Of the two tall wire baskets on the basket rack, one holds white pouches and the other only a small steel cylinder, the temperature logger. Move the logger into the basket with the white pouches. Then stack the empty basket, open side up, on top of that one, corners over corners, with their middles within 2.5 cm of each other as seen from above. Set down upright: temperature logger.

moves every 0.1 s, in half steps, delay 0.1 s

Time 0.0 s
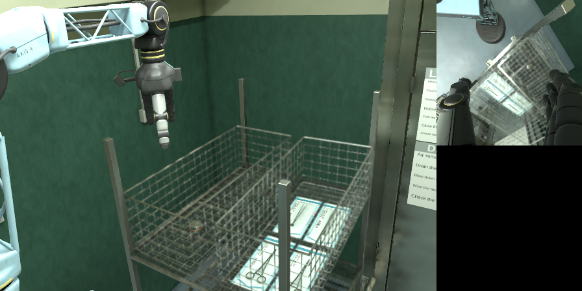C523 R459589493501600500481500598152t500408676i530590678m500590678r470590678e404527391

hold
R501504504500498500500t500503500i500497500m500497500r500497500
R502512510500494500500t500507500i500493500m500493500r500493500
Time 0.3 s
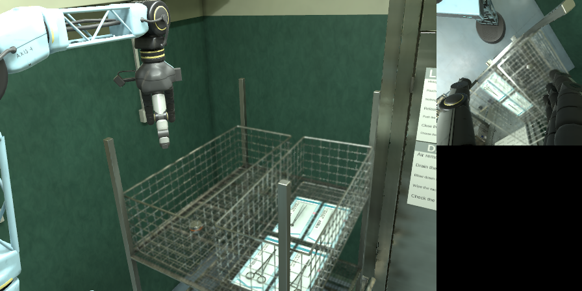C523 R459589493501600500481500598152t500408676i530590678m500590678r470590678e404527391

R505524522500490500500t500510500i500490500m500490500r500490500
R510540535500482500500t500510499i500490499m500490499r500490499
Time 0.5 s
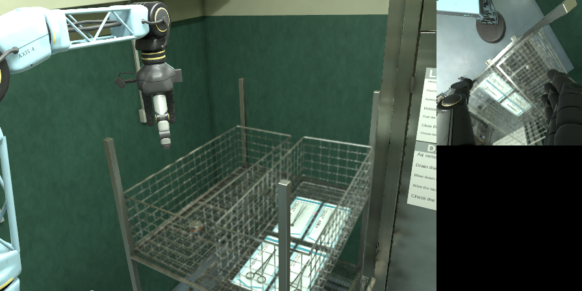C523 R459591494501600500478500598148t500413677i530584679m500584679r470584679e404527392

R514554550500474500500t500509499i500490499m500490499r500490499
R516568562500470500500t500507500i500490500m500490500r500490500
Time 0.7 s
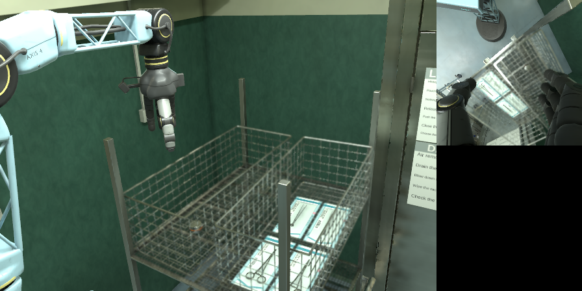C523 R460596498501600500471500596135t500419676i530577678m500577678r470577678e406527395

R517574569500466500500t500507500i500490500m500490500r500490500
R518578571500464500500t500507500i500489500m500489500r500489500
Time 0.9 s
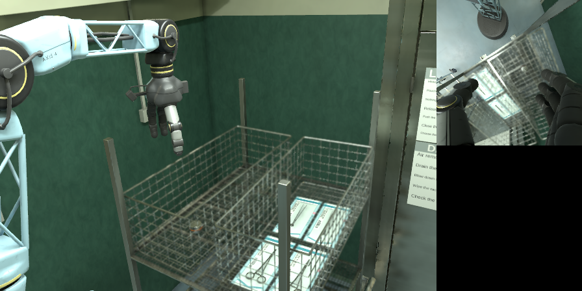C523 R462603505500600500460500592125t500423676i530571678m500571678r470571678e409529401

R519576570502464499500t500507500i500489500m500489500r500489500
R519576568502464499500t500508499i500489500m500489500r500489500
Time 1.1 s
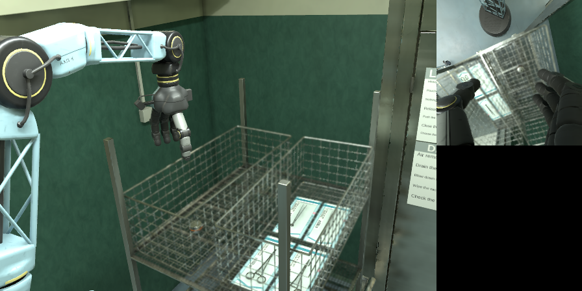C523 R464611513500600499448501585113t500428676i530564678m500564678r470564678e413531408

R519578568502464499500t500508499i500489500m500489500r500489500
R516580567503464501500t500509500i500489500m500489500r500489500
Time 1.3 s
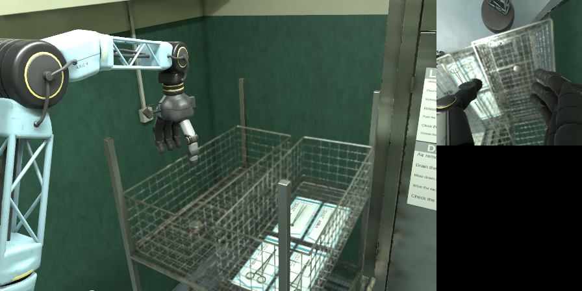C523 R466619520500600499437501578102t500432676i530558678m500558678r470558678e417533415

R516584561503466501500t500509500i500495500m500495500r500495500
R516590550502466499500t500510500i500496500m500496500r500496500
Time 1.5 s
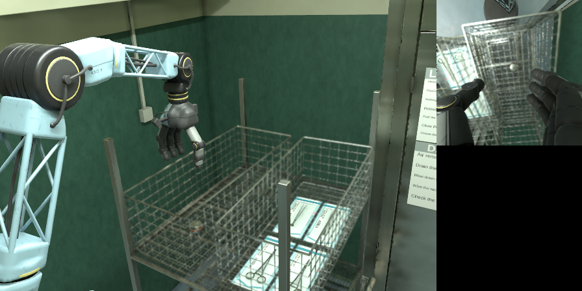C523 R467628527500600499427500569091t500437676i530551678m500551678r470551678e422537422

R511594539502476499500t500511500
R507598529502488499500t500501500e518526545
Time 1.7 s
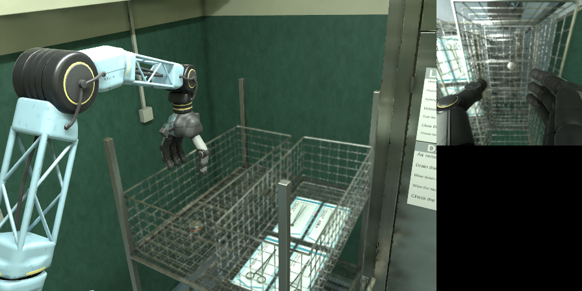C523 R468635531500600499421500562086t500441676i530550678m500550678r470550678e425540428

R506602519t500507500i500494500m500494500r500494500
R502604510t500502500i500499500m500499500r500499500
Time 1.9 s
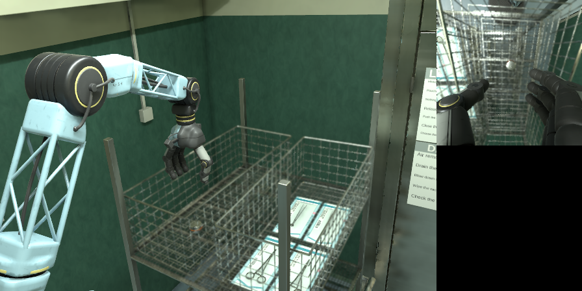C523 R469649536500600499418500557081t500445676i530549678m500549678r470549678e428543433

R501604502i500499500m500499500r500499500
R500604496t500502500i500502500m500502500r500502500
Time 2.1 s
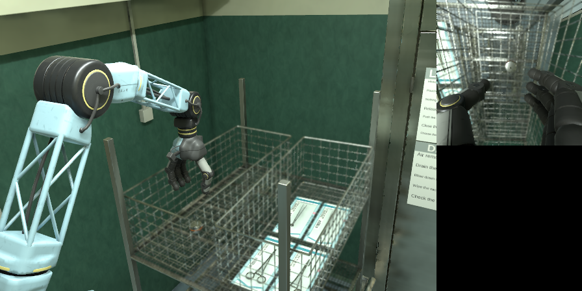C523 R469660537500600499418500557076t500447676i530547678m500547678r470547678e430546437

R499594498
R499580498
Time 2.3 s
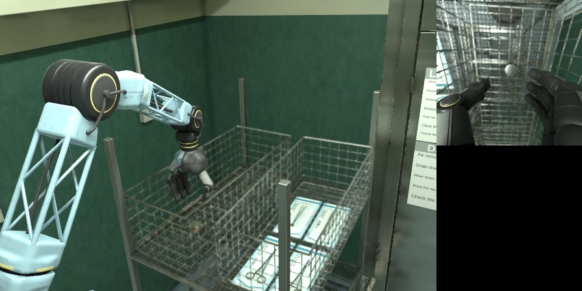C523 R470668536500600499418500557076t500447676i530547678m500547678r470547678e432549440

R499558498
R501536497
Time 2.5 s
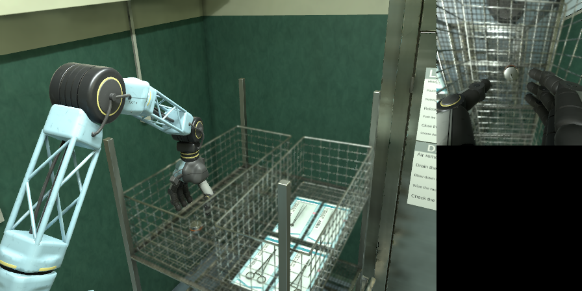C523 R469679536500600499418500557076t500449676i530548678m500548678r470548678e434551443

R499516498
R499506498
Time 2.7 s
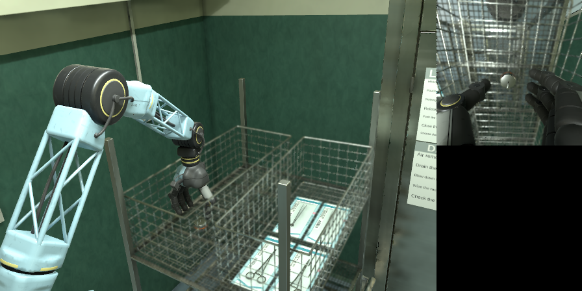C523 R470682536500600500418500557076t500449676i530548678m500548678r470548678e435552444

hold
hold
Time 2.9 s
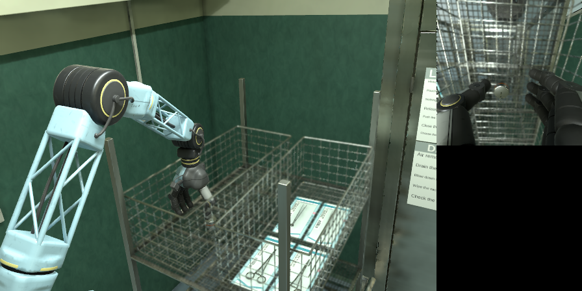C523 R469682536500600500418500557076t500449676i530548678m500548678r470548678e435553444

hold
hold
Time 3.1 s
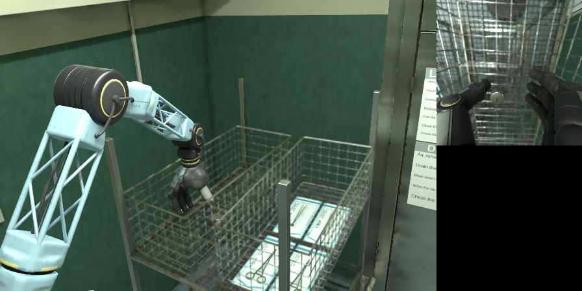C523 R469682536500600500418500557076t500449676i530548678m500548678r470548678e435553444

hold
R508502503t500504500i500496500m500496500r500496500
R518506508t500505500
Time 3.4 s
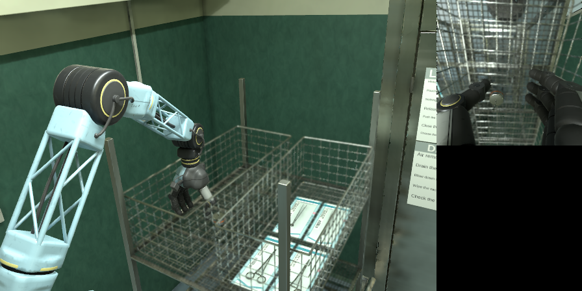C523 R469682536500600500418500557076t500449676i530548678m500548678r470548678e435552444

R535514516t500505500i500496500m500496500r500496500
R548518524t500505499
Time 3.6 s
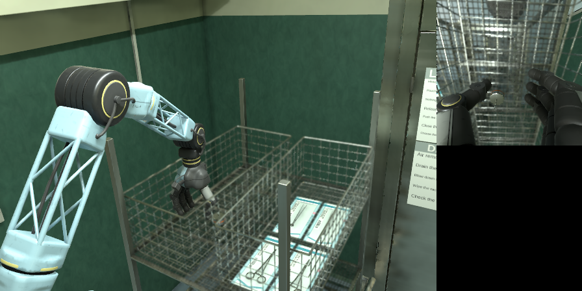C523 R471683537500600500418500557071t500451676i530546678m500546678r470546678e436554445

R557522529t500501500e526536533
R558522531
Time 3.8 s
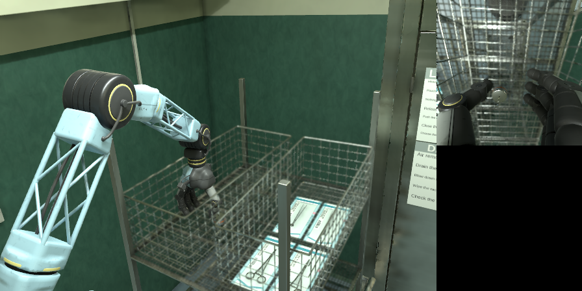C523 R476685540500600500418500557067t500454676i530544678m500544678r470544678e439557448

R553524530
R551526525t500502500i500498500m500498500r500498500
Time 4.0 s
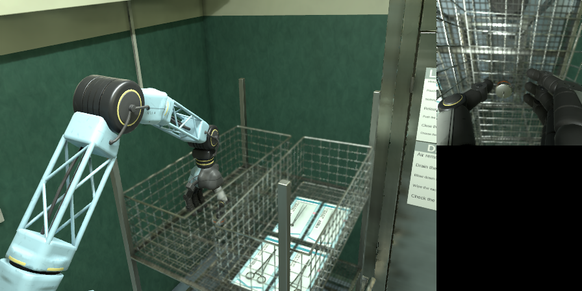C523 R481687542500600499418500557066t500454676i530544678m500544678r470544678e441561452

R535530516i500499500m500499500r500499500
R518532508t500506499i500497500m500497500r500497500
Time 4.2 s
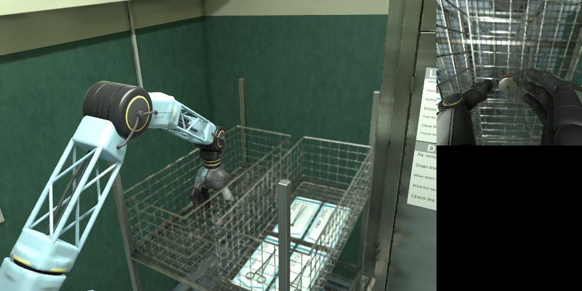C523 R487690546500600499418500557066t500454676i530544678m500544678r470544678e445565455

R505530502t500501500i500499500m500499500r500499500
R501524497i500499500m500499500r500499500
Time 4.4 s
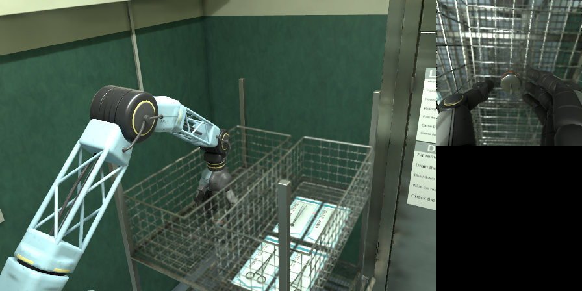C523 R489693547500600499418500557063t500456676i530543678m500543678r470543678e447568456

R501514497
hold
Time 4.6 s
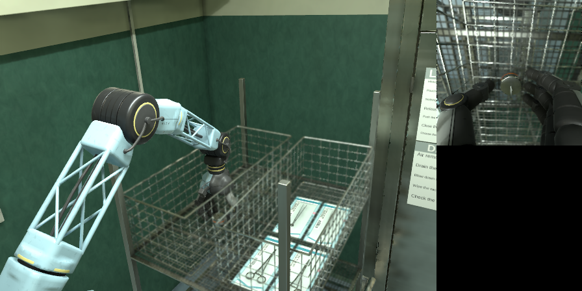C523 R490696548500600499418500557061t500457676i530542678m500542678r470542678e447569457

hold
Rt500499500
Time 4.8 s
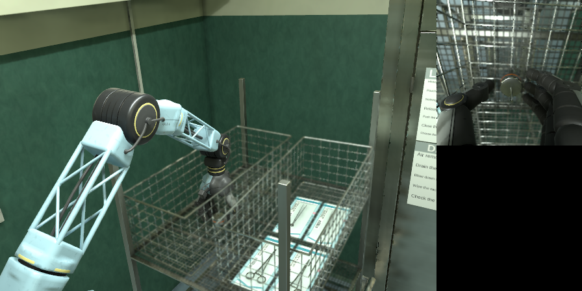C523 R490697548500600499418501557062t500457676i530542678m500542678r470542678e447569457

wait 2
Rt500503500i500496500m500496500r500496500
Rt500507500i500493500m500493500r500493500
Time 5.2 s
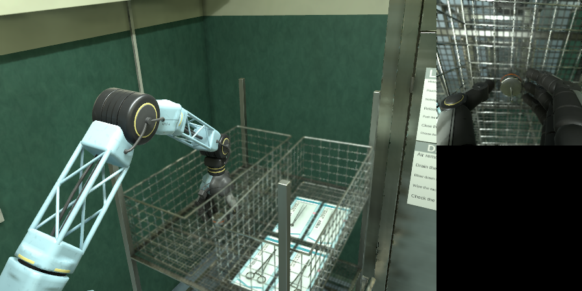C523 R490697548500600500418500557062t500457676i530542678m500542678r470542678e447569457

Rt500510500i500490500m500490500r500490500
R499500498t500512500i500489500m500489500r500489500
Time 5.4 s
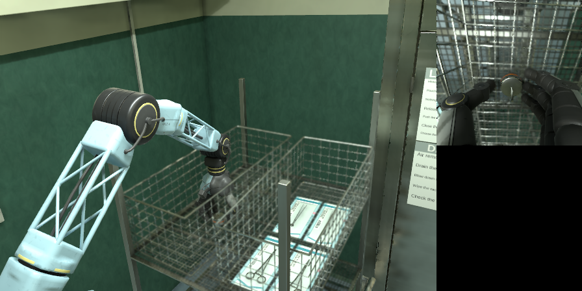C523 R490697547500600500418500557054t500460676i530537678m500537678r470537678e447569457

Rt500503500i500498500m500499500r500498500
Rt500501499m500501499
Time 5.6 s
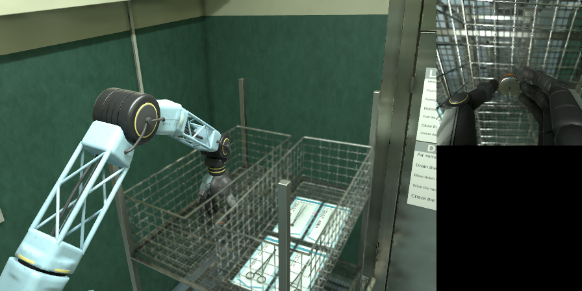C523 R490697547500600500418500557043t500466676i530531678m500532678r470531678e447569457

Rt500505498i500500499m500498499r500500499
Rt500515496i500491498m500490498r500491498
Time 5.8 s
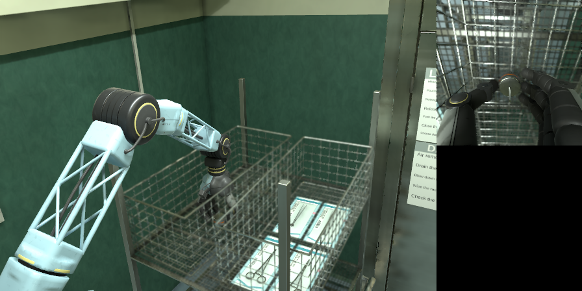C523 R490697547500600500418500557044t500466676i530533678m500534678r470533678e447569457

hold
Rm500490498
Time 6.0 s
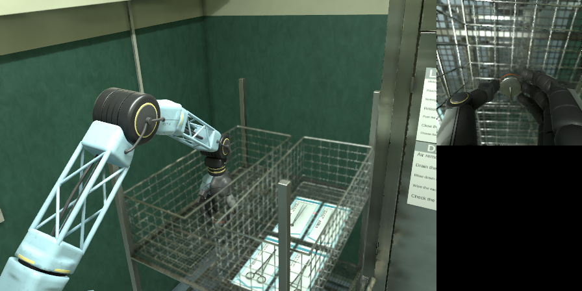C523 R490697547500600500418500557040t500470675i530528677m500534678r470528677e447569457

Rt500511497i500496499m500487497r500496499
Rt500511497m500485497
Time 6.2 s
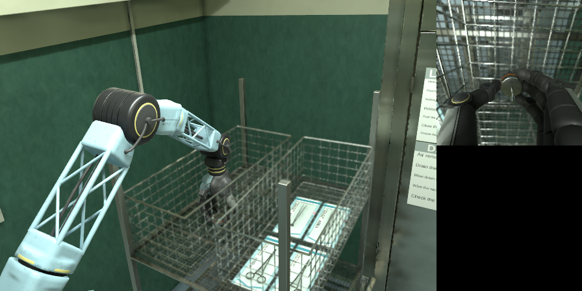C523 R490697547500600500418500557040t500471675i530524676m500534678r470524676e447569457

Ri500498500r500498500
R500494500
R500482500e498482501
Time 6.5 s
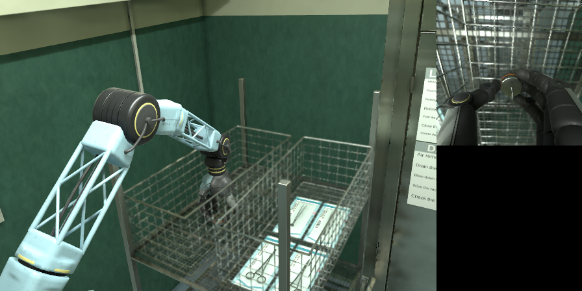C523 R490697547500600500418500557040t500472675i530523676m500534678r470522676e447569457

R500464500t500511497i500498500m500483497r500499500e498464501
R499454498e498454501
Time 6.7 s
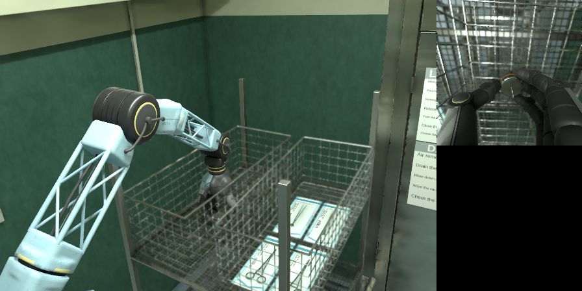C523 R490695547500600500418500557040t500472675i530523676m500535679r470522676e447568457

R499454498e500456500
R499462498e500462500
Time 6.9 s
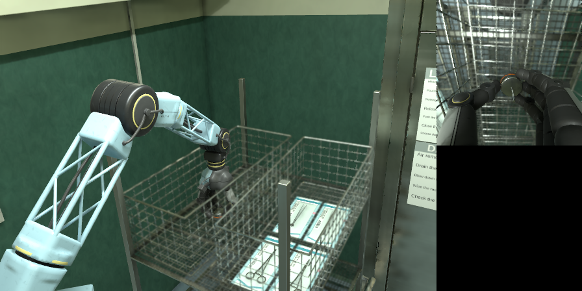C523 R490690547500600500418500557039t500472675i530522677m500535679r470521676e447563457

R500478500t500510497e500478500
Rt500510498m500484496
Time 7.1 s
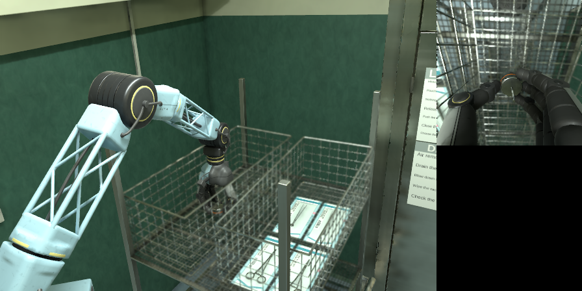C523 R490686547500600500418500557039t500472675i530522677m500535679r470521676e447559457

Rt500509498i500499500
Rr500501500
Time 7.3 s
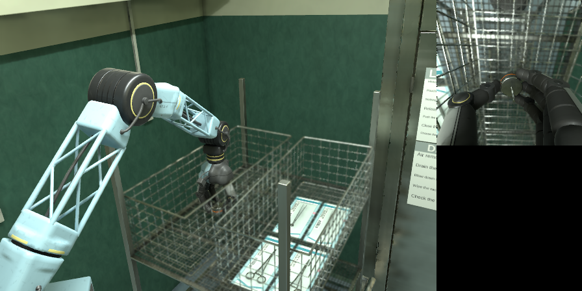C523 R490686547500600500418500557040t500472675i530522677m500534679r470521676e447558457

Rt500509498m500486497
Rt500508498i500500499
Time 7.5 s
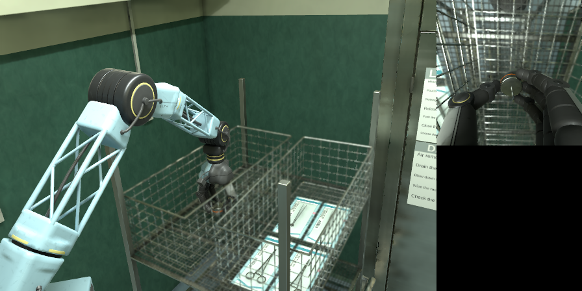C523 R490686547500600500418500557040t500471675i530522677m500534679r470522676e447558457

R500492500r500501501
R500480500t500507498i500501500
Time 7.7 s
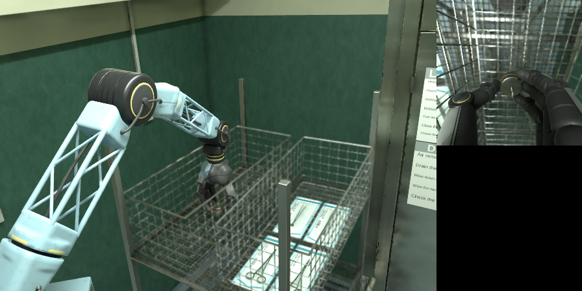C523 R490685547500600500418500557040t500471676i530522677m500534679r470522676e447558457

R498458501m500485496
R499438503m500486497
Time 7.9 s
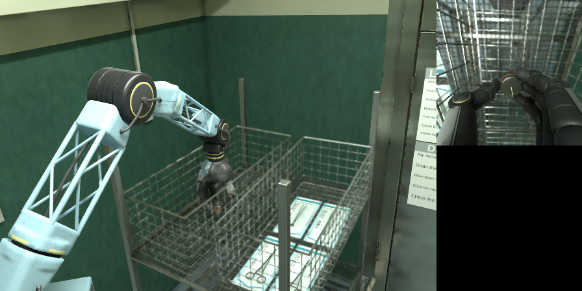C523 R490683548500600500418500557040t500471676i530523676m500534679r470523677e447557457

R498414505
R496398506
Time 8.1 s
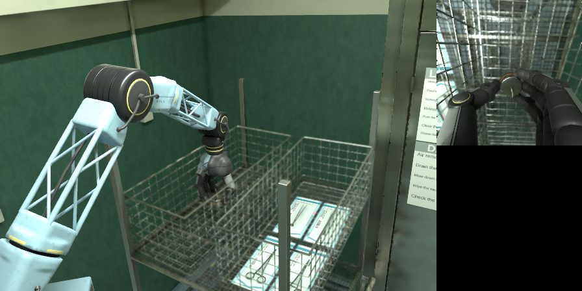C523 R489676548500600500418500557040t500471676i530523677m500534679r470523677e446555455

R497390508
R497388508
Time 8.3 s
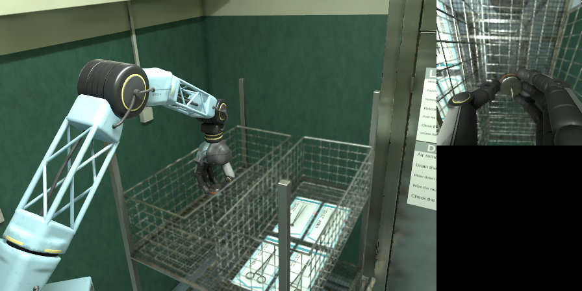C523 R489664549500600500418500557040t500471676i530523677m500534679r470523677e444552452

R503388503
R513390499
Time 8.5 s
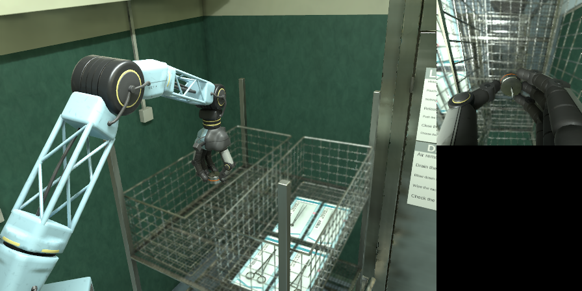C523 R489652550500600500418500557040t500471676i530523677m500534679r470523677e443549450

R538408482e500486483
R564430466500498500500
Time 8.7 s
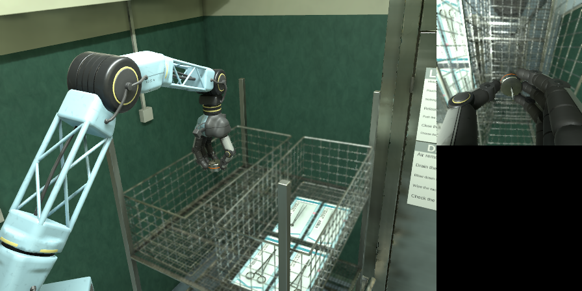C523 R490644549500600500418500557040t500471676i530523677m500534679r470523677e442547448

R585460453
R596482444500498500500
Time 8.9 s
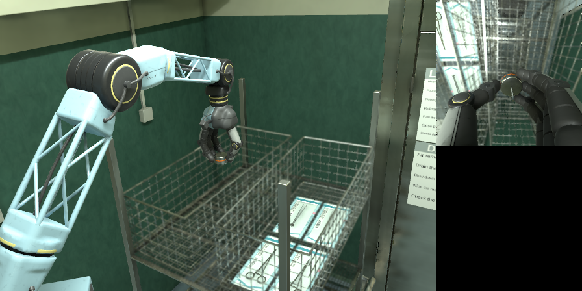C523 R498635545500600500418500557040t500471676i530523677m500534679r470523677e443546446

R600496443500496500500
R597500441
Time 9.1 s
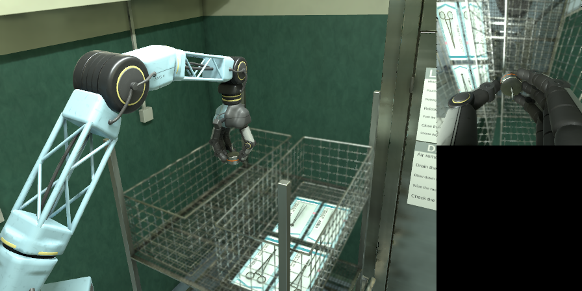C523 R509634539500600500417500556040t500471676i530523677m500534679r470523677e446546443

R595500442500498500500
R595498442500498500500
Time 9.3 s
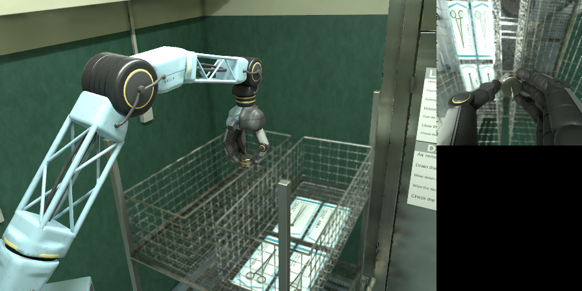C523 R519634534500600500416500555040t500471676i530523677m500534679r470523677e451547441

R598498443500496500500
R598500443
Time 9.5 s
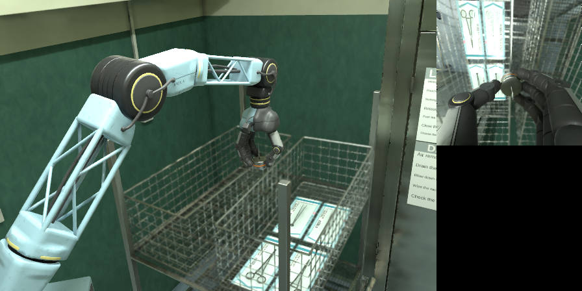C523 R529634528500600500416500554040t500471676i530523677m500534679r470523677e456549439

R596512444499498498500
R591526446499496498500
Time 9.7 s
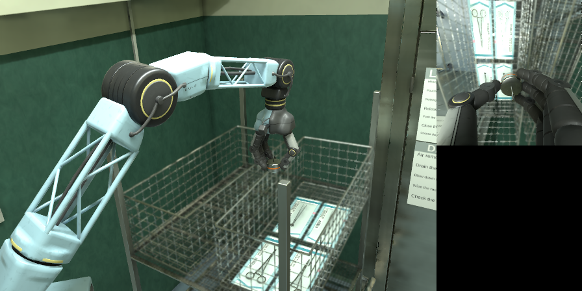C523 R540634522500600500415500553040t500471676i530523677m500534679r470523677e461551437

R575552455
R554578468e532528500
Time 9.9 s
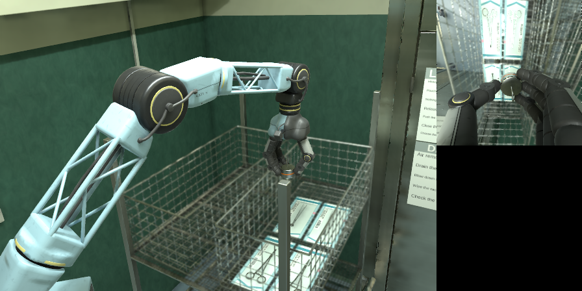C523 R549637516500600500414500552040t500471676i530523677m500534679r470523677e466554436

R529600482e522526506
R511608491e517524510
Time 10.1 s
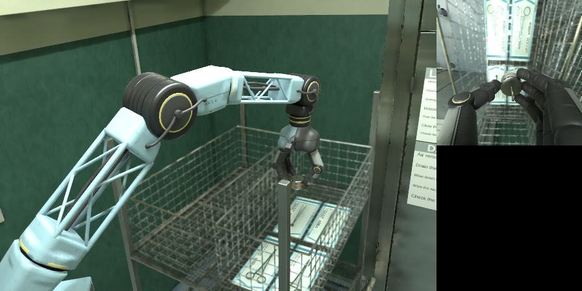C523 R553644514500600500414500552040t500471676i530523677m500534679r470523677e470558435

R501610497
R499610498
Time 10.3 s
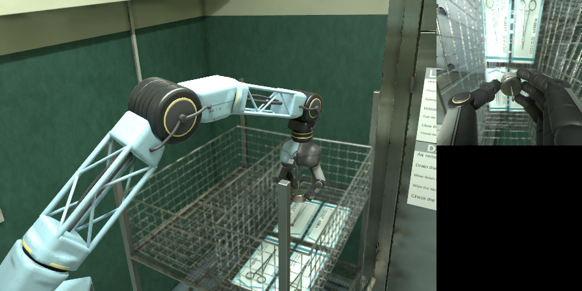C523 R555659513500600500414500552040t500471676i530523677m500534679r470523677e473561436

R499610498
R499608498
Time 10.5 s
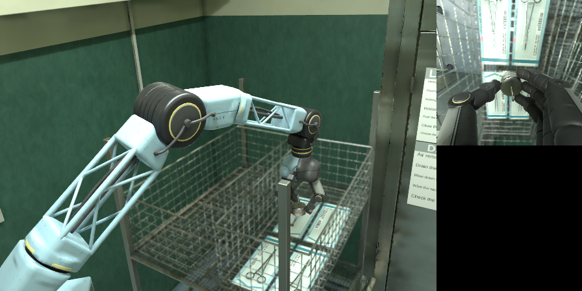C523 R555671513500600500414500552040t500471676i530523677m500534679r470523677e475564438

R499598498
R499582498t500506499m500486496
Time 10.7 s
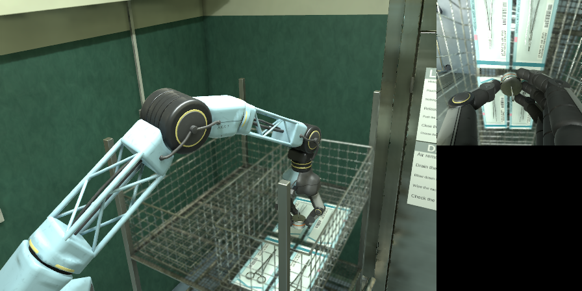C523 R555682513500600499414500552040t500471676i530523677m500534679r470523677e477567439

R499560498
R499542498
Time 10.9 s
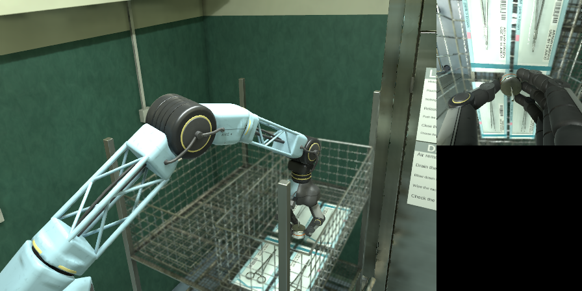C523 R555690513500600500414500552040t500470676i530523677m500534679r470523677e479571441

R500526500t500507498
R500520500
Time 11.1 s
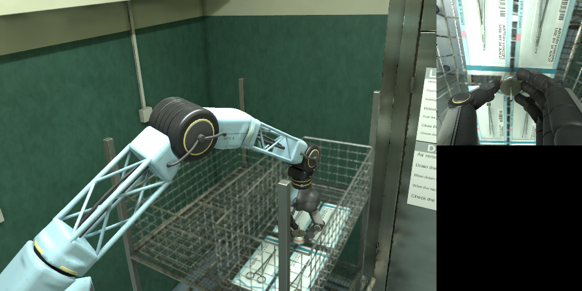C523 R555694513500600500414500552040t500470676i530523677m500533679r470523677e480573441

R499512498
R499504498
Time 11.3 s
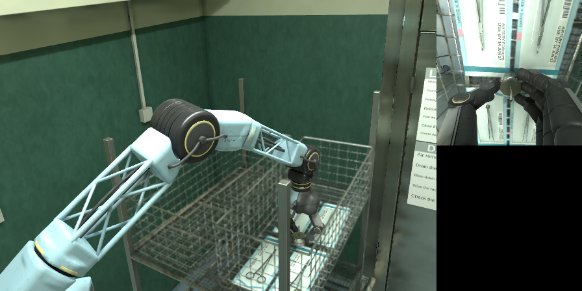C523 R555696513500600500414500552040t500470676i530523677m500533678r470523677e481574442

hold
hold
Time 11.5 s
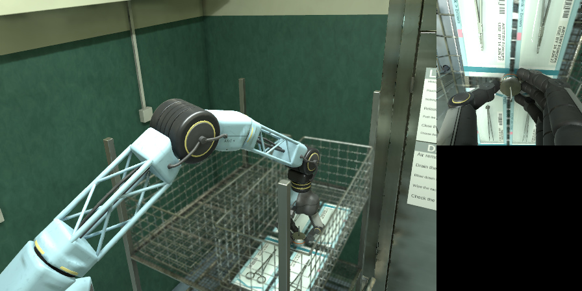C523 R555696513500600500414500552040t500470676i530523677m500533678r470523677e481574442

Rm500489497
Rt500503499m500495499
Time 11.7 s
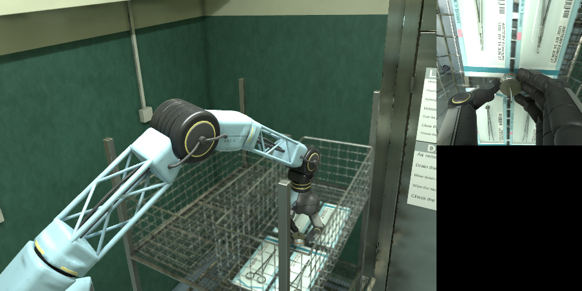C523 R555696513500600500414500552040t500470676i530523677m500533678r470523677e481574442

Rt500499500m500500501
Ri500501500m500501500r500501500
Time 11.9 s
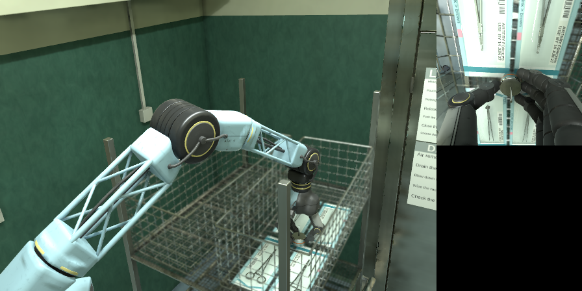C523 R555696513500600500414500552040t500470676i530523677m500533678r470523677e481574442

Rt500499500
Rt500499500i500502500m500501499r500502500
Rt500498500i500503500m500502500r500503500
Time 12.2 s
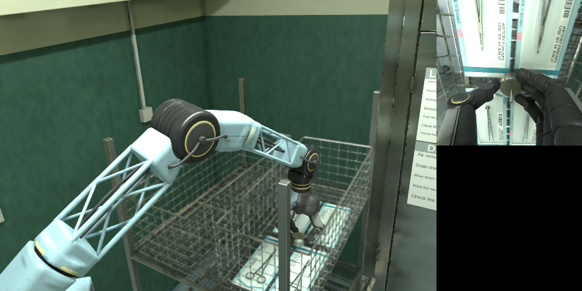C523 R555697513500600500414500552043t500468676i530524677m500535679r470524677e481574442

Rt500494500i500508500m500505500r500507500
Rt500491500i500512501m500508500r500512501
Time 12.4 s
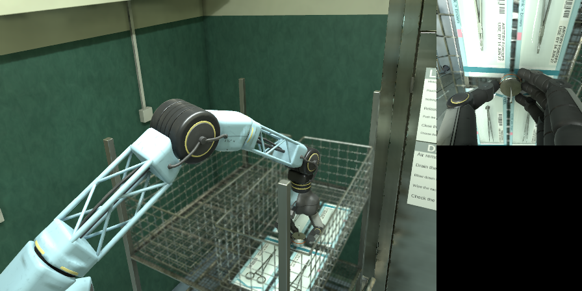C523 R555697513500600500414500552046t500467676i530526677m500536678r470525677e481574442

Ri500511501m500506500r500512501
Ri500508501m500503500r500510501
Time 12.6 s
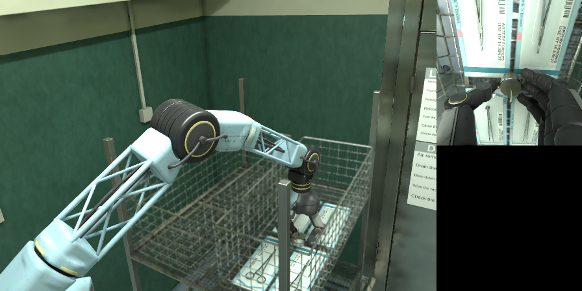C523 R555697513500600500414500552055t500462676i530533677m500541678r470532677e481574442

Rm500499500r500508501
Rm500498500
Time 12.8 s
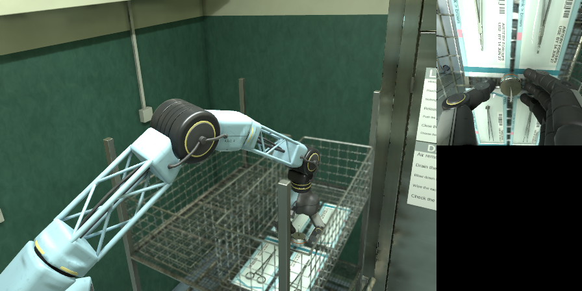C523 R555697513500600500414500552059t500460676i530537678m500542678r470536678e481574442

Rm500497500r500505500
hold
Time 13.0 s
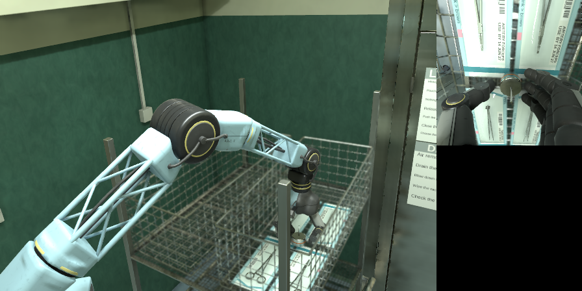C523 R555696513500600500414500552059t500459676i530538678m500541678r470540678e481574442

hold
Rr500501500
R500498500r500500501
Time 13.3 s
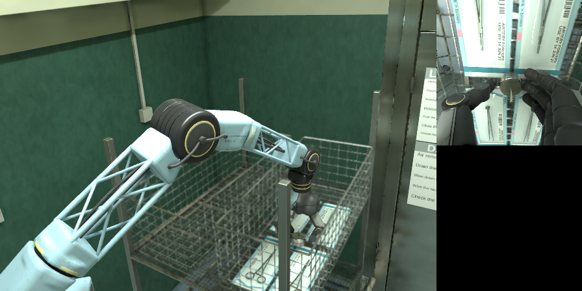C523 R555697513500600500414500552057t500459676i530538678m500540678r470542678e481574442

R500488500r500499500
R500474500r500498500
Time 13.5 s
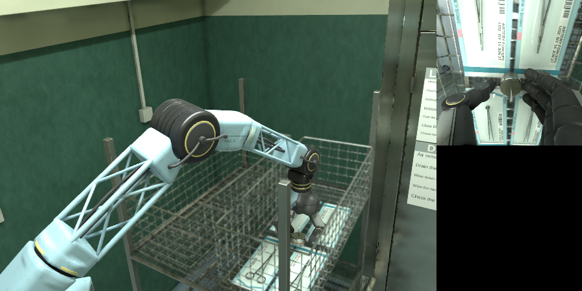C523 R555696513500600500414500552057t500459676i530538678m500539678r470542678e481574442

R500452500r500497500e486478497
R499432498t500503500i500498500m500497500e483472494
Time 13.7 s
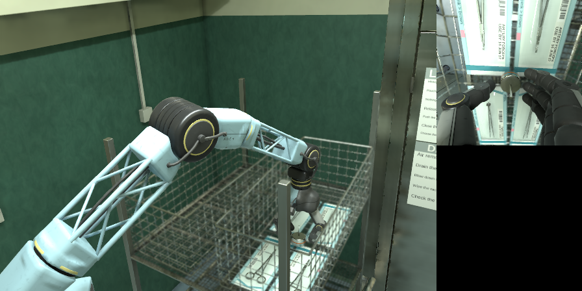C523 R555693513500600500414500552057t500459676i530538678m500539678r470541678e480573441

R500410500t500507500i500494500m500493500r500495500e480466489
R500398500t500510500i500491501m500490500r500492500e479464485
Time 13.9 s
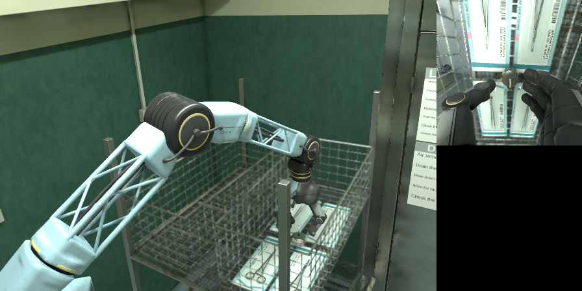C523 R555685513500600500414500552055t500460676i530538678m500538678r470539678e478570441

R500390500t500506500i500490501m500494500r500490500e479464485
R497392499t500506500i500495500m500494500r500494500e481468486
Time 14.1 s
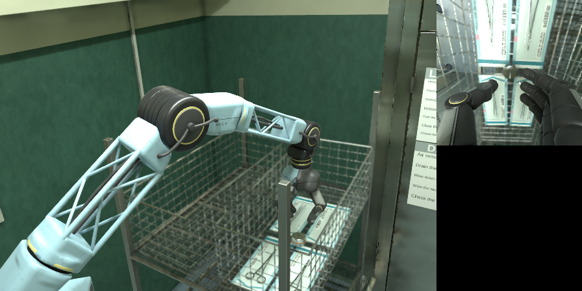C523 R555674513501600500414500552043t500466676i530532678m500532678r470534678e476566439

R498392501t500505500i500496500m500496500r500494500e482472488
R499394503t500503499i500497499m500498499r500499499e484476491
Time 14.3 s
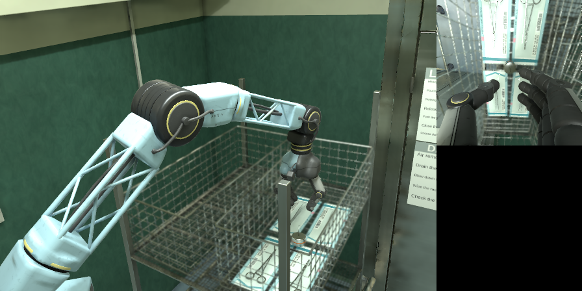C523 R555662513501600500414500552038t500468676i530528679m500529678r470530678e474562437

R494392507t500501500i500499500m500499500r500499500e483480494
R483400516500500500500t500501500m500499500r500498500e478478498
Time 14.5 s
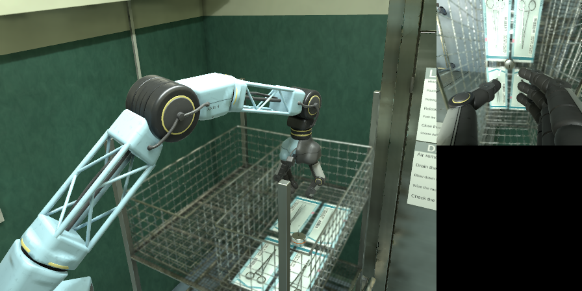C523 R555651513501600500414500552034t500471676i530527678m500528678r470529678e472559436

R458418536503502492500e458466504
R438442555506504487500
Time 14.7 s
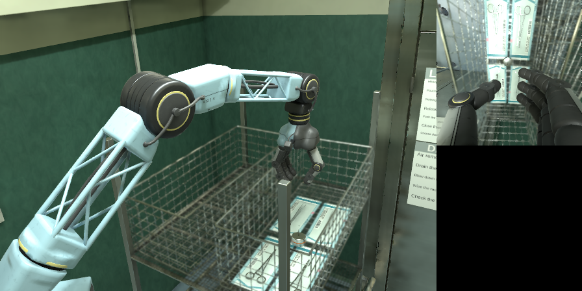C523 R552640515501600501415501552033t500471676i530527678m500527678r470528678e469557436

R424468567506506483500
R419484571506506483500
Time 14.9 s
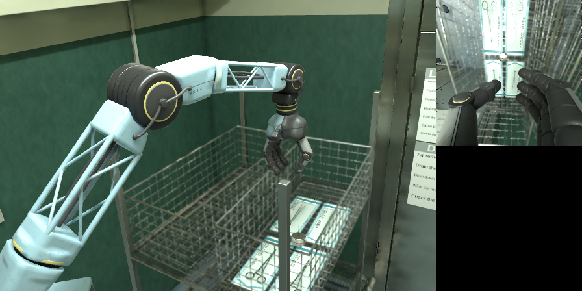C523 R545635522507600503416504554033t500471676i530527678m500527678r470527678e463552436

R419494571506506483500
R421494571508504482500
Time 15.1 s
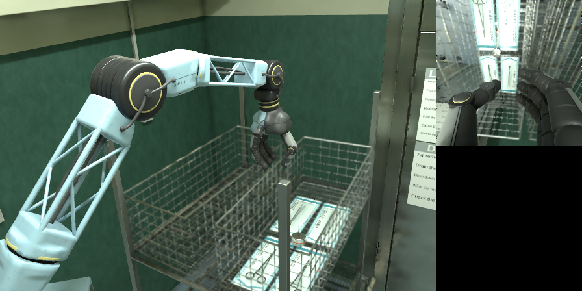C523 R538634528512599505417507555032t500471676i530527678m500527678r470527678e456548438

R419494571509504484500
R422496568507504484500
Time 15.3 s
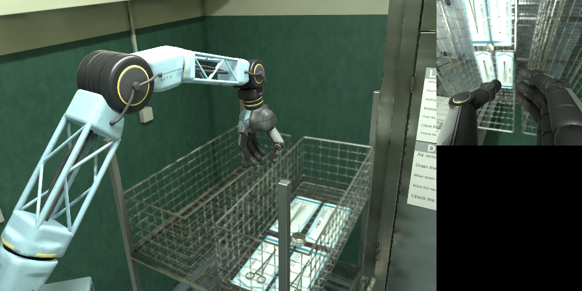C523 R530634535519598507419511557032t500471676i530527678m500527678r470527678e449545439

R436508556506504487500
R456522539504504490500
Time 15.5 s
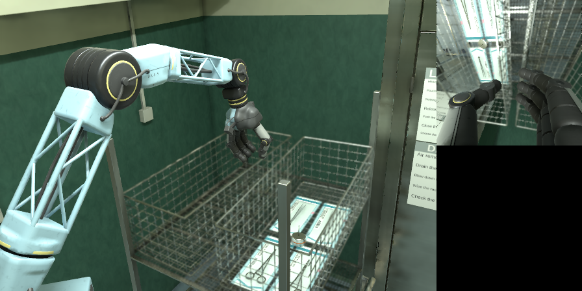C523 R520633544525596509421515559032t500471676i530527678m500527678r470527678e443543441

R478524520
R491520506
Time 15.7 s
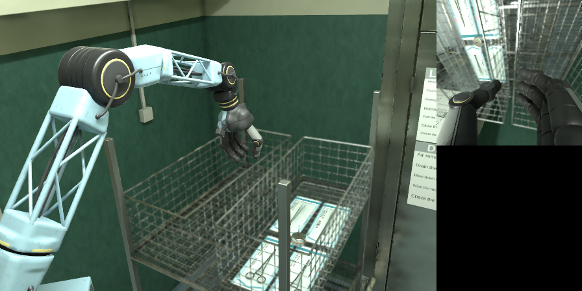C523 R516636548529595510422517560032t500471676i530527678m500527678r470527678e440543443

R502510499
R502504499
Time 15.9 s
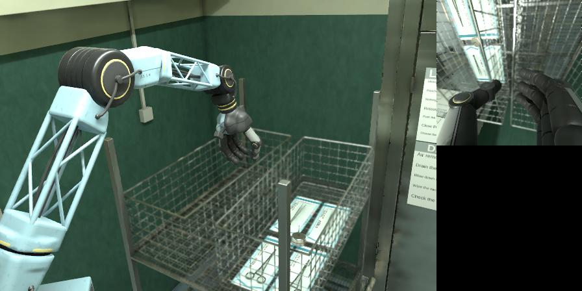C523 R516638548529595510422517560032t500471676i530527678m500527678r470527678e439543444

hold
hold
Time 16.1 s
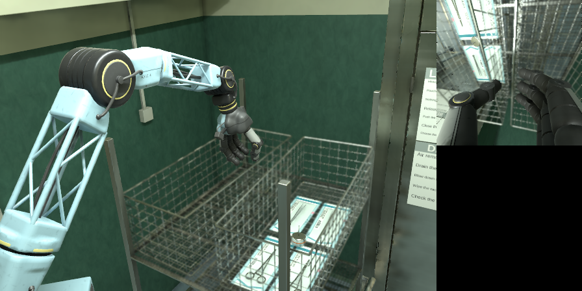C523 R516638548529595510422517560032t500471676i530527678m500527678r470527678e439543444

R500510500t500501500i500499500m500499500
R500524500r500499500
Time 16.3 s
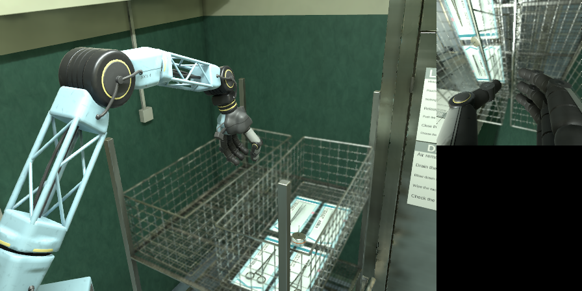C523 R516638548529595511422517560032t500471676i530527678m500527678r470527678e439543444

R501546502
R501566504t500502500i500498500m500498500r500498500
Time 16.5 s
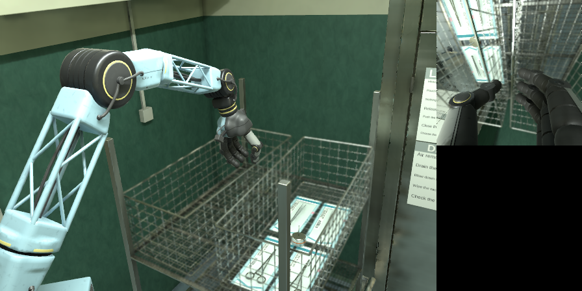C523 R516641548529595511422517560031t500472676i530526678m500526678r470526678e440544445

R503584501t500505500i500494500m500495500r500495500
R502588499m500495500e503520525
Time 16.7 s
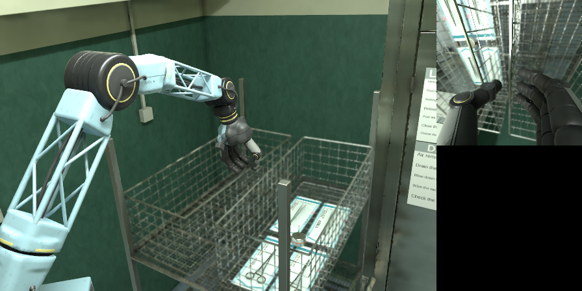C523 R516649549528595510422517560029t500473676i530525678m500525678r470525678e441546447

R499578496t500503499i500498499m500498499r500499499
R497556499t500508498i500496499m500496499r500496499
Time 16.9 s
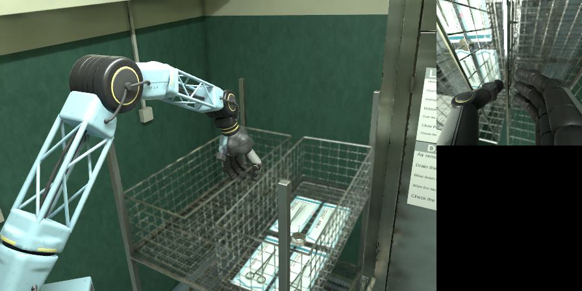C523 R516659549528595510422517560023t500476676i530521678m500522678r470522678e442548449

R499538498t500501500i500499500m500499500r500499500
R501526497t500504499i500497500m500498500r500498500
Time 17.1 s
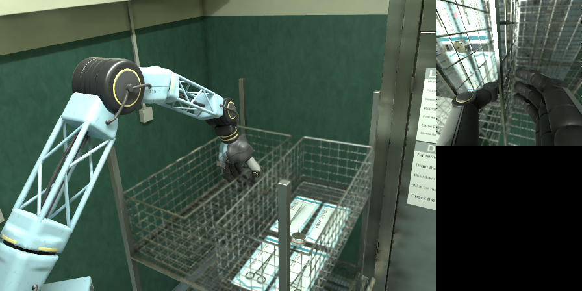C523 R516664549529595510422517560018t500479675i530520678m500520677r470521677e442550451

Rt500498501i500501501m500500501r500500501
R499504498
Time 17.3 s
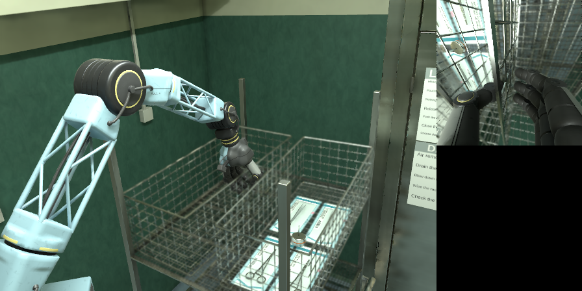C523 R516666549529595510422517560018t500479675i530520678m500520678r470520677e442551452

Ri500501500
Rt500502501i500496500m500497500r500497500
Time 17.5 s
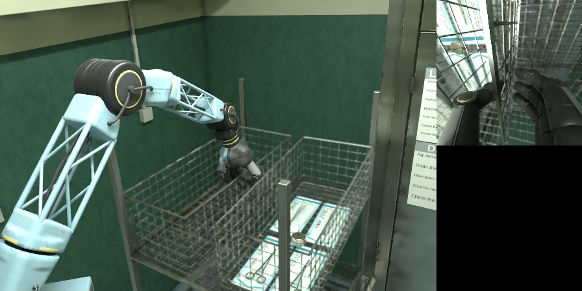C523 R516667549529595511422517560018t500479675i530520678m500520678r470521678e443551452

Rt500504500i500494500m500494500r500495500
Rt500505500r500495500
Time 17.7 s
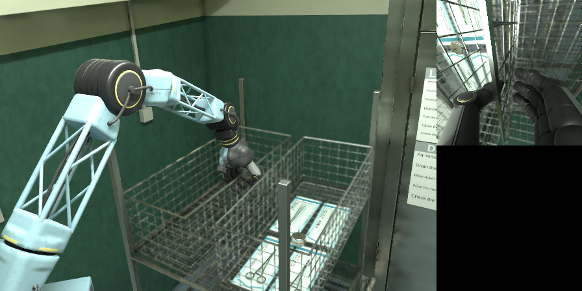C523 R516667549529595511422517560018t500478676i530519678m500520678r470520678e443551452

Rt500505500i500494500m500494500r500495500
Rt500505500i500494500m500494500r500495500
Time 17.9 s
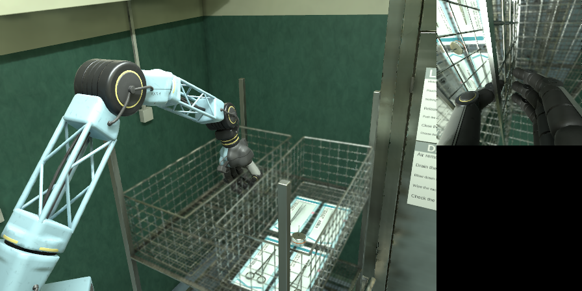C523 R516667549529595511422517560011t500481676i530515678m500516678r470517678e443551452

Rt500505500i500494500m500494500r500495500
Rt500505500i500499500m500499500r500494500
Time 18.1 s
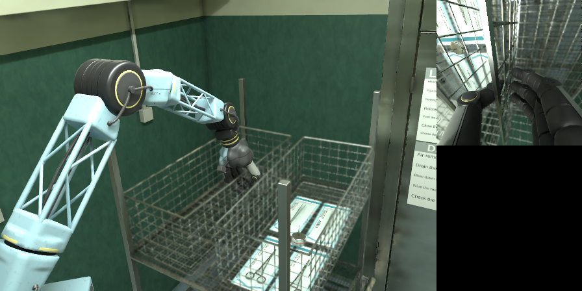C523 R516667549529595511422517560004t500485676i530512679m500512679r470513678e443551452

Rt500500499i500500499m500500499r500494500
Rt500507496i500494497m500494497r500496498
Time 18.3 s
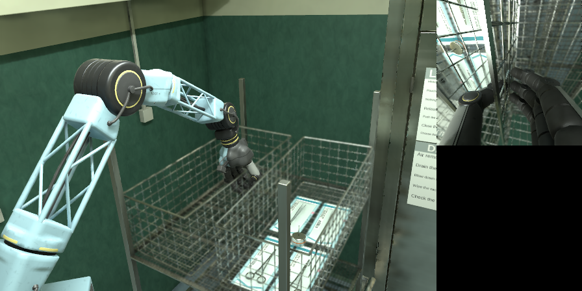C523 R516667549529595511422517560003t500485677i530512679m500512679r470511679e443551452

Rt500515493i500489496m500489496r500493496
Rt500521490i500487495m500487495r500490494
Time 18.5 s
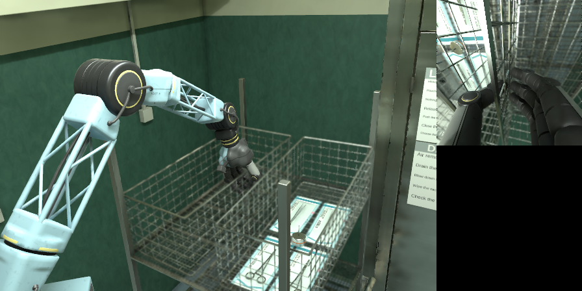C523 R516667549529595511422517560002t500485676i530511678m500511678r470511679e443551452

hold
Rm500489496
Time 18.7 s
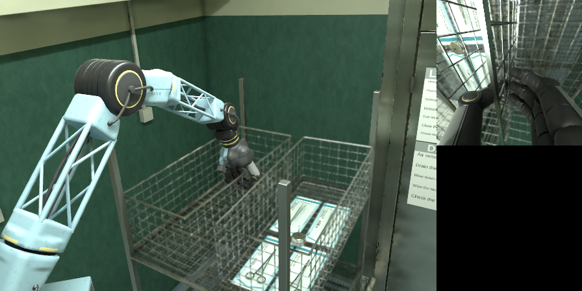C523 R516667549528595511422517560000t500486675i530510678m500510678r470510678e443551452

hold
hold
hold
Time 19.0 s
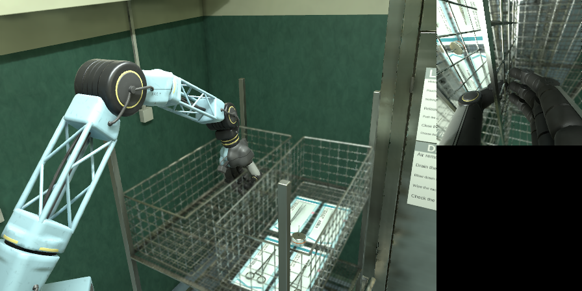C523 R516667549528595511422516560000t500486675i530510678m500510678r470510677e443551452

hold
hold
R497496499
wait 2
R500490500502500499500
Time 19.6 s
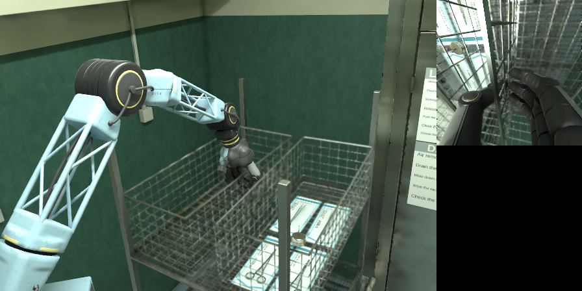C523 R516667549528595511422516560000t500486675i530509678m500510678r470510677e443551452

R503482501503498501500
R507468501504498505500
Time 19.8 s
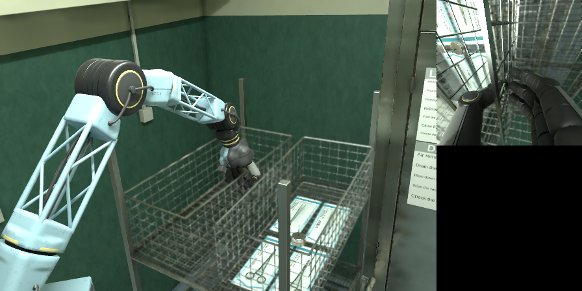C523 R516667549528595511422516560000t500486675i530509678m500510678r470510677e443551452

R512458502507498508500
R513462499509496511500
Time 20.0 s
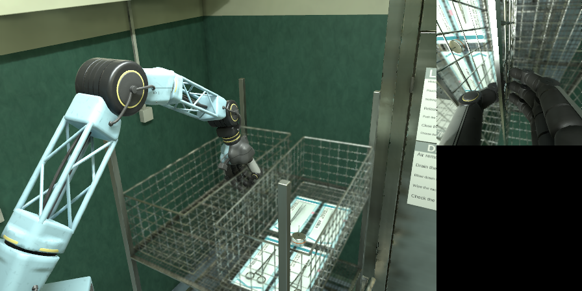C523 R516664550525596513421513560000t500487675i530510678m500510678r470511678e444550451

R509468496512496514500
R507472497517496521500
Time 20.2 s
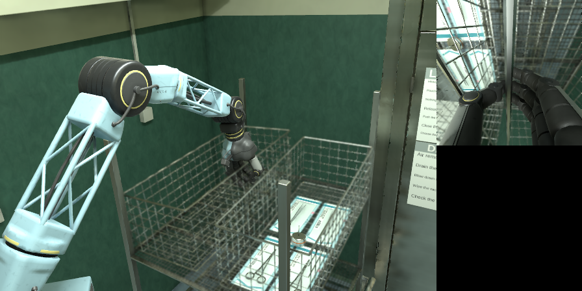C523 R517661550521596516419507559000t500487675i530509678m500510679r470511678e447550448

R501468497519494527500i500491496r500488495
R504466499522494528500
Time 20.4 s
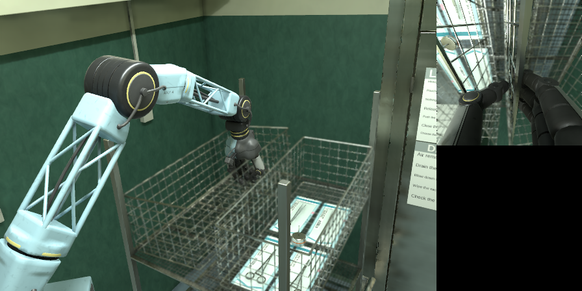C523 R518659550513597523418497558000t500488675i530508678m500510679r470512678e451549444

R506468500523494530500
R508468499523494532500m500487494r500485494
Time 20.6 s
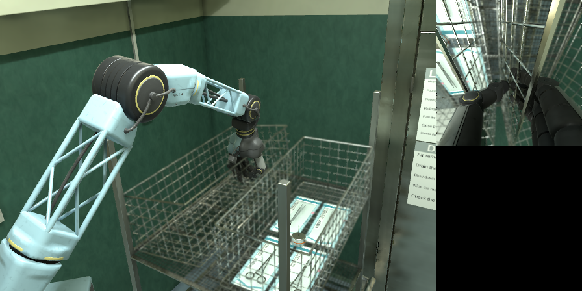C523 R517656550502596529418485555000t500488675i530508678m500511679r470513679e456549439

R508468499523494532500
R506464500525498531500
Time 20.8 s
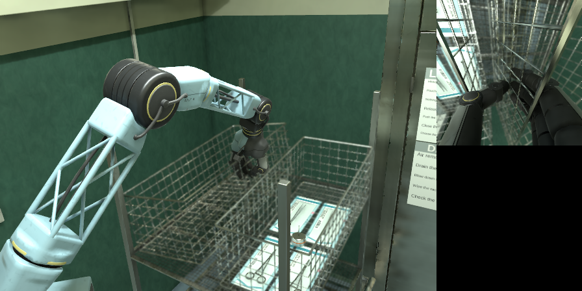C523 R518654551492593536419473552000t500487675i530508678m500510679r470514679e463551435

R500460500529500534500i500493498m500489495
R499456498529500536500i500496499m500491495r500485493
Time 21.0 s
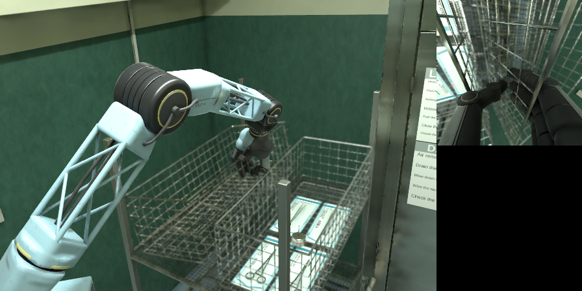C523 R518652551483589542422462549003t500482677i530506676m500508678r470513679e468553431

R499454496531502535500i500499501m500493497r500486494
R499446496529504534500
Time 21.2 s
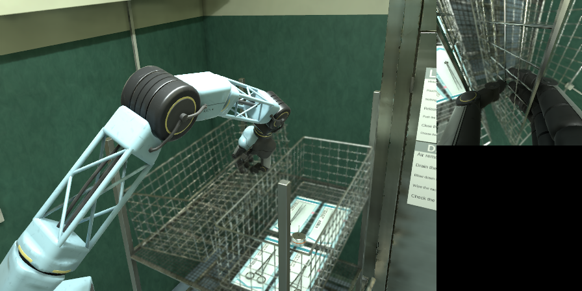C523 R518648551475584549426451546004t500480677i530505676m500508678r470513679e473554427

R499432496523504530500
R496408500517502521500
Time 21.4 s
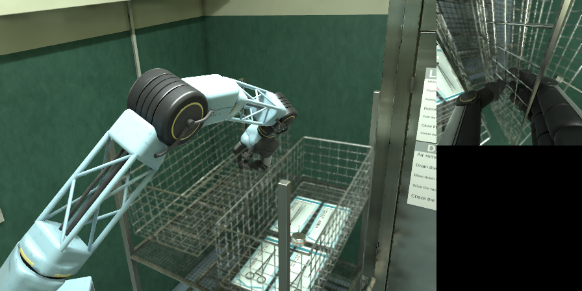C523 R518644551470578555431443544005t500480677i530507677m500508678r470513679e476555422

R494390500t500527488i500497499m500494497e498488484
R497384497e494486490
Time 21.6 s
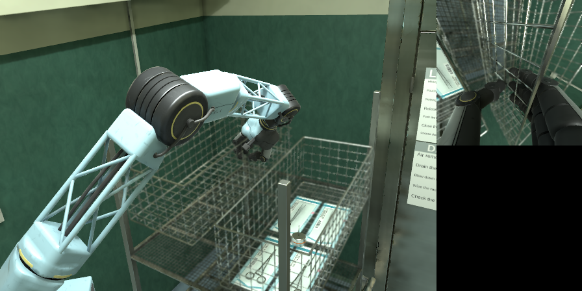C523 R518637552468576557433440543005t500480677i530507678m500508678r470513679e476554420

R503386492e497490488
R509396490e504496490
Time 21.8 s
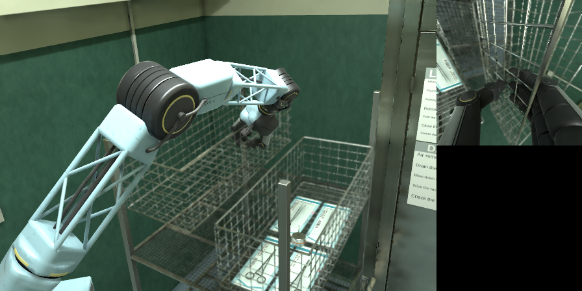C523 R517625552468576557433440543005t500480677i530507678m500508678r470513679e473551420

R511408489e507500491
R507424491e510504494
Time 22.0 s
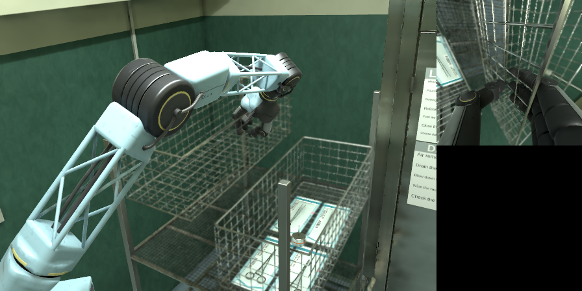C523 R518615551468576557433440543005t500480677i530507677m500508678r470513679e471549419

R503438492e512504493
R502456495e515506494
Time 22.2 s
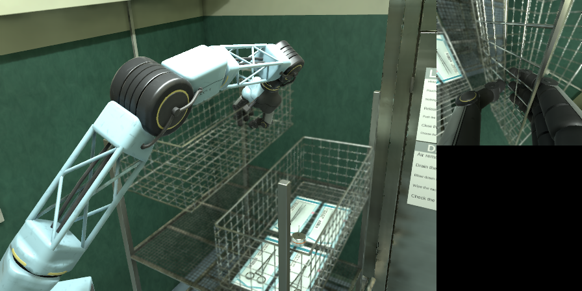C523 R519606550468576557433440543005t500480677i530507677m500508678r470513679e470548419

R504470494e515508494
Re516508491
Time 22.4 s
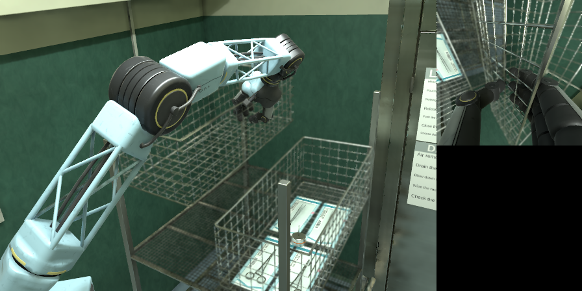C523 R519603550468576557433440543005t500480677i530507678m500508678r470513679e470548420

R500490496
Rt500528487i500498499m500495498r500486494
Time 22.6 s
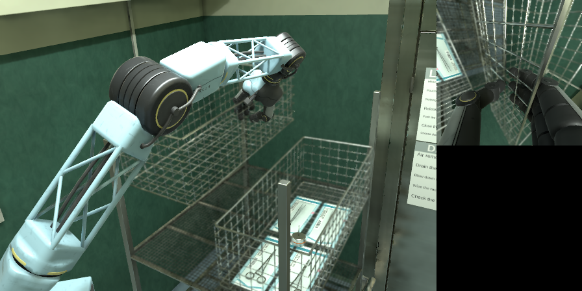C523 R520602550468576557433440543005t500480677i530507678m500508678r470513679e470548420

hold
R500492494
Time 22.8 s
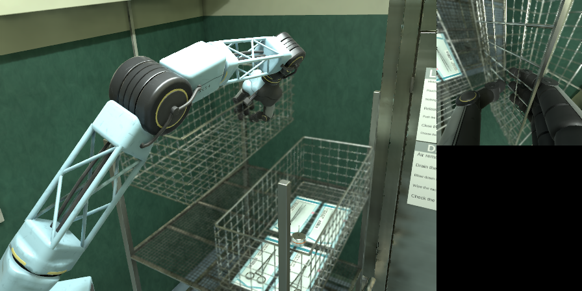C523 R520602550468576557433440543005t500480677i530507677m500508678r470513679e470548420

R505494491507500512500
R512494487507498512500
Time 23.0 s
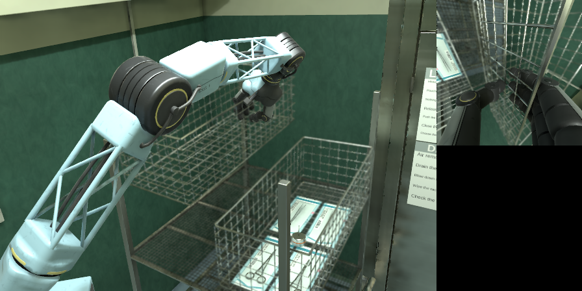C523 R520602550468576557433440543005t500480677i530508677m500508678r470513678e470548420

R525496477506498510500
R541498468506498510500
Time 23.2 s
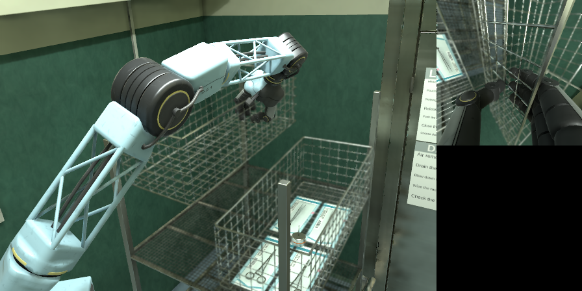C523 R521602549467576556433439543005t500480677i530508677m500508678r470512678e471549420

R556500458504496509500
R568502449502494510500
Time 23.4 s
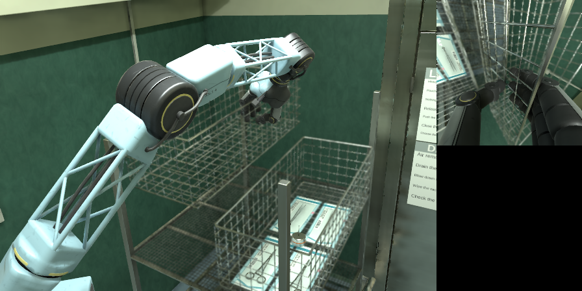C523 R526603546467577555432440543005t500480677i530508677m500508678r470513678e473550420

R577504445502494510500
R577506445502494510500
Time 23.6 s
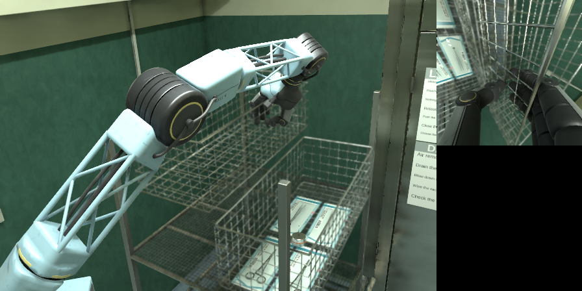C523 R534604541466578552431441543006t500480677i530508677m500509678r470512678e477554420

R571504446
R562502449504498511500
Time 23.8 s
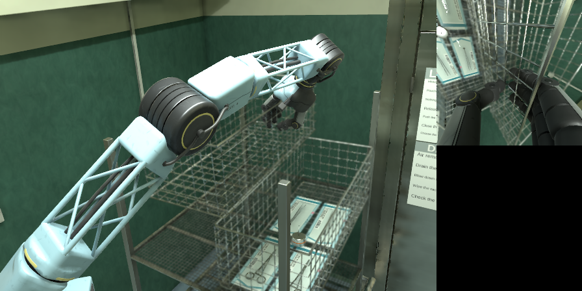C523 R542605535465579550430443542006t500480677i530508677m500509678r470512678e481559421

R554500452t500529486i500498500
R550502454506500510500
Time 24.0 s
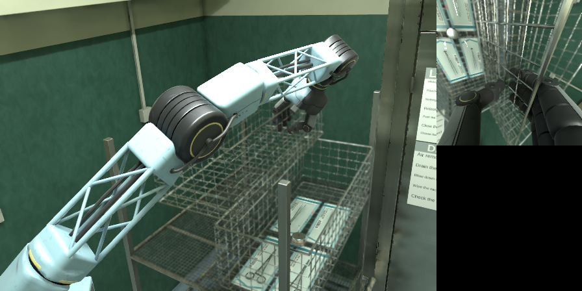C523 R549606530465580549430443543005t500480677i530508677m500509678r470512678e485563421

R550502454
R552502451
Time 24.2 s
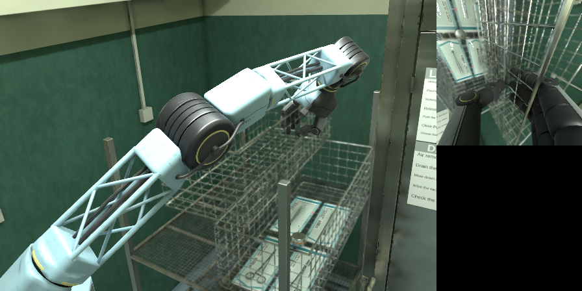C523 R555608526465580549430443543005t500480677i530509678m500509678r470512678e488567421

R552502451
R550502454506500509500
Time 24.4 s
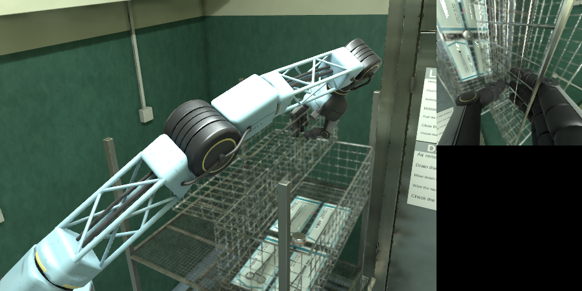C523 R561608521465580549430443543005t500480677i530509678m500509678r470512678e491571420

R542500466503498503500
R532498477500496496500
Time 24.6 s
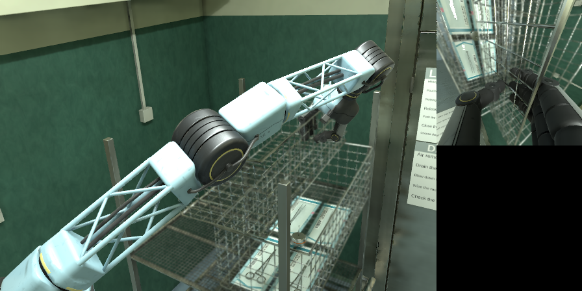C523 R565609518466580549429444543005t500480677i530509678m500509678r470512678e494575420

R518496486497494486500i500496499m500495498
R513496490494494479500
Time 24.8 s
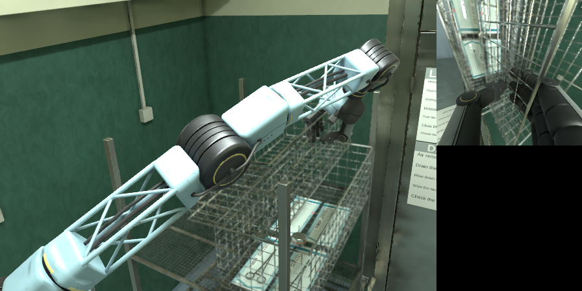C523 R570610515470584546425449543003t500484676i530509678m500509678r470512678e496579422

R518496491492496475500i500495499m500491497r500485493
R526498490489498472500t500521490i500493498m500489496r500483492
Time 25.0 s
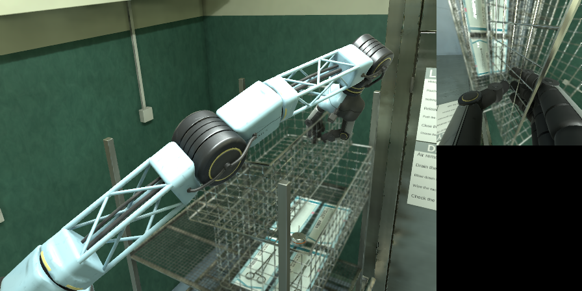C523 R571610515477588542420458543000t500489674i530510679m500512679r470513679e494577423

R532496489487502473500t500518491i500491497m500487495
R534494488485506474500
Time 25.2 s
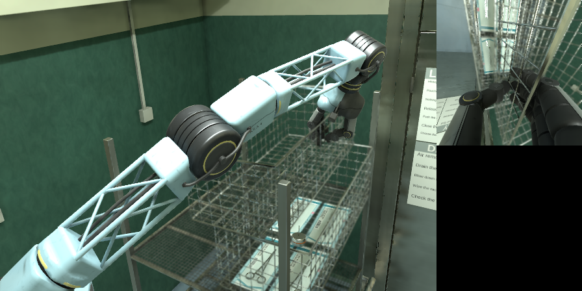C523 R574611514485592537416469544000t500490673i530511680m500512679r470513679e492574424

R535492486486508476500i500489496
R535498486487508477500
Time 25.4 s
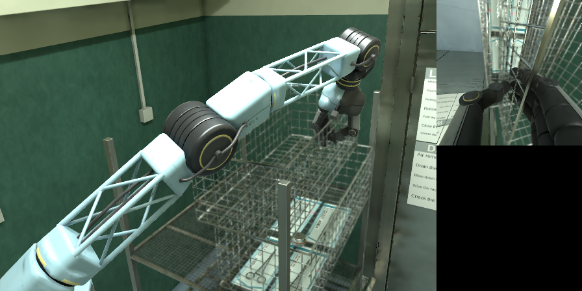C523 R578610513495594532414479547000t500489674i530511680m500512679r470512679e490573426

R532500483490508480500
R526498483491506482500
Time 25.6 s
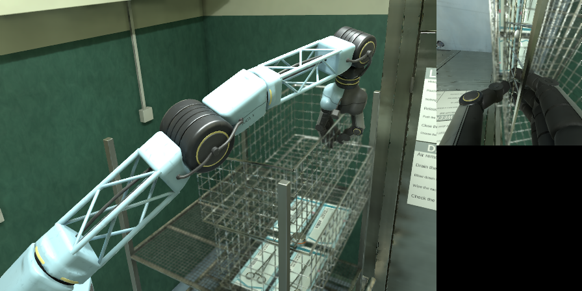C523 R582611512502596528414488550000t500489674i530511679m500511679r470512678e488572427

R516492487495504487500
R507490491496504491500
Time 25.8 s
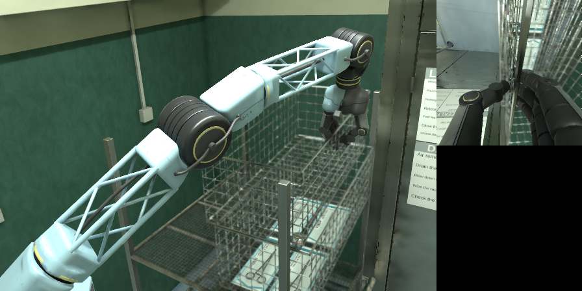C523 R584611510508597525415494552000t500489674i530511679m500511679r470512678e487570427

hold
R501494497
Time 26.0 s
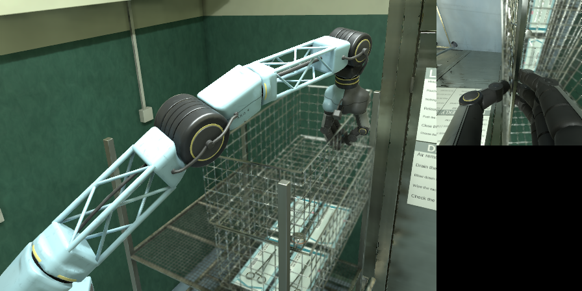C523 R585611510511597523415496553000t500489674i530510679m500511679r470512678e486569427

hold
R499494498
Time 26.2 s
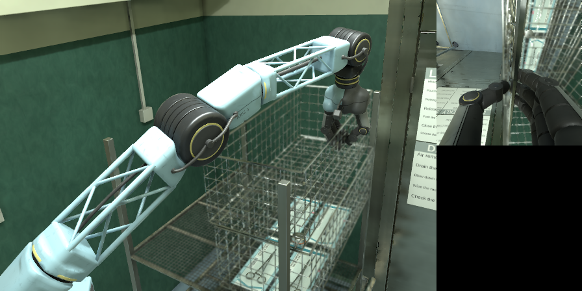C523 R585611509511597523415497553000t500489674i530510679m500511679r470512678e486568427

hold
R503494497
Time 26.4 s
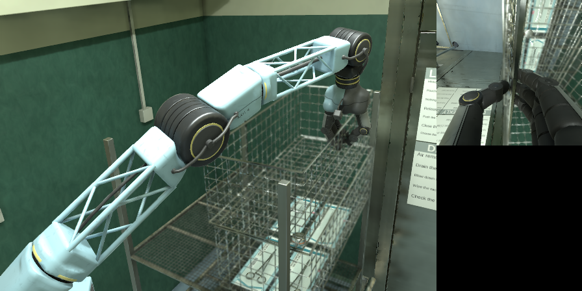C523 R585611509511597523415497553000t500488674i530510679m500511679r470512678e486568427

R508494493
R513492490
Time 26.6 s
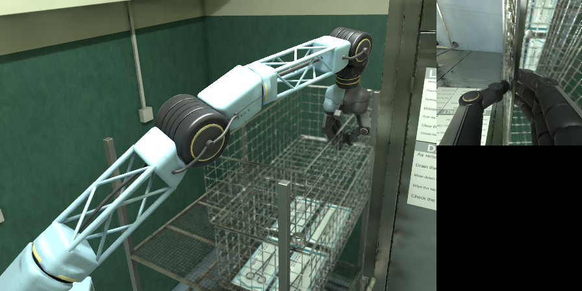C523 R586611509511597523415497553000t500488674i530510679m500511679r470511678e486569427

R515492490500498500500
R514496488
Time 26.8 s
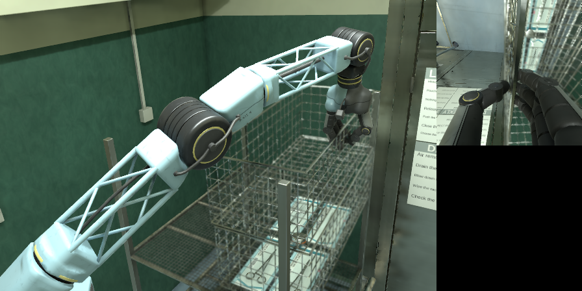C523 R587611509510597523415496553000t500488674i530510679m500511679r470511678e487570428

R511498491
R504500494
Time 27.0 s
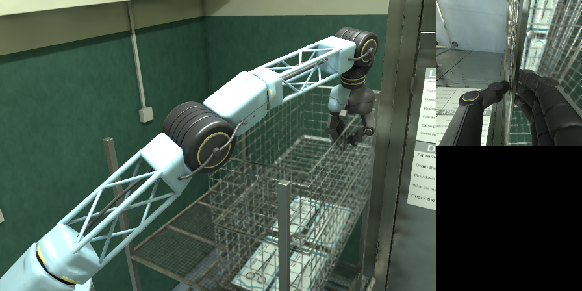C523 R589611508510597523415496552000t500488674i530510680m500511679r470511678e489573429

R500498496
hold
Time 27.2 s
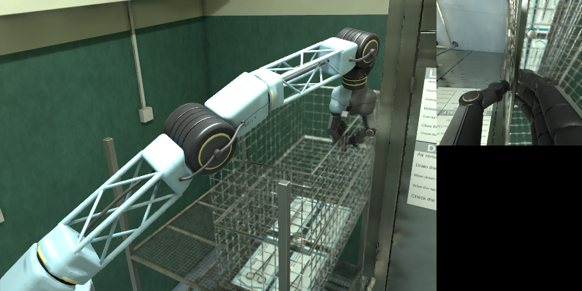C523 R589612508510597523415496552000t500488675i530510679m500511679r470511678e489574429

hold
hold
R499494498500500500500t500518491i500490495m500488494r500486493
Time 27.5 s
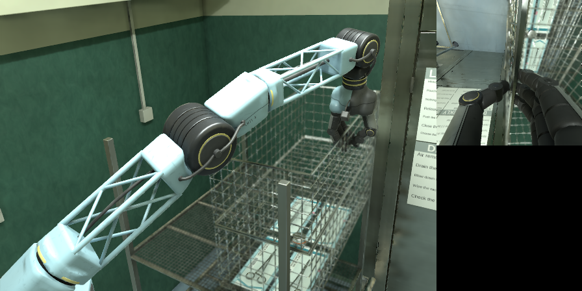C523 R589612507510597523415496552000t500488674i530510679m500511679r470511678e489574428

hold
hold
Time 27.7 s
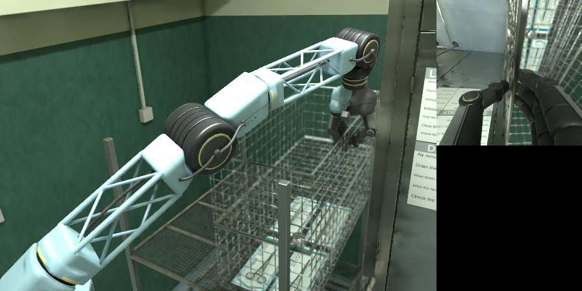C523 R589612507510597523415496552000t500488675i530510679m500511679r470511678e490575429

hold
R497494499500500500500
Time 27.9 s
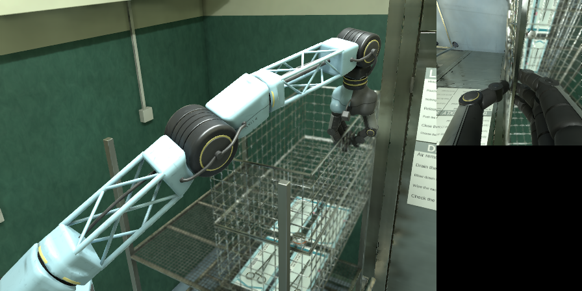C523 R589612507510597523415496552000t500488675i530510679m500511679r470511678e490575429

hold
R497494499
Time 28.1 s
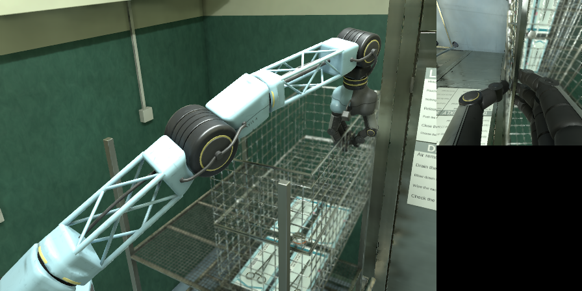C523 R589612507510597523415496552000t500488675i530510679m500510679r470511678e490575429

hold
hold
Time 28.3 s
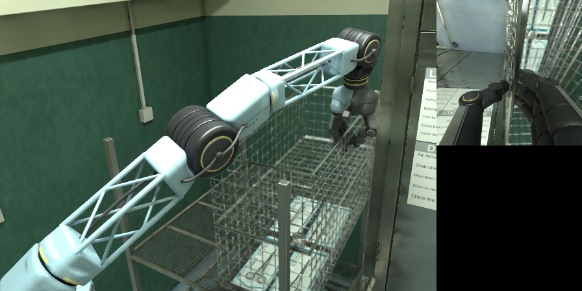C523 R589612507509597523415496552000t500488675i530510679m500510679r470511678e490576429

R497500499t500509496i500495498m500494498r500493497
R496502501501500497500t500501500i500499500m500499500r500500501
R496502501t500499500i500501500m500501500r500501500
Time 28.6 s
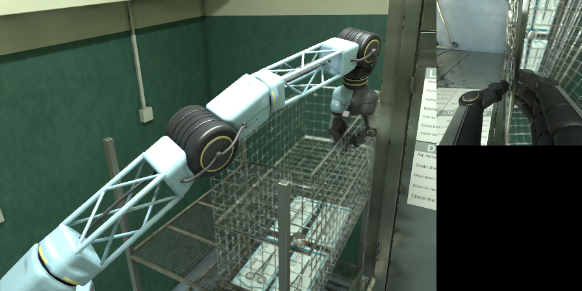C523 R589612507509597523415496552000t500488675i530510679m500511679r470511678e490575429

hold
Rt500500499i500501499m500501499r500501499
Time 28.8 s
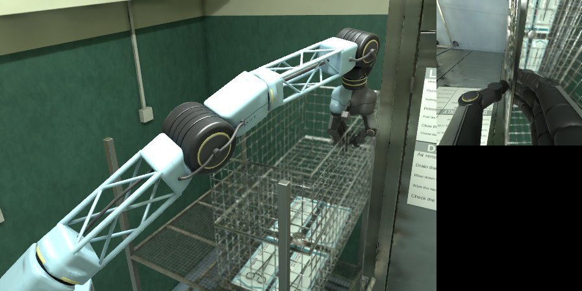C523 R589611507511597524415497552002t500486675i530511679m500511679r470512678e489573428

R498504501i500502500m500502500r500502500
Rt500496500i500505500m500505500r500505500
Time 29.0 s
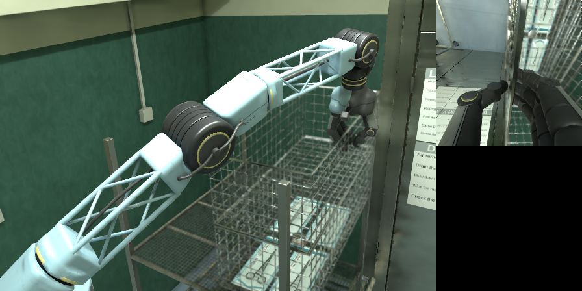C523 R589612507511597523415497552003t500485675i530512679m500512679r470512678e489573428

Rt500490500i500510500m500509500r500508500
Rt500485500i500512499m500511499r500511500
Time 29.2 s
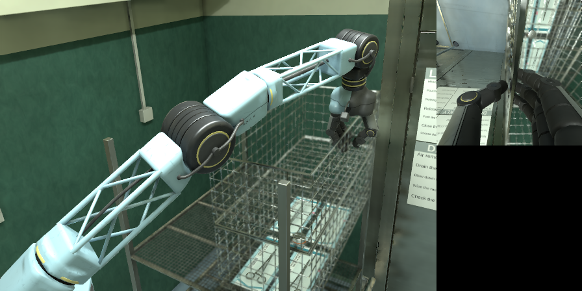C523 R589612507510597523415497552006t500484675i530513679m500514679r470514678e489573428

Rt500486500i500512499m500512499r500512500
Rt500487501i500511500m500512500r500512501
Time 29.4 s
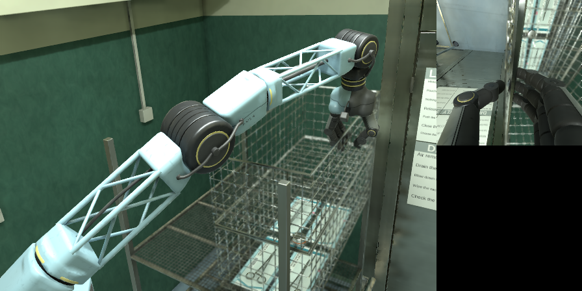C523 R589612508510597523415497552019t500477675i530520678m500520678r470520678e489572428

Rt500489500i500511500m500512500r500512500
Rt500489500i500511500m500511500r500511500
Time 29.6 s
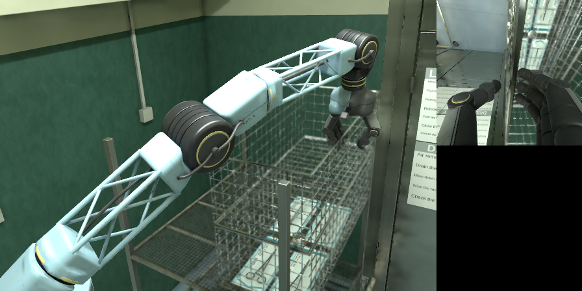C523 R589612508510597523415497552035t500469675i530527678m500527678r470527678e489573428

Rt500493500
Rt500497500
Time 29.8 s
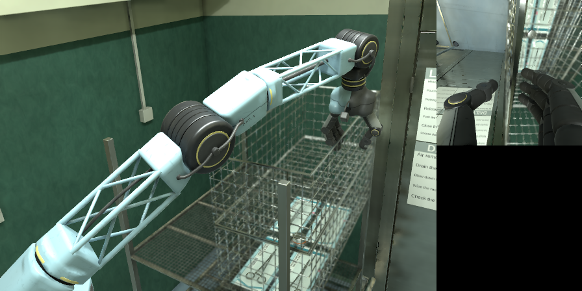C523 R589612507510597523415497552048t500463675i530534678m500534678r470534678e489573428

hold
hold
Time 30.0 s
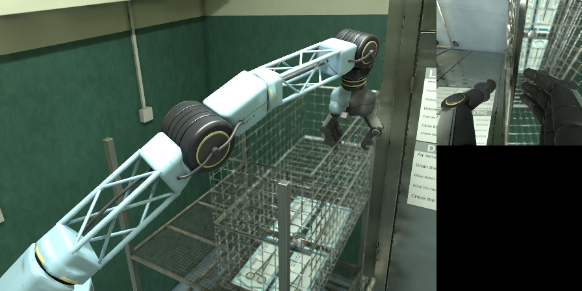C523 R589612507510597523415497552054t500460675i530538678m500538678r470538678e489573428

R500498500
hold
hold
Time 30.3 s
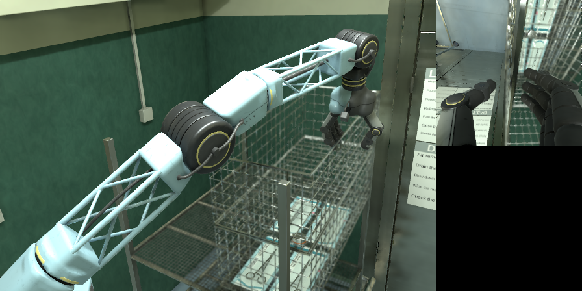C523 R589612508511597523415497552055t500460675i530538678m500538678r470538678e489573428

R499494496
R497486493
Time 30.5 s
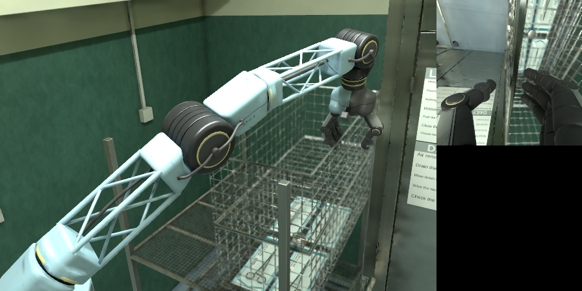C523 R589612508510597523415497552055t500460675i530538678m500538678r470538678e489573428

R492472486
R486456476
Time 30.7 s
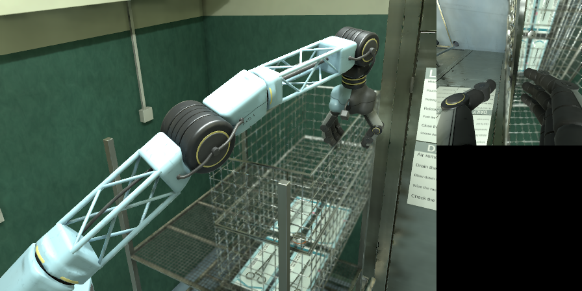C523 R589610507511597523415497552055t500460675i530538678m500538678r470538678e489572428

R478436468
R475420458
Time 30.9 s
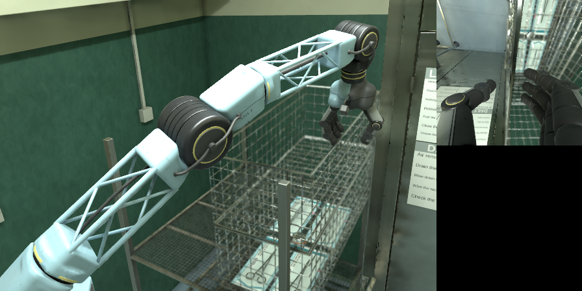C523 R587605504511597523415497552055t500460675i530538678m500538678r470538678e487569426

R471412454
R470412452
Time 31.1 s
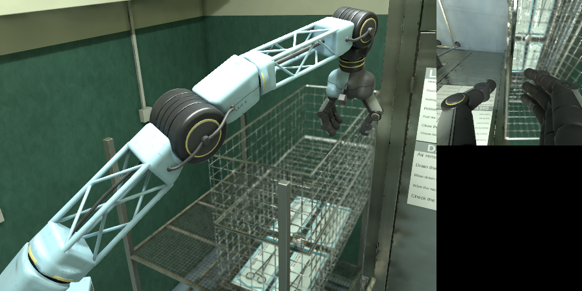C523 R584596500511597524415497552055t500460675i530538678m500538678r470538678e485565423

R464414454
R455418453
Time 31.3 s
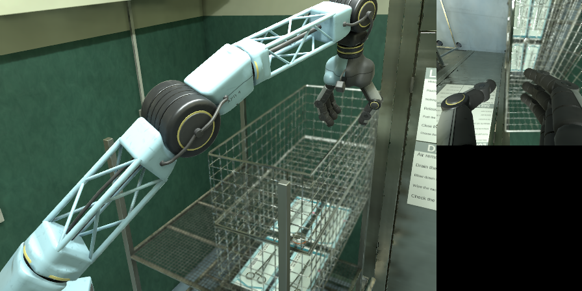C523 R581587495511597524415497552055t500460675i530538678m500538678r470538678e482560420

R452428457
R455438462500500500500
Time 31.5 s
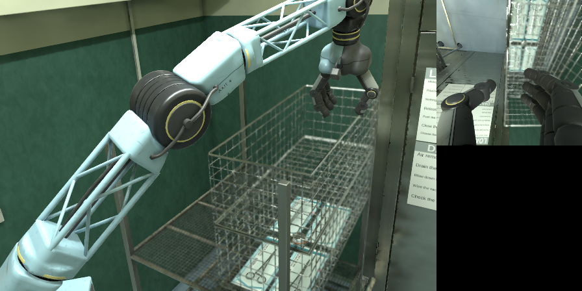C523 R576579490511597524415497552055t500460675i530538678m500538678r470538678e478554416

R468456474
R481472484
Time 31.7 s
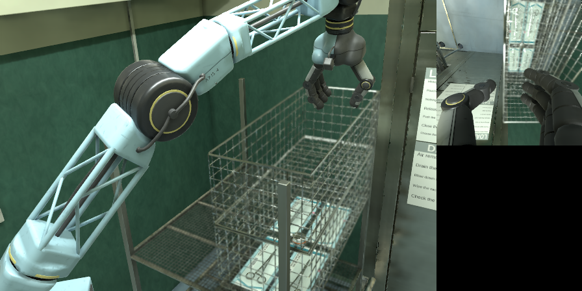C523 R572574487511596524415497552055t500460675i530538678m500538678r470538678e474548412

R491486493
hold
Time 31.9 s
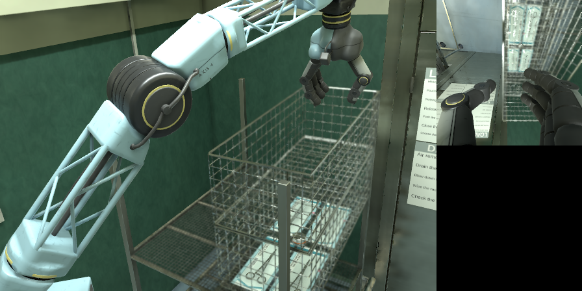C523 R570570485511596524415497552055t500460675i530538678m500538678r470538678e471546411

hold
hold
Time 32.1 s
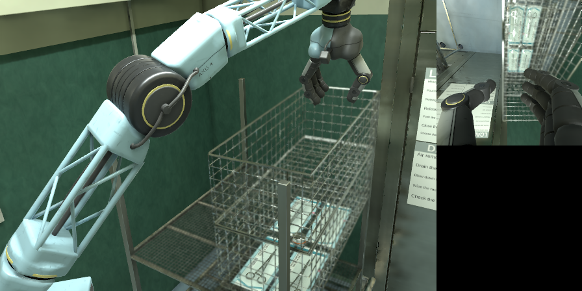C523 R570570485511597524415497552055t500460675i530538678m500538678r470538678e471545410

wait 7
R499500498
hold
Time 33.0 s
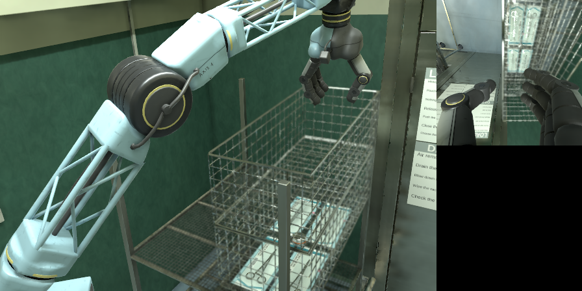C523 R570570485511597524415497552055t500460675i530538678m500538678r470538678e471545411

hold
hold
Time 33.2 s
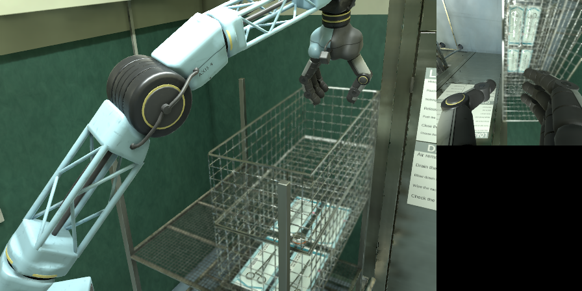C523 R570570484511597524415497552055t500460675i530538678m500538678r470538678e471545411

hold
hold
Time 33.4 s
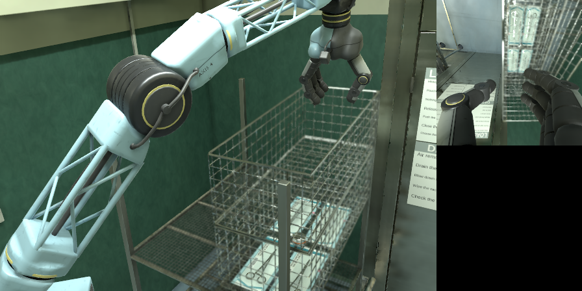C523 R570570484511597524415497552055t500460675i530538678m500538678r470538678e471545411

done
